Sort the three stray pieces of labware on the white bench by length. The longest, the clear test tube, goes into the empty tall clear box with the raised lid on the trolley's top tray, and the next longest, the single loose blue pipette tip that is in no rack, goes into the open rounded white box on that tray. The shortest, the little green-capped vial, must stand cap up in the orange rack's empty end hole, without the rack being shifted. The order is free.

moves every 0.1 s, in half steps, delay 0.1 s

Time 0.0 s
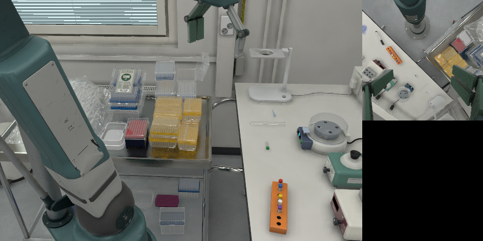C534 R526603494500600500434500575164e433516362

hold
R500504500
R500512500e500514500
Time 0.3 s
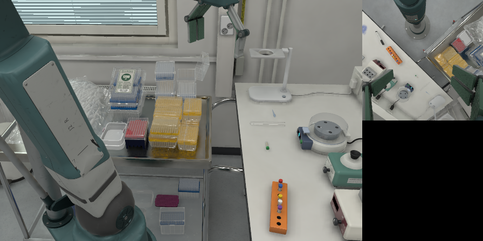C534 R526603494500600500434500575164e433516362

R500526500e500528500
R500538500e500538500
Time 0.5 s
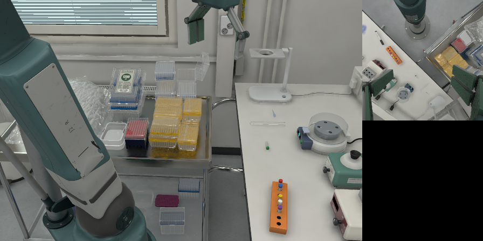C534 R526607494500600500434500575164e433519362

R500546500e500540500
R500552500e500542500
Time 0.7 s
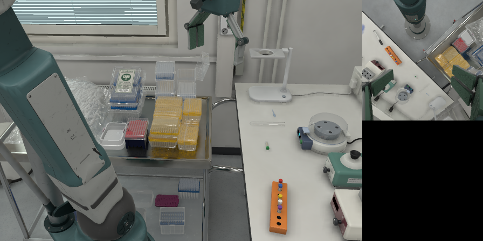C534 R526612494500600500434500575164e433523362

R500546500e500542500
R500540500e500542500
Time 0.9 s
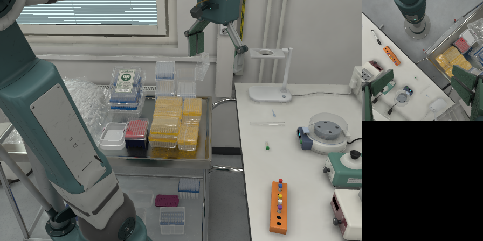C534 R526617494500600500434500575164e433528362

R498542500e500542500
R500544500e500542500
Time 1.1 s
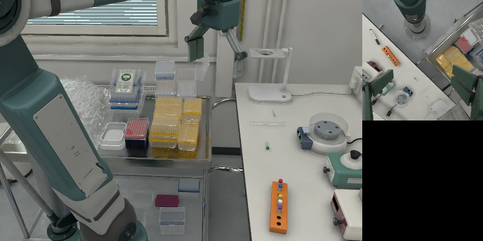C534 R525622494500600500434500575164e433533362

R500542500e500542500
R500538500e500542500
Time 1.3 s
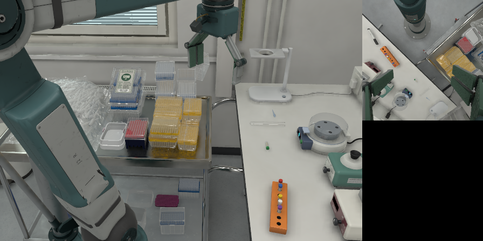C534 R526625494500600500434500575164e433535362

R500540500e500542500
R500540500e500542500
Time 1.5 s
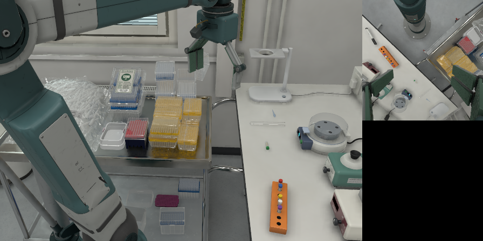C534 R525630494500600500434500575164e433540362

R500542500e500542500
R500542500e500542500
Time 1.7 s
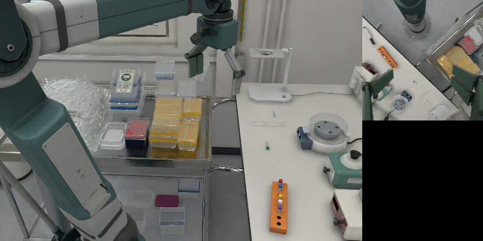C534 R525634494500600500434500575164e433544362

R500540500e500542500
R500530500e500542498
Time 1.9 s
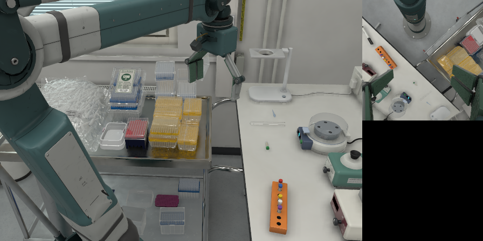C534 R526639494500600500434500575164e433549362

R500518500e500532498
R500508500
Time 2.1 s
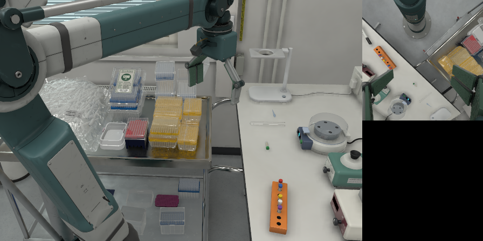C534 R526642494500600500434500575164e433555362

hold
hold
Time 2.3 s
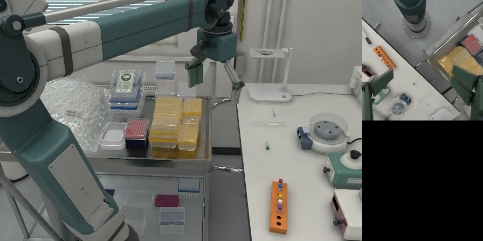C534 R526642494500600500434500575164e433556362

hold
hold
R515514515500500500494
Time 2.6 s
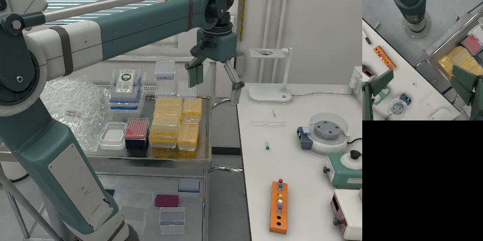C534 R526643494500600500434500575164e433555362

R535530534500502500481
R555544555500510500500
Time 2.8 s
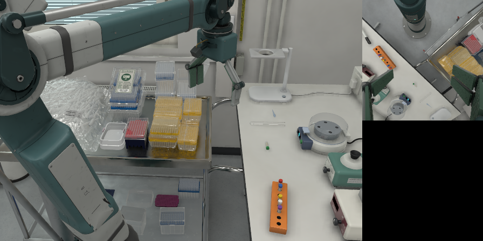C534 R527644495500600500434500575164e434555363

R565550565500518500468
R573556574500524500500
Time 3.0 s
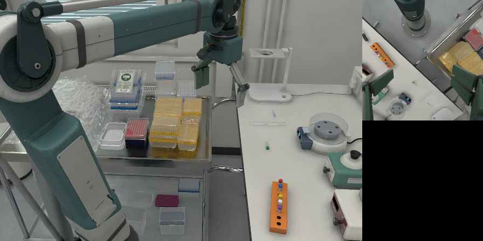C534 R532648501500600500437500578159e439553371

R573558574500526498479
R574558575502528498500
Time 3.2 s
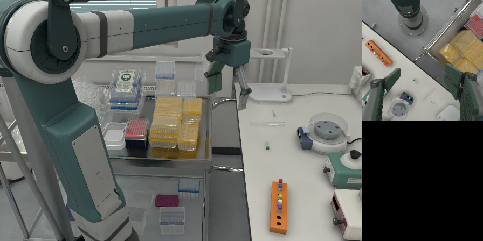C534 R542656511499600499446500584128e451551387

R574556575502530498487
R573556574502532498500
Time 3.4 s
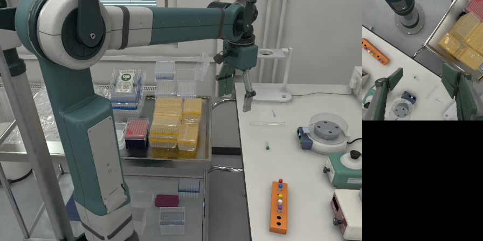C534 R548661517499600499453501588119e455551392

R573558574504532497487
R573558574504532497500
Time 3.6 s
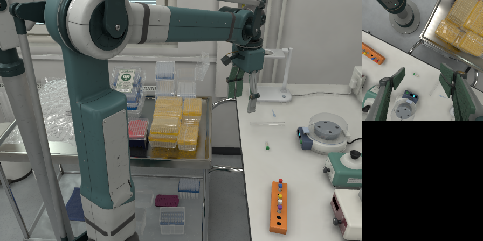C534 R556668526499600498465501594107e463551403

R573558574502530498486
R573558574502530498500
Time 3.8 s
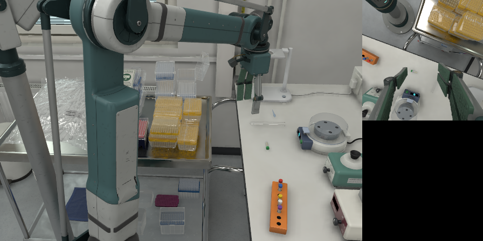C534 R565674534499600499476501597094e471553413

R571560574503528495494
R571560574503526495500
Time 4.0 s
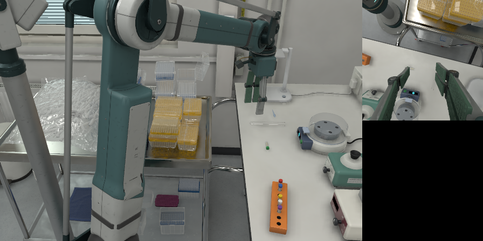C534 R573681542498600499488501599081e479556423

R571560572502522498500
R566560567502516498500
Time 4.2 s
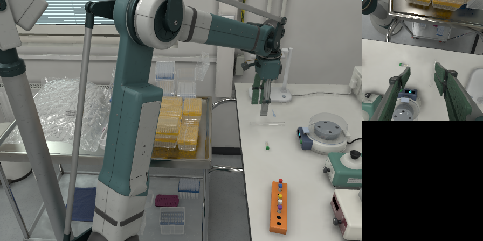C534 R580688550499600499498501600076e486560432

R556554557504510497500
R538542540
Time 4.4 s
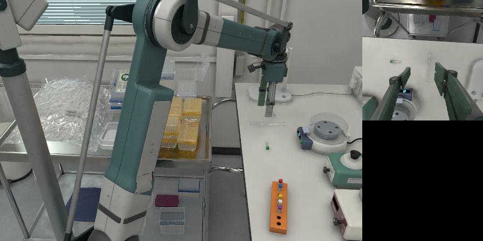C534 R588695557499600498505502600076e494565441

R523532524
R508516511
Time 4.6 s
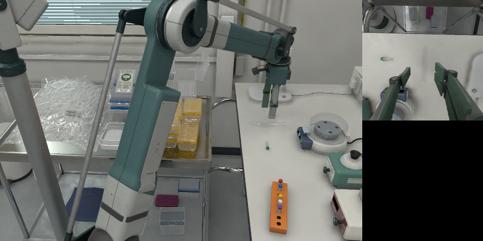C534 R593700562499600499507501600076e499569446

hold
R500498500
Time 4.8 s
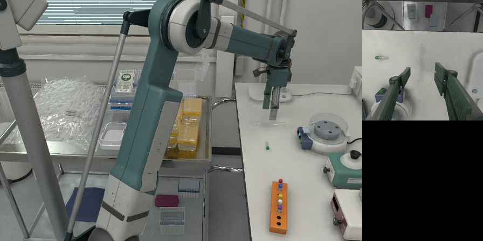C534 R594702563499600500506500600076e500570448

hold
hold
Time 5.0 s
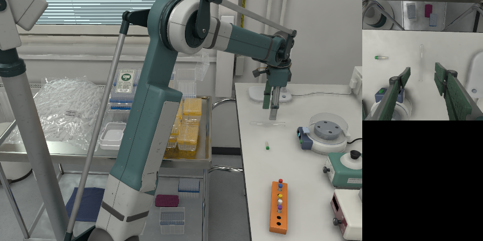C534 R594702564500600500506500600076e500569447

R495524495500500500469
R491550494500502500460
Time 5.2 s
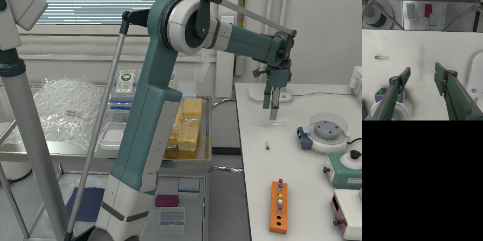C534 R594702564500600500506500600076e499569447

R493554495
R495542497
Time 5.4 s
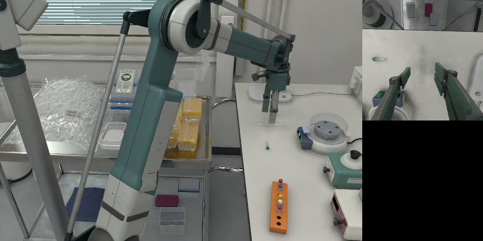C534 R593707563500600500507500600076e500570448

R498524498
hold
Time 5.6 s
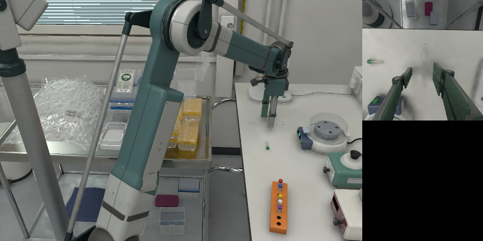C534 R592712562500600500507500600056e501571449

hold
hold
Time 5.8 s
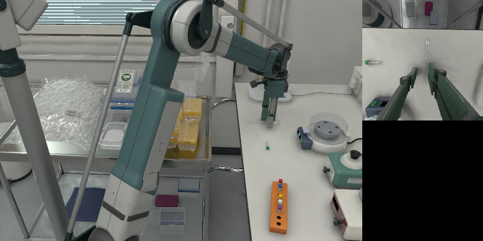C534 R592713562500600500507500600036e501571450

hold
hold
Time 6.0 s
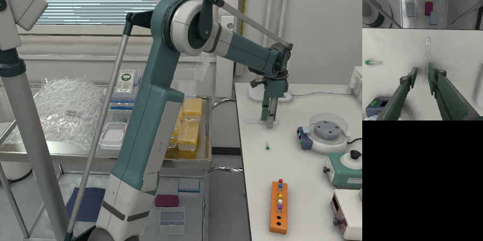C534 R592713562500600500507500600036e501571450

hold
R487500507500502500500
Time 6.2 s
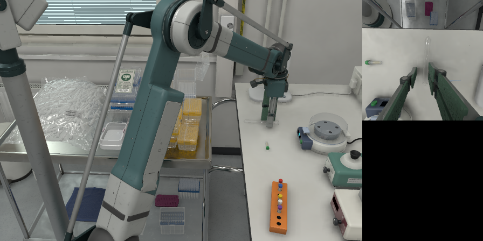C534 R592713562500600500507500600036e501571450

R474500513500504500500
R470500516500504500500
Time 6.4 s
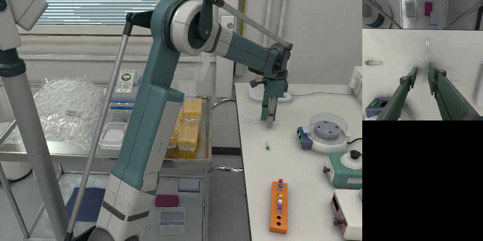C534 R591713563500600500508500600036e501571450

R476500513500504500500
R487500507
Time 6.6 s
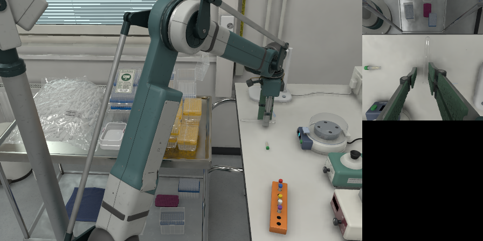C534 R587713565500600500510500599036e499570450

hold
hold
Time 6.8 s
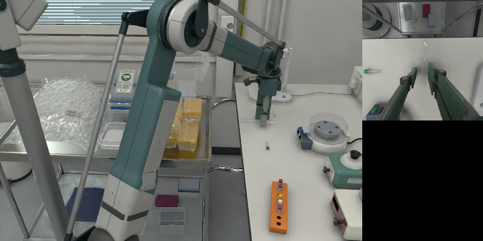C534 R586713565500600500511500599036e499570450

hold
R489500506
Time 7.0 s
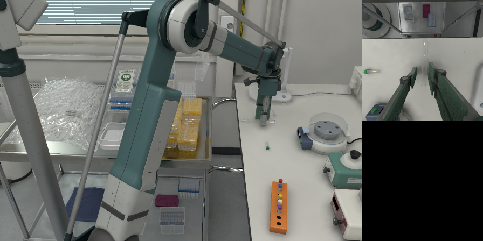C534 R586713565500600500511500599036e499570450

R478500512500502500500
R476500513
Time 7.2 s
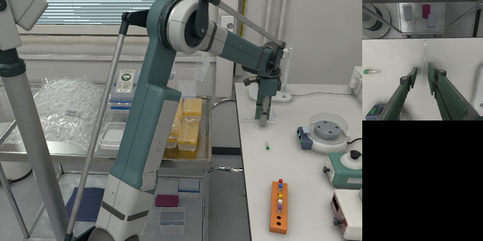C534 R585713566500600500511500599036e498570450

R481500510500502500500
R491500504
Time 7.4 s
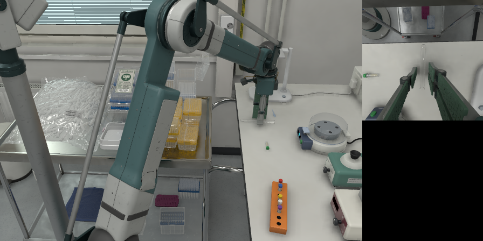C534 R583713567500600500511500599036e497570451

R498500500
hold
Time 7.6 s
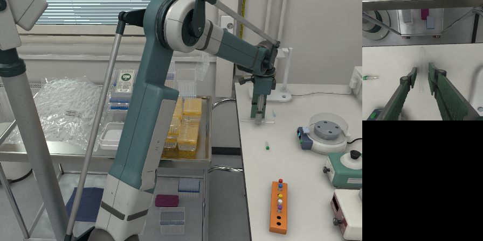C534 R581713568500600500512500599036e497570451

hold
hold
R500504500
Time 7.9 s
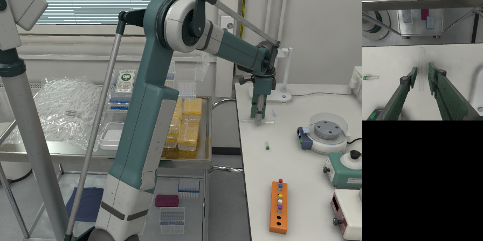C534 R581713568500600500512500599036e497570451

R500508500
R500510500
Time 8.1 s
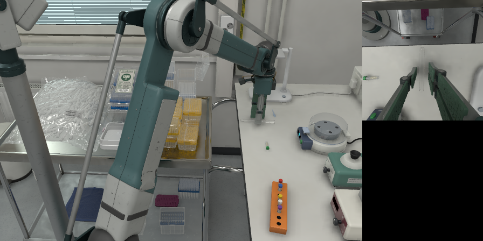C534 R581714568500600500512500599036e497570451

R500510500
R500512500
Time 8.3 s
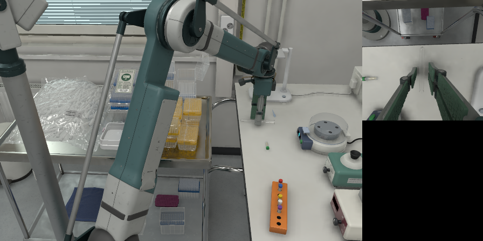C534 R581714568500600500512500599036e497570451

R500512500
R500500500
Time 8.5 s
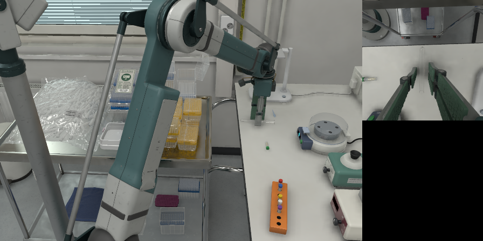C534 R581715568500600500512500599036e497571452

hold
hold
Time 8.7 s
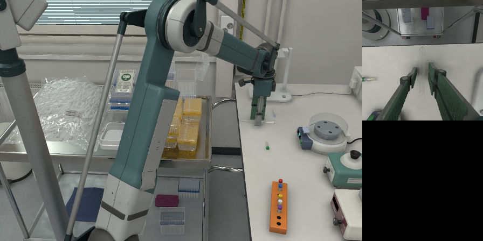C534 R581715568500600500512500599036e497571452

hold
hold
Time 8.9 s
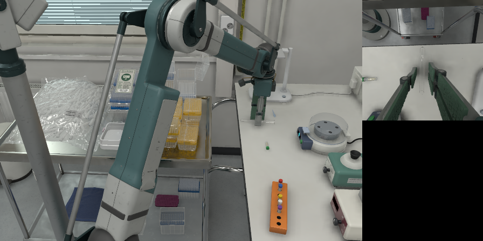C534 R581715568500600500512500599036e497571452

hold
R500500500500500500474
R500498500
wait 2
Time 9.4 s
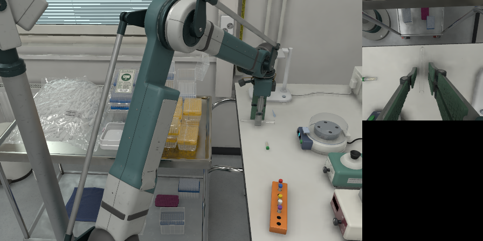C534 R581715568500600500512500599036e497571451

hold
hold
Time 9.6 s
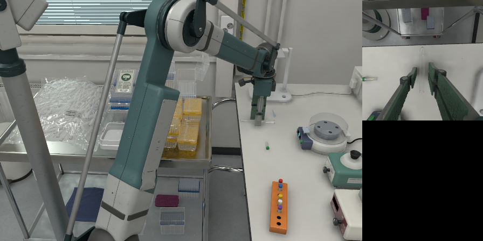C534 R581715568500600500512500599031e497570451

hold
hold
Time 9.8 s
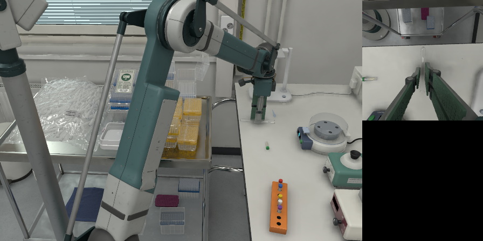C534 R581715568500600500512500599014e497570451

R500472502
R498440502500498500500
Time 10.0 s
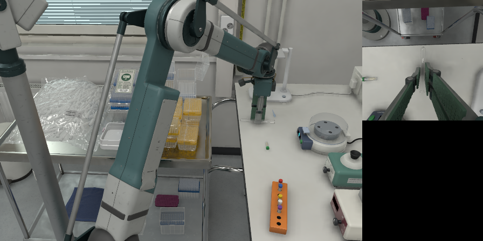C534 R581714568500600500512500599014e497570451

R491410504500488500500
R485392509500476500500
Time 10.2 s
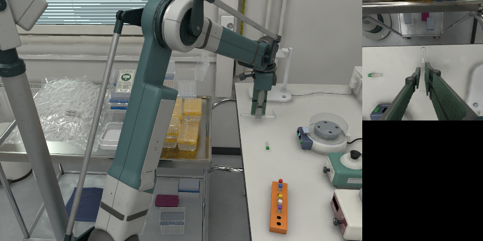C534 R581703568500600500508500600014e494568448

R476382513500464500500
R469384518502454500500
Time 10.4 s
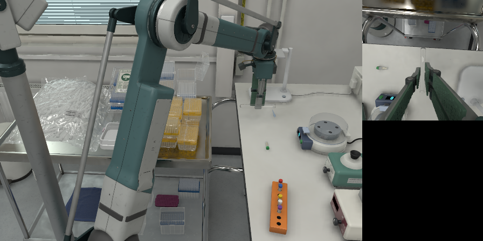C534 R578690570500600499495501600014e491566445

R458386524502448500500
R448392528502444500500
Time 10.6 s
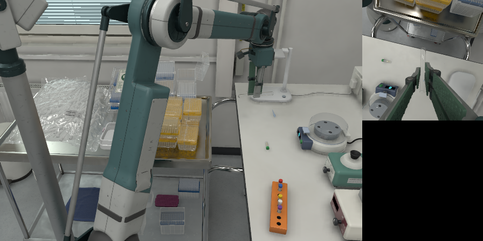C534 R575680571500600500481500598014e489565443

R439402534500442500500
R430408540500440500500
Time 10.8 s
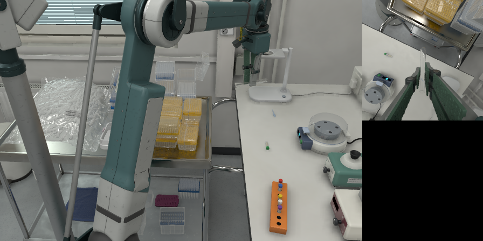C534 R568666576500600499455501589014e484562441

R419418546502438500500
R414426549502438502500
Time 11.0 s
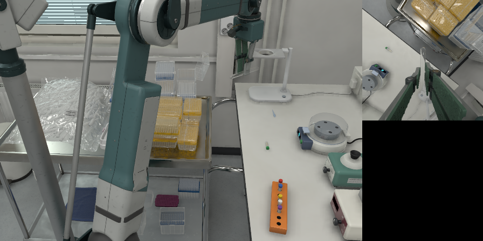C534 R561658579501600499440501580014e483562441

R406438553502438502500
R400448554500438502500
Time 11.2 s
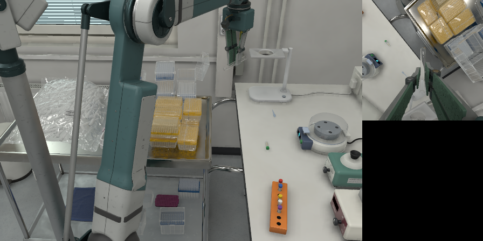C534 R549649586501600499419501559014e478562441

R394460555500442502500
R395470557501444504500
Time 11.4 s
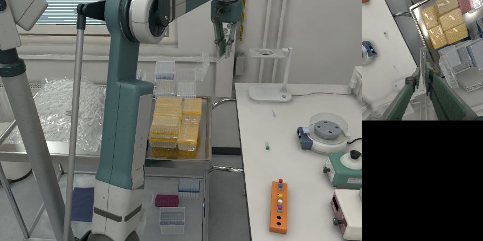C534 R540645591501600499410502544014e477562442

R391480558503448504500
R391490556503454504500
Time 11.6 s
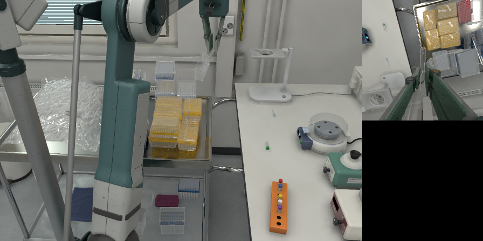C534 R529642597501600499403501525014e474562445

R396500551502464502500
R407506546503476504500
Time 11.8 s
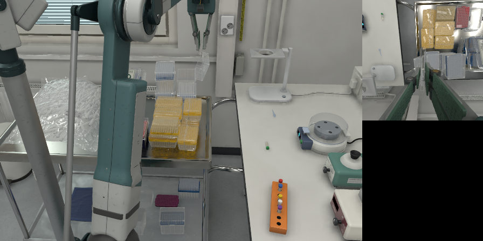C534 R517641603501600499400502509014e471563447

R429510534501486504500
R455510521
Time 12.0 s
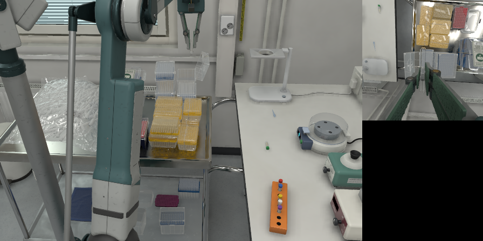C534 R507642607501600500400501501014e469563450

R478506510
R493502503
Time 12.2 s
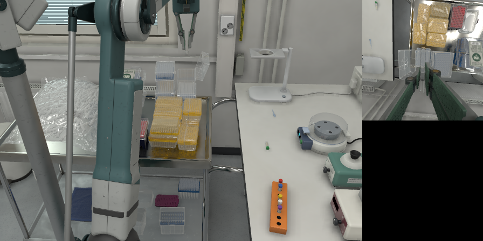C534 R503643609501600499400501500014e468564451

hold
hold
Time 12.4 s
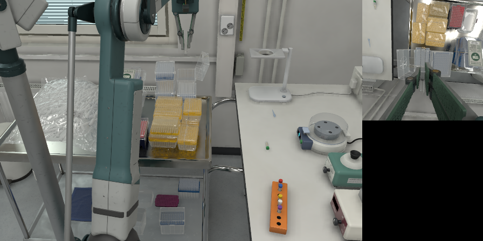C534 R503643609500600500400500500014e467564452

R500500500
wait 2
R500518500518500499500
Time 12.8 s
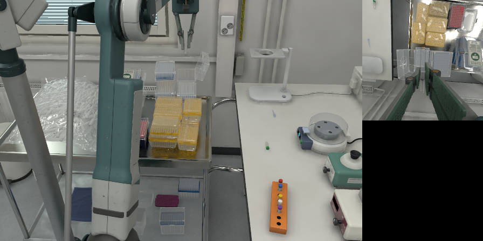C534 R503643609500600500400500500014e468564452

R500536502536500499500
R500546500551502500500
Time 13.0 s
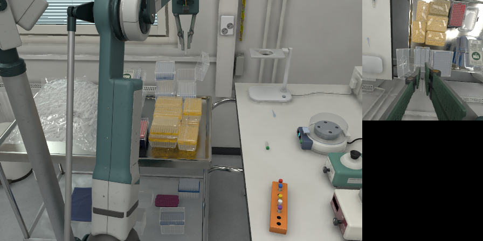C534 R503646609500600508400500500014e466561443

R502556500557502501500
R502560498559500499500
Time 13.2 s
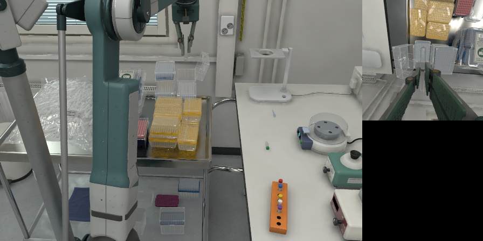C534 R503650610500598522400500500014e465558437

R502568498557500497500
R501578496538500499500
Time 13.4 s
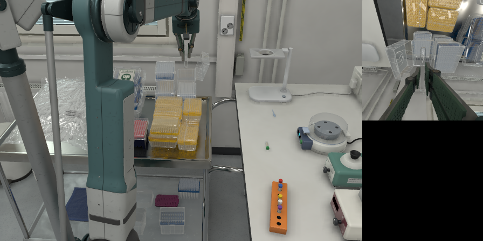C534 R503659610500588547400500500014e462554421

R501586496516500501500
R500578500
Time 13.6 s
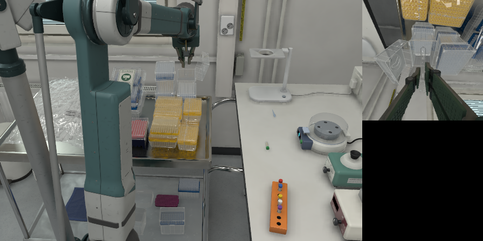C534 R503665609501582557400500501014e462554419

R500560498
R500544498
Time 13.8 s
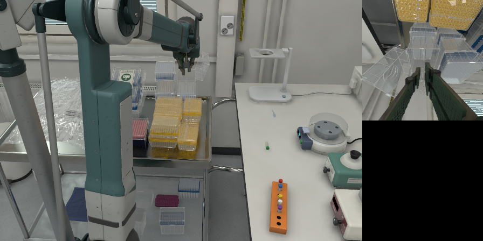C534 R503676609500581559400500501014e463555423

R500532500
R500518500
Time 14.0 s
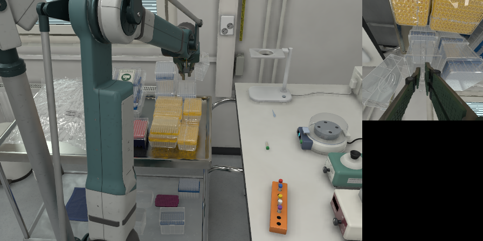C534 R503680609500581558400500500014e464555425

hold
hold
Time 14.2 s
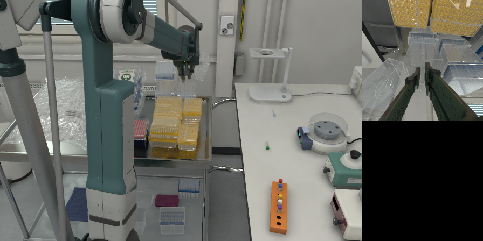C534 R503682609500582558400500500014e464555426

R500500500
R500500500502500500514
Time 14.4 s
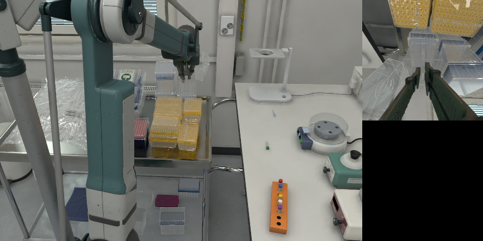C534 R503682609500582558400500500014e464555426

hold
hold
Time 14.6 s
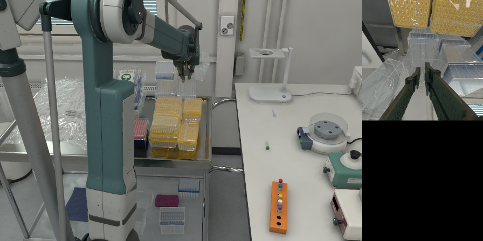C534 R503682609500581558400500500014e464555426

hold
hold
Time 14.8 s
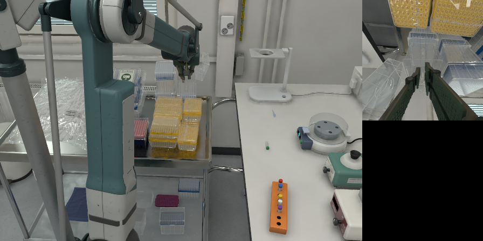C534 R503682609500581558400500500017e464555425

hold
hold
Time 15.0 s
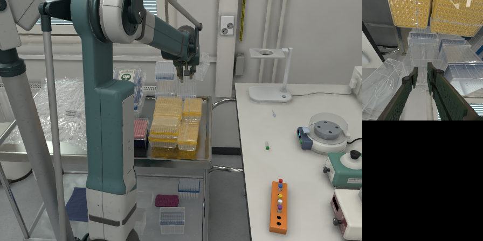C534 R503682609500581558400500500028e464555425

hold
R500476492
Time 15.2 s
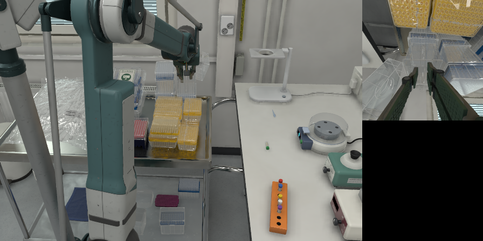C534 R503682609500581558400500500028e464555425

R499448484
R499428476
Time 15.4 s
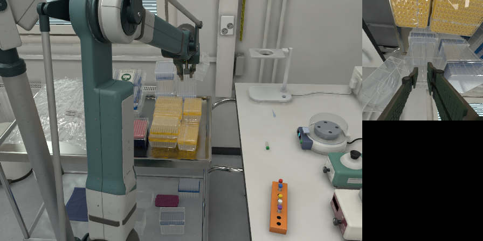C534 R503678608500581558400500500028e463555424

R501422473500500500505
R503408463496502499500
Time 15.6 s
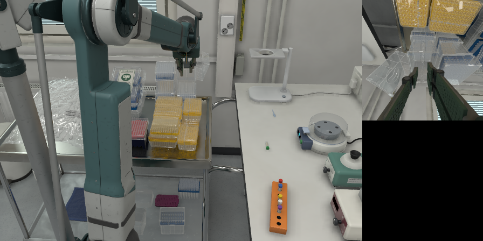C534 R503670605500582558400500500028e462553419

R505400454494502499511
R519406441490500500500
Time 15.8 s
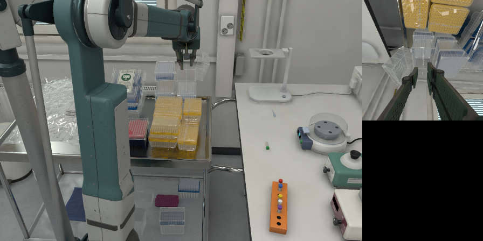C534 R504659601501583556400500501034e460552412

R537422430488500500504
R564450431486500501500
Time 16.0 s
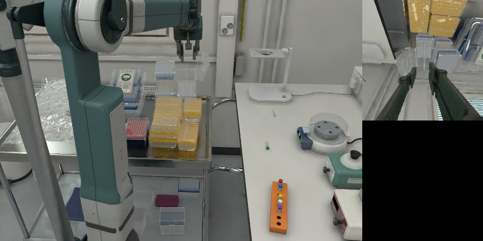C534 R508647592501586551400500501044e458551403

R589476434484500501506
R607504451484500499500
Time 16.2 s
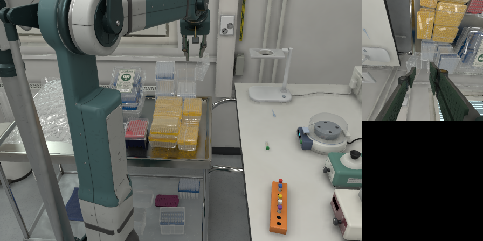C534 R517644585500589546400499501050e458551402

R611522460482502499505
R615536474479502498500
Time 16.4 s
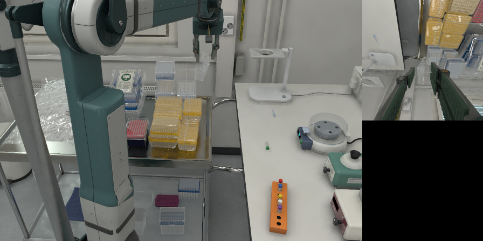C534 R529646580499591541400499501055e461552406

R614542480479502498506
R612548489477502498500
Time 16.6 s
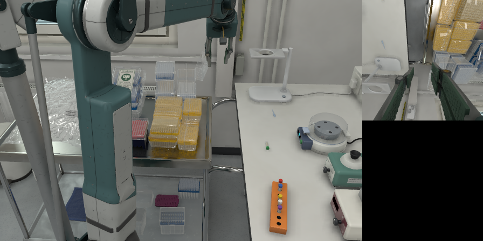C534 R539649578499593536400499501059e463552409

R611552493477502498505
R612556499479502496500
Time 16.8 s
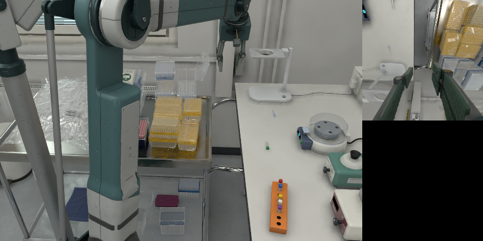C534 R551655577499596529400498501065e469554417

R610558501479502496505
R607560504479502498500
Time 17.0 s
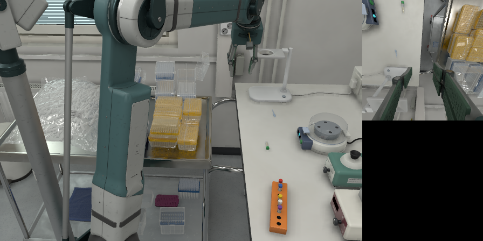C534 R566662577499598520400499502071e479558430

R603564505481502497505
R601570507481500497500
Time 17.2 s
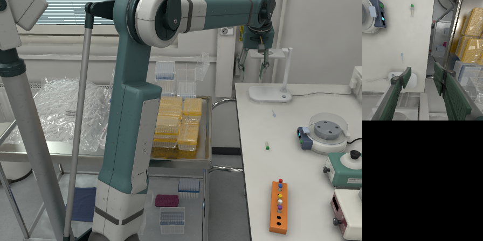C534 R577669578499599513400498502076e487562438

R596576510483500497500
R592582511483502497500
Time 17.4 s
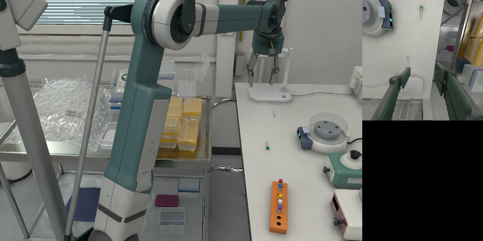C534 R585675579499600508400498502076e491565443

R581586509485502497500
R565592510
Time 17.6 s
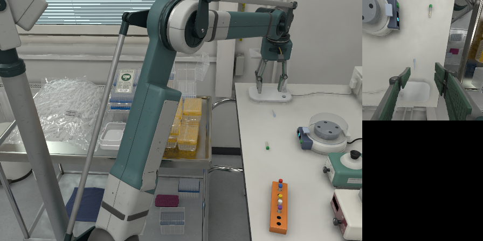C534 R595684580499600503400499503076e499571451

R548586507497500496500
R527568505
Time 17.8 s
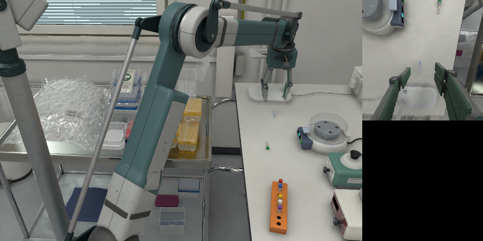C534 R602696581499600500400499503076e507578459

R511546502
R502520500
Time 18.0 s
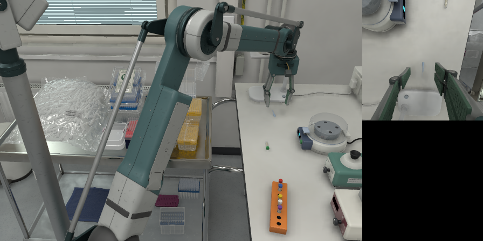C534 R604702581500600500400500503076e509580460

hold
R498500500
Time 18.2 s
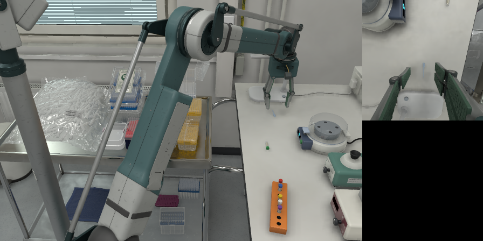C534 R604703581500600500400500503076e509580460

hold
hold
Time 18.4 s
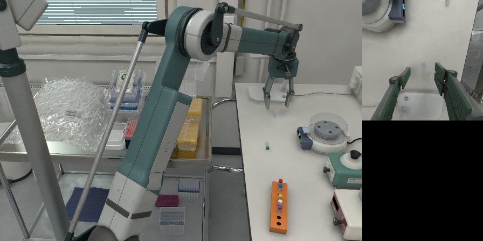C534 R604703581500600500400500503076e508580460

hold
R497520496500502500469
R493542495500502500460
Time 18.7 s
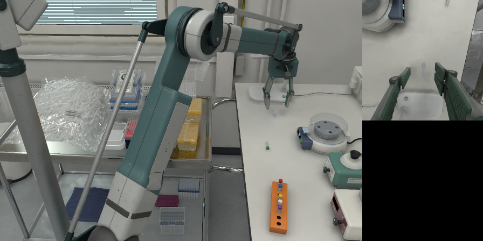C534 R604703581500600500400500503076e508580460

R495550497500502500460
R497546496498502500460
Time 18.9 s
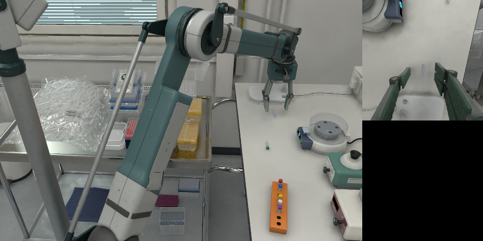C534 R603707581500600500400500504076e509580461

R500536498498500500460
R498522500500500500464
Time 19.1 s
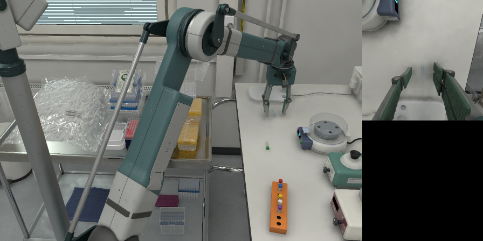C534 R603712580500600500400500505058e510581462

R500508500
hold
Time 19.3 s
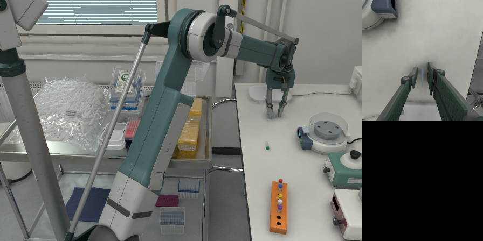C534 R602715580500600500400500505024e510582463

hold
hold
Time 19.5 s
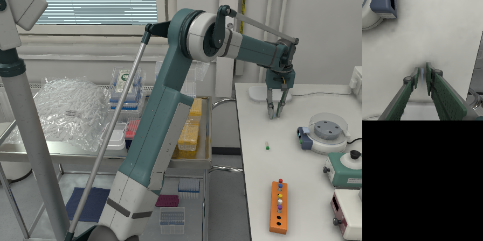C534 R602715580500600500400500505022e510582463

hold
R500502500500500500486
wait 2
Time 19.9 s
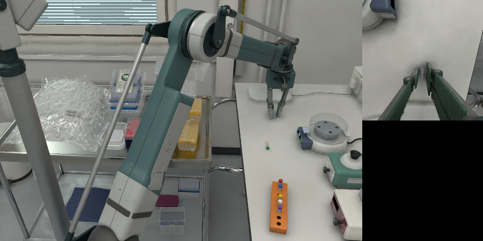C534 R602715580500600500400500505022e510582463

hold
hold
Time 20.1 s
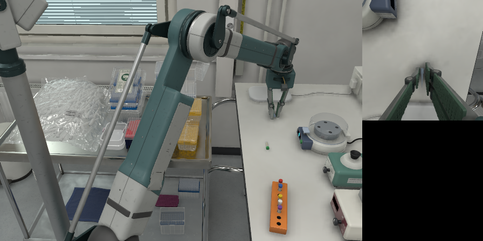C534 R602715580500600500400500505009e510582463

hold
hold
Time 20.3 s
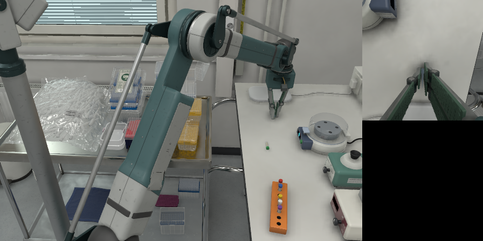C534 R602715580500600500400500505008e510582463

hold
R498472498
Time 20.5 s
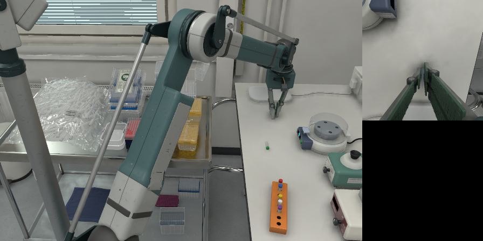C534 R602715580500600500400500505008e510582463

R491440496
R475414485
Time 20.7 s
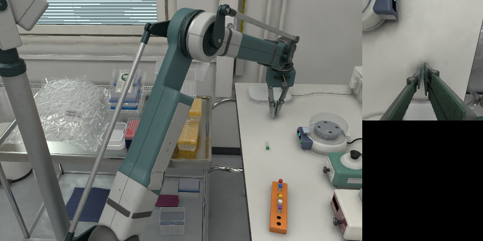C534 R602711580500600500400500505008e510581462

R457406476
R432408464
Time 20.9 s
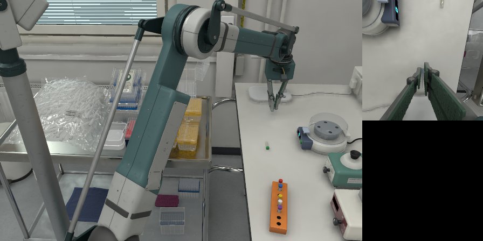C534 R597698577500600500400500505008e503575456

R415424461
R402440456
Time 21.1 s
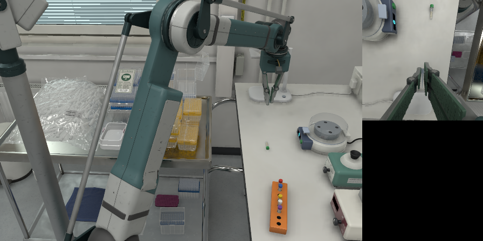C534 R590692574500600500400500505008e500572452

R394452455
R390464456
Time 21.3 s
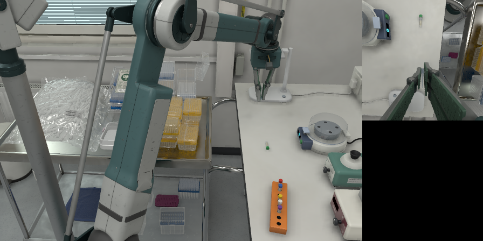C534 R576684568501600501400501505008e488563440

R386472457498502502500
R384480459
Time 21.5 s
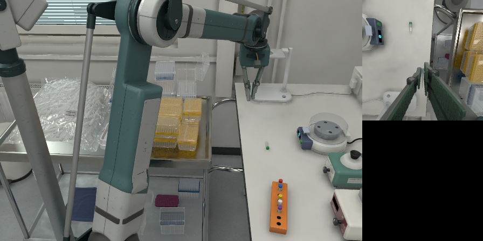C534 R567682564502600501400502505008e484561436

R381484462
R381490464
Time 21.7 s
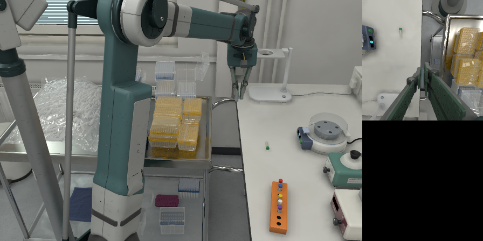C534 R551679559502600501400502506008e473556425

R379492464
R380496468499502504500
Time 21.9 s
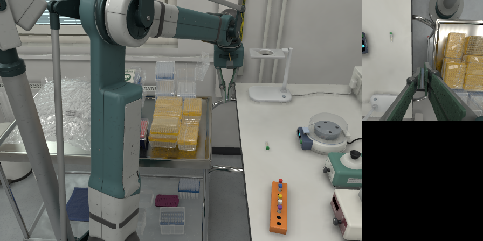C534 R541678555502600501400502506008e470555421

R378498470
R379502472
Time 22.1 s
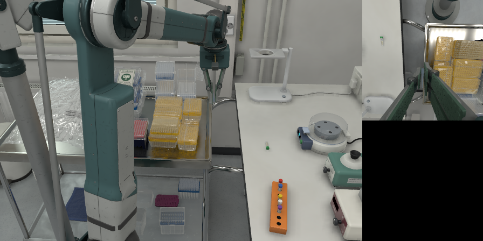C534 R527678552502600501400502507008e464553414

R377504475
R375506477
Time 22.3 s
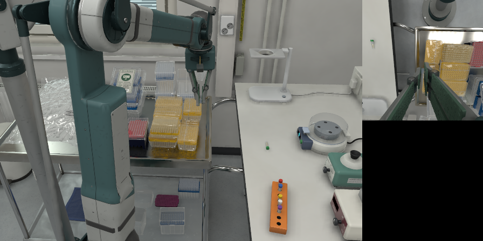C534 R514678549502600501400502507008e460552407

R376508479499502506500
R376510481
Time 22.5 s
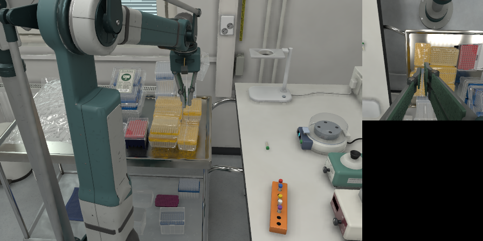C534 R500679546503600500400503507008e457551401

R377510483
R375512485
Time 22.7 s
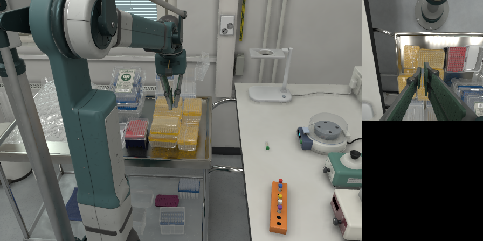C534 R487680544502600501400502508008e455551397

R376514489
R376518491499502506500
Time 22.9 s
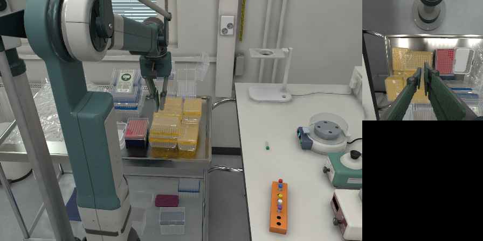C534 R473681542502600501400502508008e454551393

R376520493
R375522495
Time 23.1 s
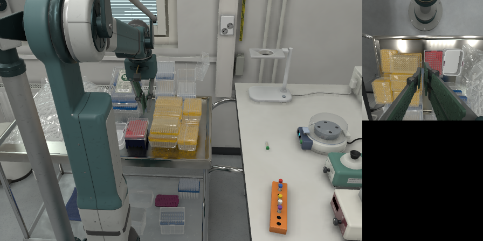C534 R460683541503600500400503509008e454551392

R378526499
R386532501
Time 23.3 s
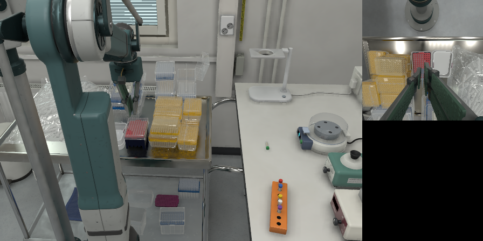C534 R446685541503600500400503509008e454551392

R401538505499500506500
R432536505
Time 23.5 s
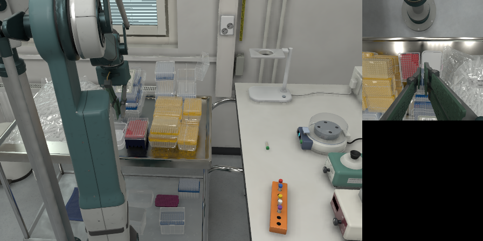C534 R434689541503600500400503509008e454551395

R462532503
R484520503
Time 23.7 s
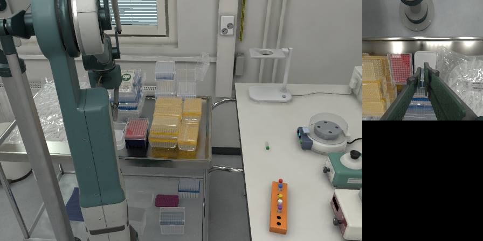C534 R428693541502600500400502509008e453551398

hold
hold
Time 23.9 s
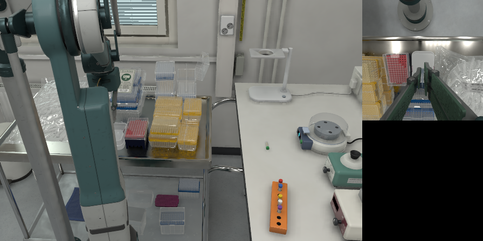C534 R426695542501600500400501509008e452551400

hold
hold
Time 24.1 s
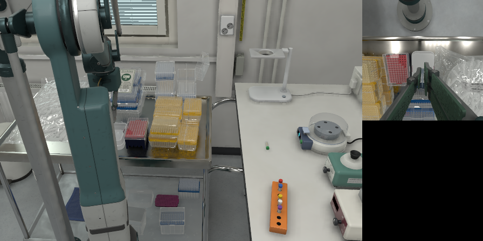C534 R427695542500600500400500509008e452551400

R498524500
R498552500
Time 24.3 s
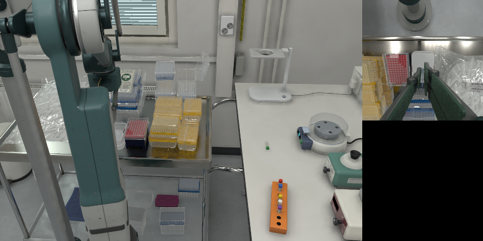C534 R427697542500600500400500509008e452551401

R498570500
R498574498
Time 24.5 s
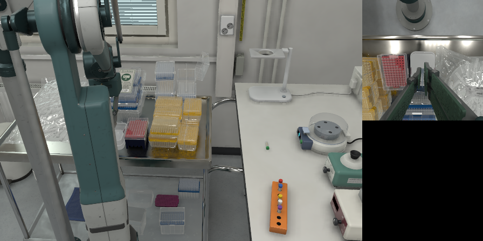C534 R426702542500600500400500509008e452551403

R498568500
R500554500
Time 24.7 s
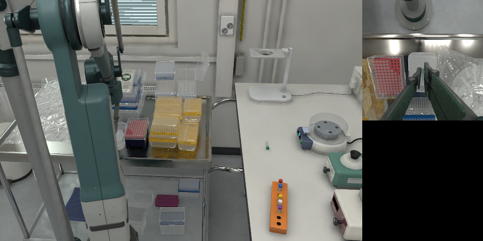C534 R426711542500600500400500509008e451552409

R500538500
R500526500
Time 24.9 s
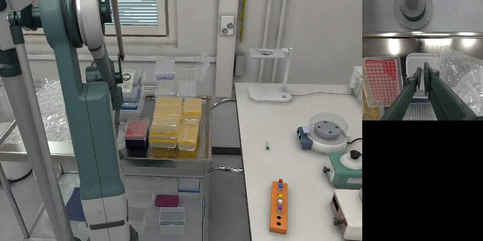C534 R426716542500600500400500509008e450552413

R500514500
hold
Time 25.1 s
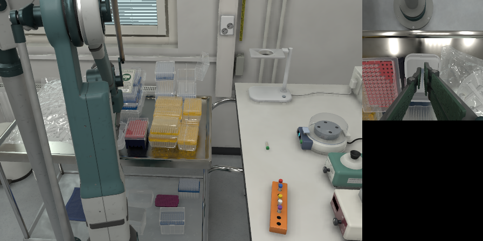C534 R426719542500600500400500509008e450553415

hold
R500500500500500500511
hold
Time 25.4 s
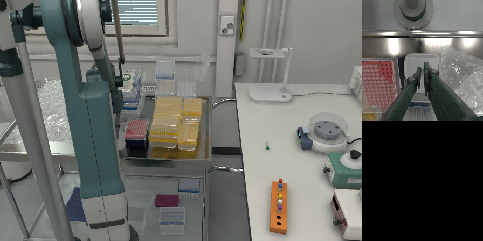C534 R426719542500600500400500509008e450553416

hold
hold
hold
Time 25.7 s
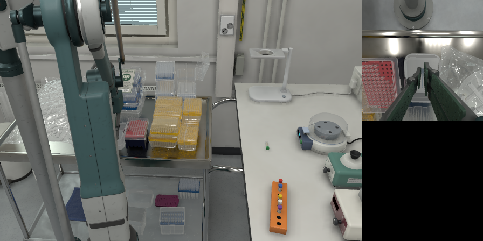C534 R426719542500600500400500509018e449553416

hold
hold
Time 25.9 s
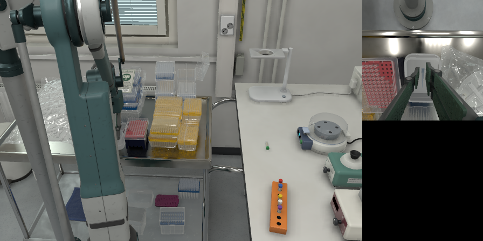C534 R426719542500600500400500509019e449553416

hold
R500474500
R500444500
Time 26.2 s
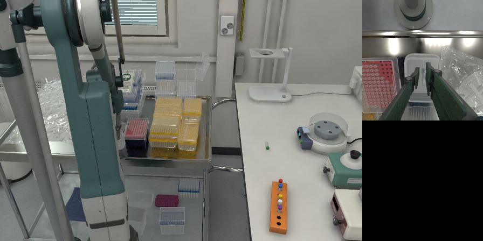C534 R426718542500600500400500509019e450553414

R502426498
R504416499500500500507
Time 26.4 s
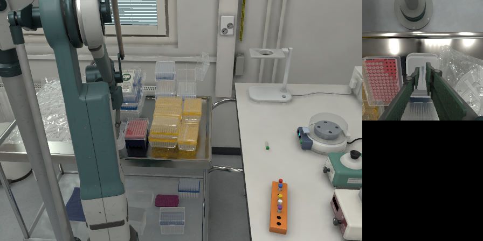C534 R426713542500600500400500509019e450552412

R517404495
R537398491502500500512
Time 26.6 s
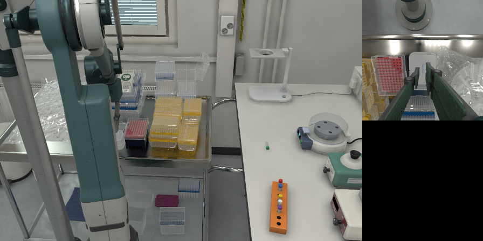C534 R427701541500600500400500509019e452551402

R564408484
R586428479502500500517
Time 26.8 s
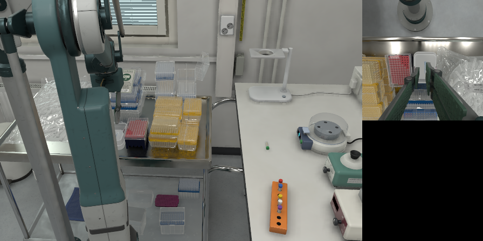C534 R430692541500600500400500509020e453551397

R601448476
R611462473500500498506
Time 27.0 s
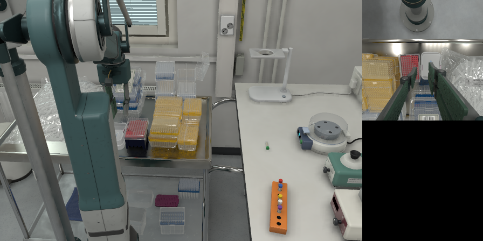C534 R442682538499600501400499509037e454551386

R617476473
R617486475501500496505
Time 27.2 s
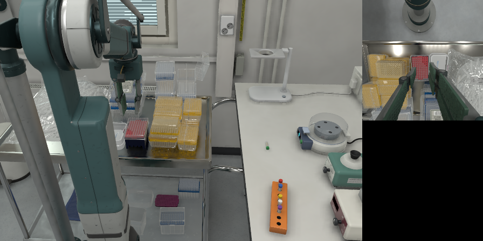C534 R451679536498600501400498508043e454551384

R619496475501500494500
R619500473501500494505
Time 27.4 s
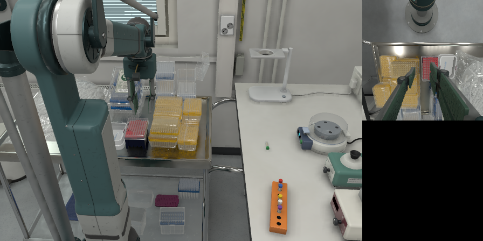C534 R464677533497600501400497508048e453551380

R620504477
R620508477500500492505
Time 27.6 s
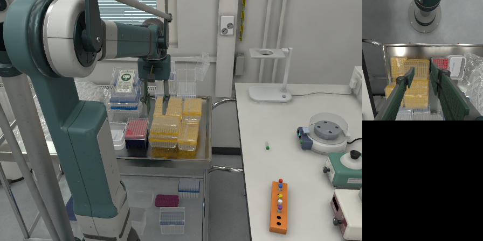C534 R477677530497600502400497508053e452551379

R620514479
R618516479499498494505
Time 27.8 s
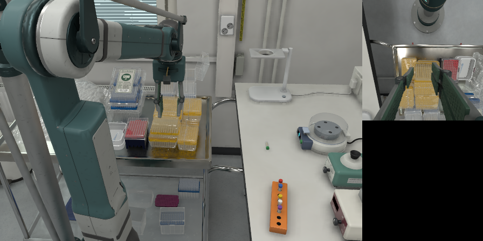C534 R493678527498600503400497508058e450551381

R621518481
R621518481499500494506
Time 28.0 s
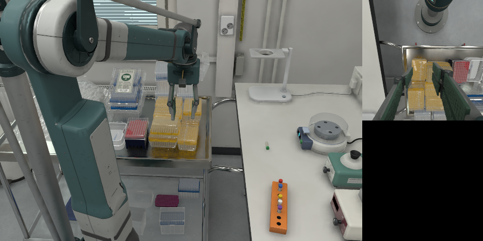C534 R507680525497600503400497507063e451551385

R619520481
R619524483498500492505
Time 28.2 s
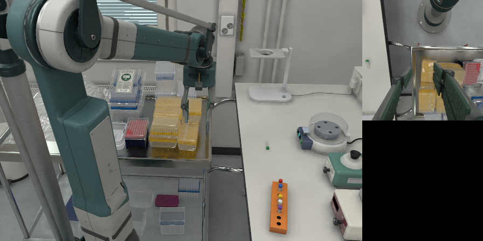C534 R516682523497600503400497507069e452551387

R619526483
R619528485
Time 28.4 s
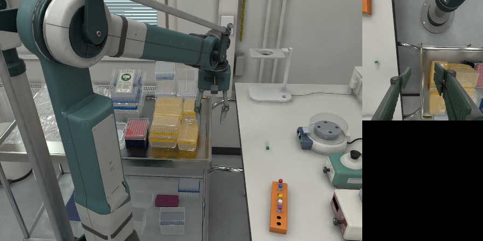C534 R529684522497600503400497507074e454551392

R618530488499500494500
R618530488
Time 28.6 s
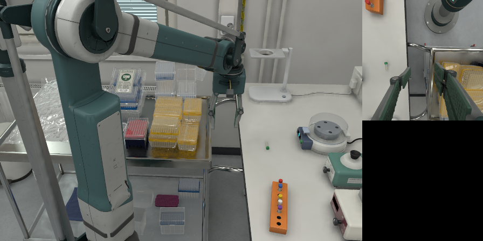C534 R542687520498600503400497507074e458551397

R618532488
R616536490499500494503
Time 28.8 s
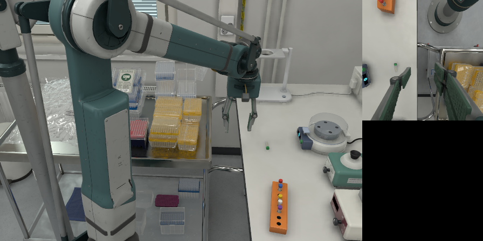C534 R558691518498600503400497507074e467552406

R607538494
R593538496
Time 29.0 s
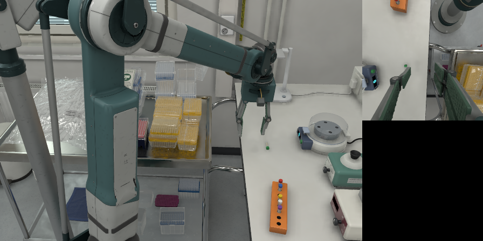C534 R567694518498600504400498507074e470553409

R565534498
R538528499
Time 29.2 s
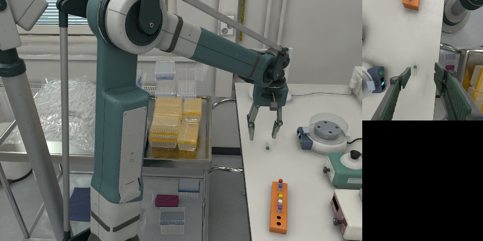C534 R580699517498600503400498507074e479555416

R516516499
hold
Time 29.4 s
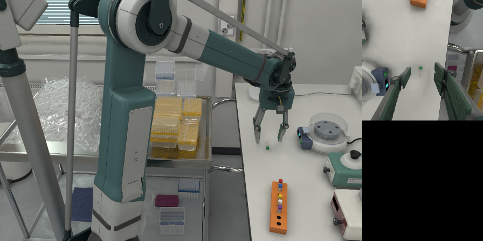C534 R582701517499600503400498507074e480555417

R500500500
hold
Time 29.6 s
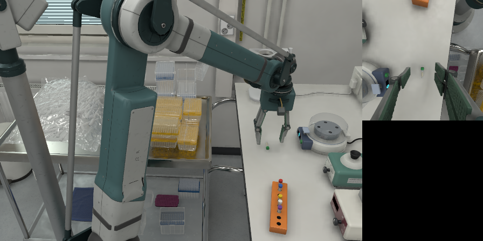C534 R583702517499600503400499507077e481555417

hold
hold
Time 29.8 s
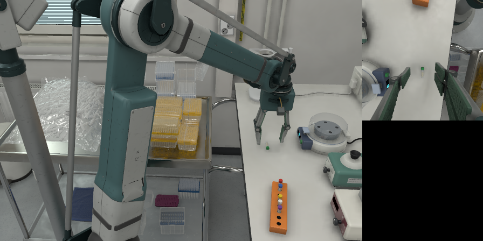C534 R583702517500600503400500507077e480555417

R500520500502500500470
R500542500502498500460
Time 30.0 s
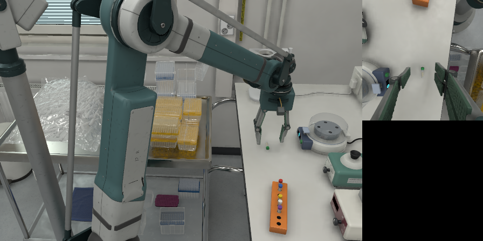C534 R583703517500600503400500507077e480555417

R500550502500498500460
R500546502498498500460
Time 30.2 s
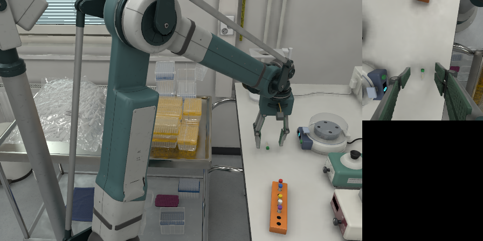C534 R583708517500600504400500506077e482556418

R500534500500498500460
R500520500500500500471
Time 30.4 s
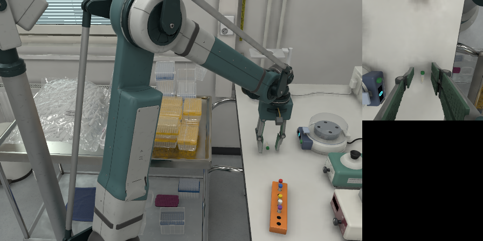C534 R583713518500600503400500505044e484557421

R500510500
hold
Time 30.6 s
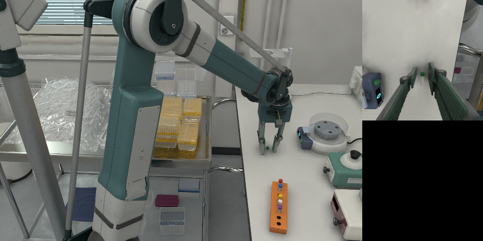C534 R583715518500600503400500506035e485557422

hold
hold
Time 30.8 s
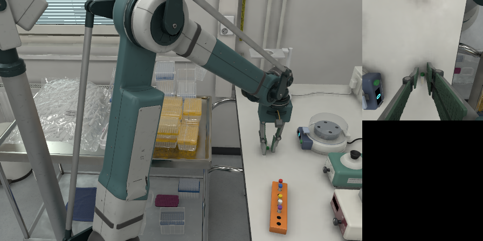C534 R583715518500600503400500506025e486557422

hold
hold
R500502500500500500484
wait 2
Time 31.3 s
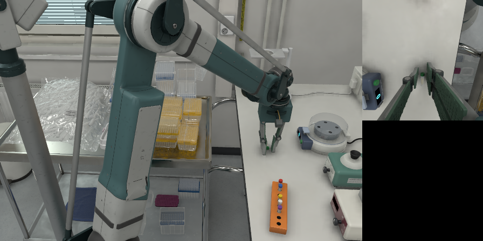C534 R583715518500600503400500506025e486557422

hold
hold
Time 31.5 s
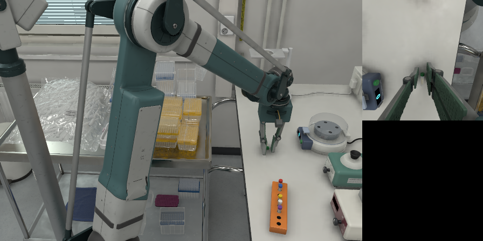C534 R583715518500600503400500506012e486558422

hold
hold
hold
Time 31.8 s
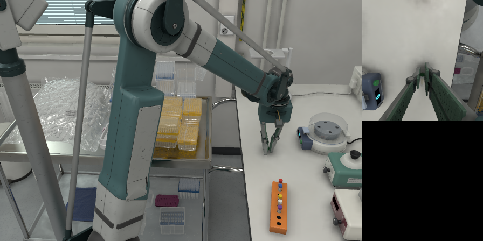C534 R583715518500600503400500506012e486557422

R506478489
R513454471500498500500
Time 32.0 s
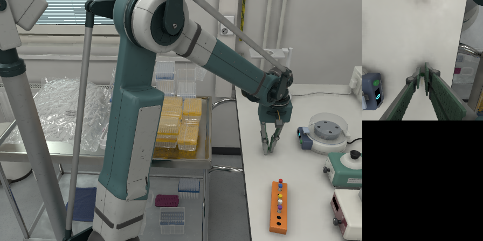C534 R583713517500600503400500506012e485557421

R517442442502490500500
R523442418498484498500
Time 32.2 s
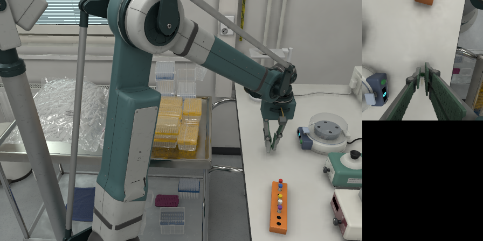C534 R585709513500600503400500504012e484556419

R520446401479480498500
R515454397461478497500
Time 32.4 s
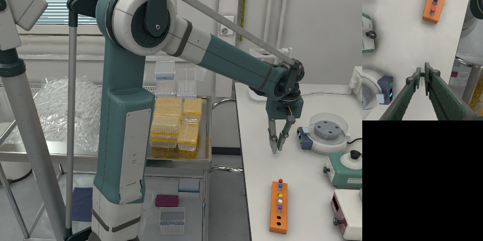C534 R587702503500600501400500497012e479555413

R507462401448478494500
R504468406441480491500
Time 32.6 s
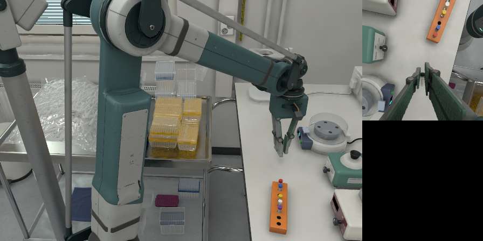C534 R589696489503598482401500486012e477554411

R499472411439480489500
R496474415439480487500
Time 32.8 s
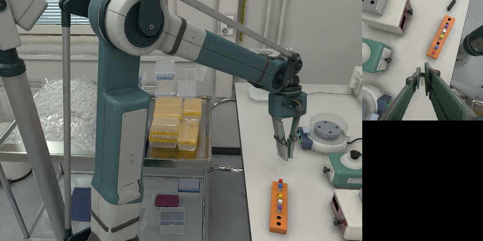C534 R589693479509592462402501478012e476554412

R490478418438482485500
R486482417438482483500
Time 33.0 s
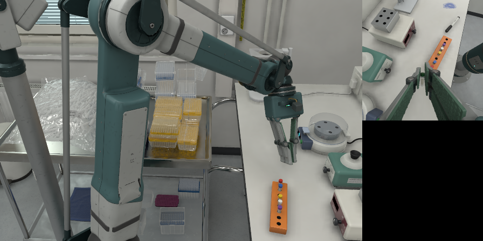C534 R588691470517581445404501471012e476554413

R482484418439482481500
R478486417441482479500
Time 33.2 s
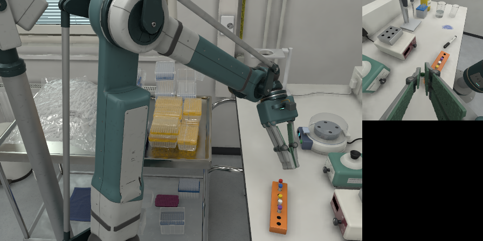C534 R586689460528566431407501464012e476554415

R474488415443484476500
R465492415444486476500
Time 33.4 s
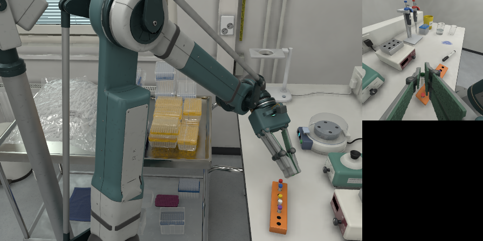C534 R584688451538548421410501457012e476555418

R459500414451486477500
R455508415457490480500
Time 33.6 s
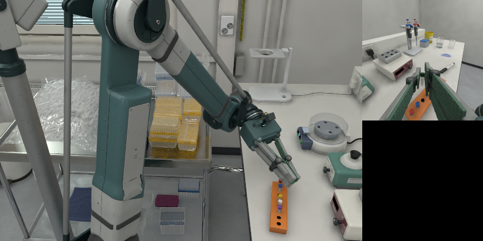C534 R581688444545534418412501452012e477555419

R452522420471496485500
R452538430487500494500
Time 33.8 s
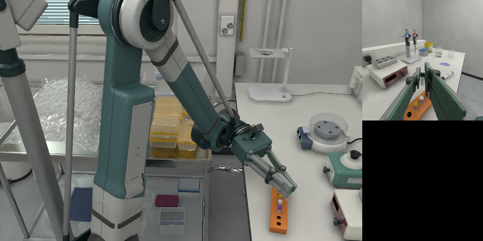C534 R576689435551519416415501448012e479556423

R464544450
R481542475
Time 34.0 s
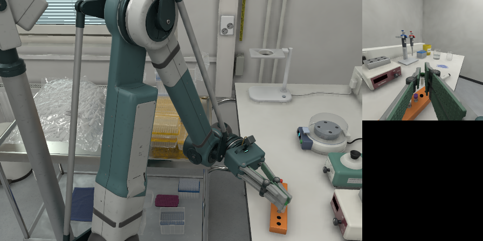C534 R571693427553515416416500447012e481557426

R493528493
hold
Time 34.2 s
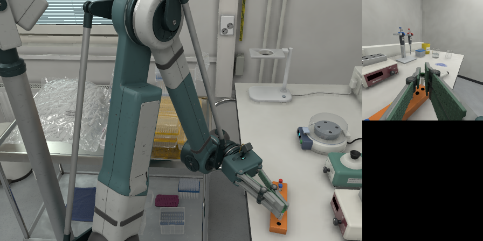C534 R569698425552514416415500447012e483559430

R500504500
hold
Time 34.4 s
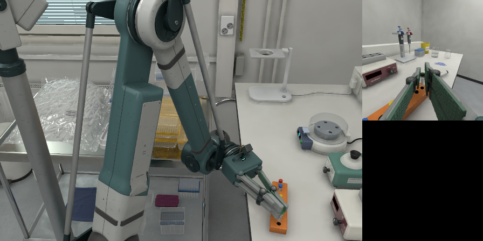C534 R569698425551515416415500448012e485559431

R500500500
hold
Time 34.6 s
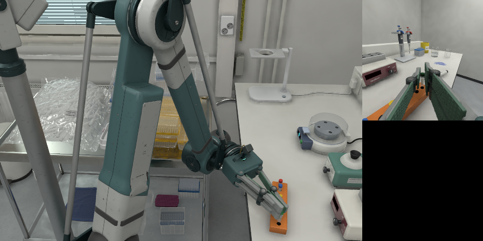C534 R569698425551515415414500448012e485559431

hold
hold
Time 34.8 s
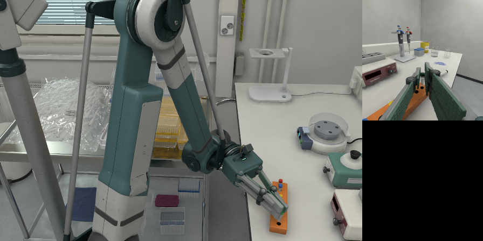C534 R569698425551516415414500448012e484559430

R500504498
R501508496
R501508496
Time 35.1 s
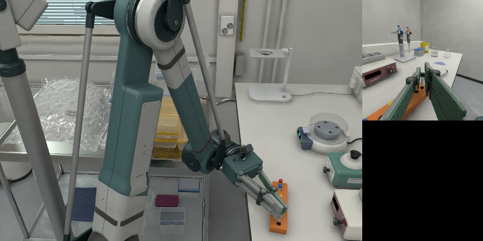C534 R569699425551516415414500448012e485560431

R502508498
R502510500
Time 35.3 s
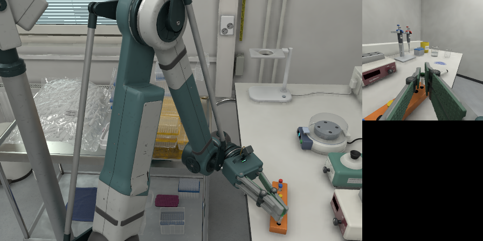C534 R569700425551515415414500448012e486560432

R500510502
R500510502
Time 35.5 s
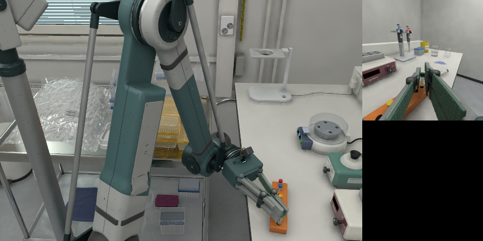C534 R570701425551515415414500448012e487560433

R500510500
R500510498
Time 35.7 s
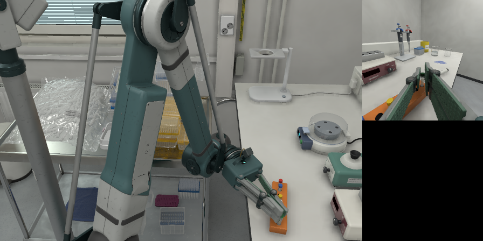C534 R570702425551515415414500448012e488561434

R500510498
R500510500
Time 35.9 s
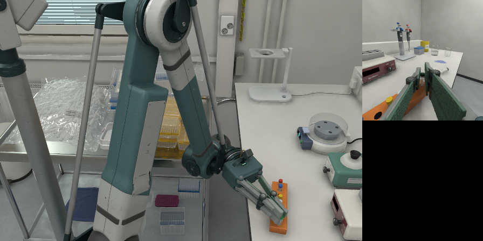C534 R570703425551515415414500448012e489562435

R500508500
R500506500
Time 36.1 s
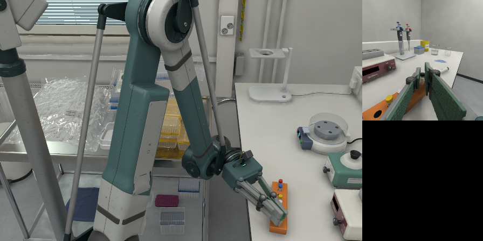C534 R570704425551515415414500448012e489562436

hold
hold
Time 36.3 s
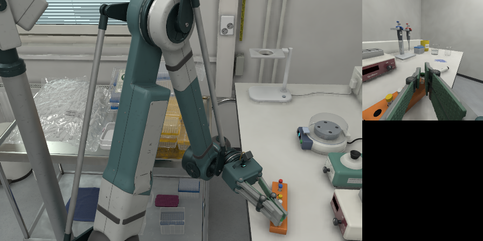C534 R570705425551515415414500448012e490563437

R500500500500500500510
hold
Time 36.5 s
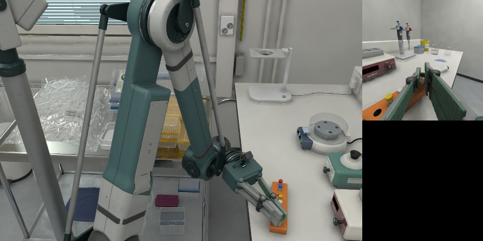C534 R570705425551516415414500448012e490563437

hold
hold
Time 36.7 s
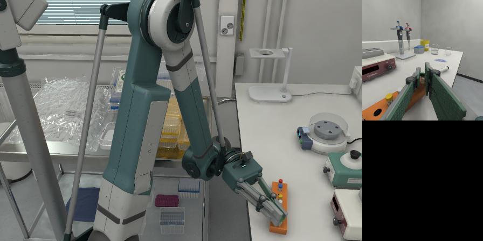C534 R570705425551515415414500448019e490563437

hold
hold
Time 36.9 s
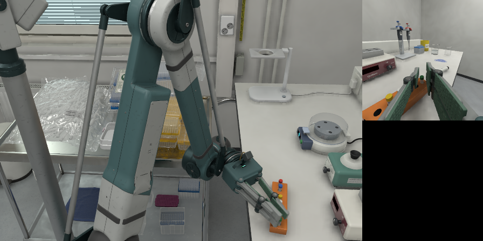C534 R570705425551515415414500448022e490563437

hold
R500476500
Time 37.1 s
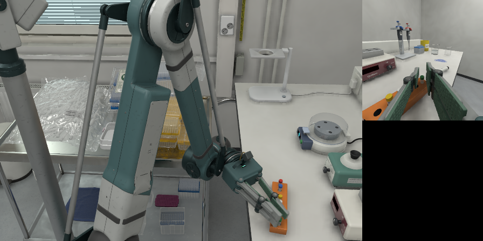C534 R570705425551515415414500448022e490563437

R500450502500500500515
R493430507
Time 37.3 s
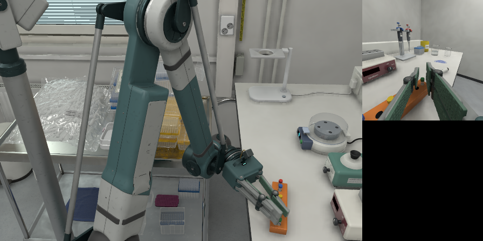C534 R570700425551516415414500449022e485560431

R489420518500500500540
R481422530498500498540
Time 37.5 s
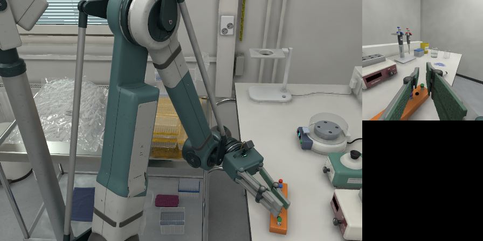C534 R569693426550517415414500449022e482558427

R477432539498498498540
R480450534497498496540
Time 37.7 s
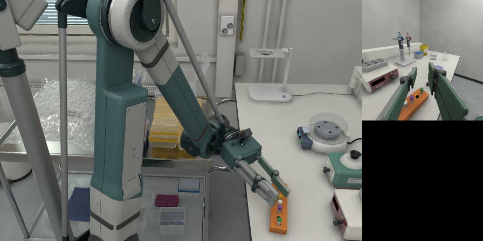C534 R567685430550517415414500449046e474555419

R486466521495498497523
R494484513
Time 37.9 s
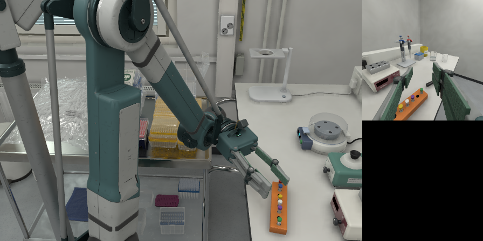C534 R564680433551517416414500449062e469553414

R496494503498500498500
R502500500
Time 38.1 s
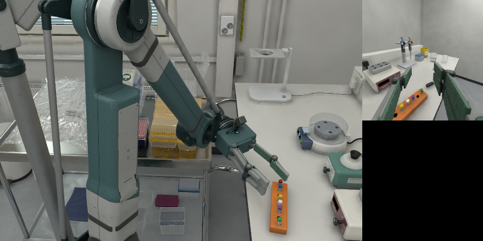C534 R564679434551516416414500448080e469553413

hold
hold
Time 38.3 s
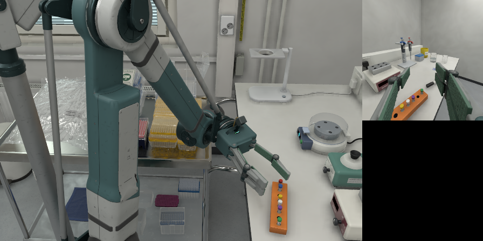C534 R564679434551516416414500448080e469553414

hold
hold
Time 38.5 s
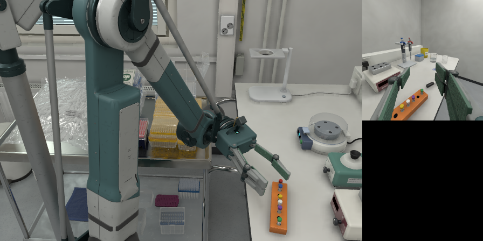C534 R564679434551516415414500448080e469553414

hold
hold
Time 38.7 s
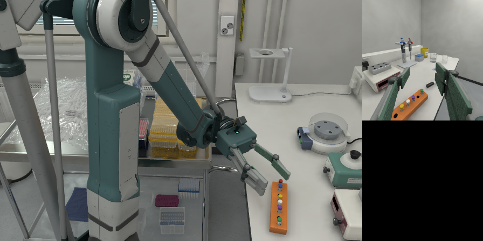C534 R564679434551516415414500448080e469553414

hold
hold
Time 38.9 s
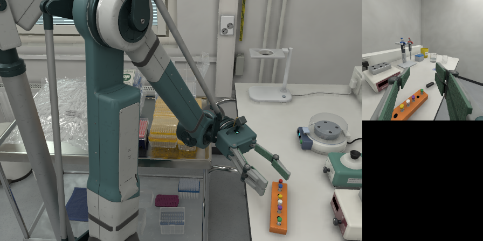C534 R564679434551516415414500448080e469553414

hold
hold
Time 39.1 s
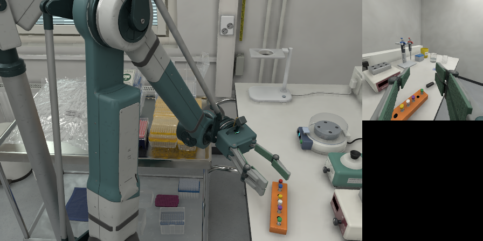C534 R564679434551516415414500448080e469553414

done
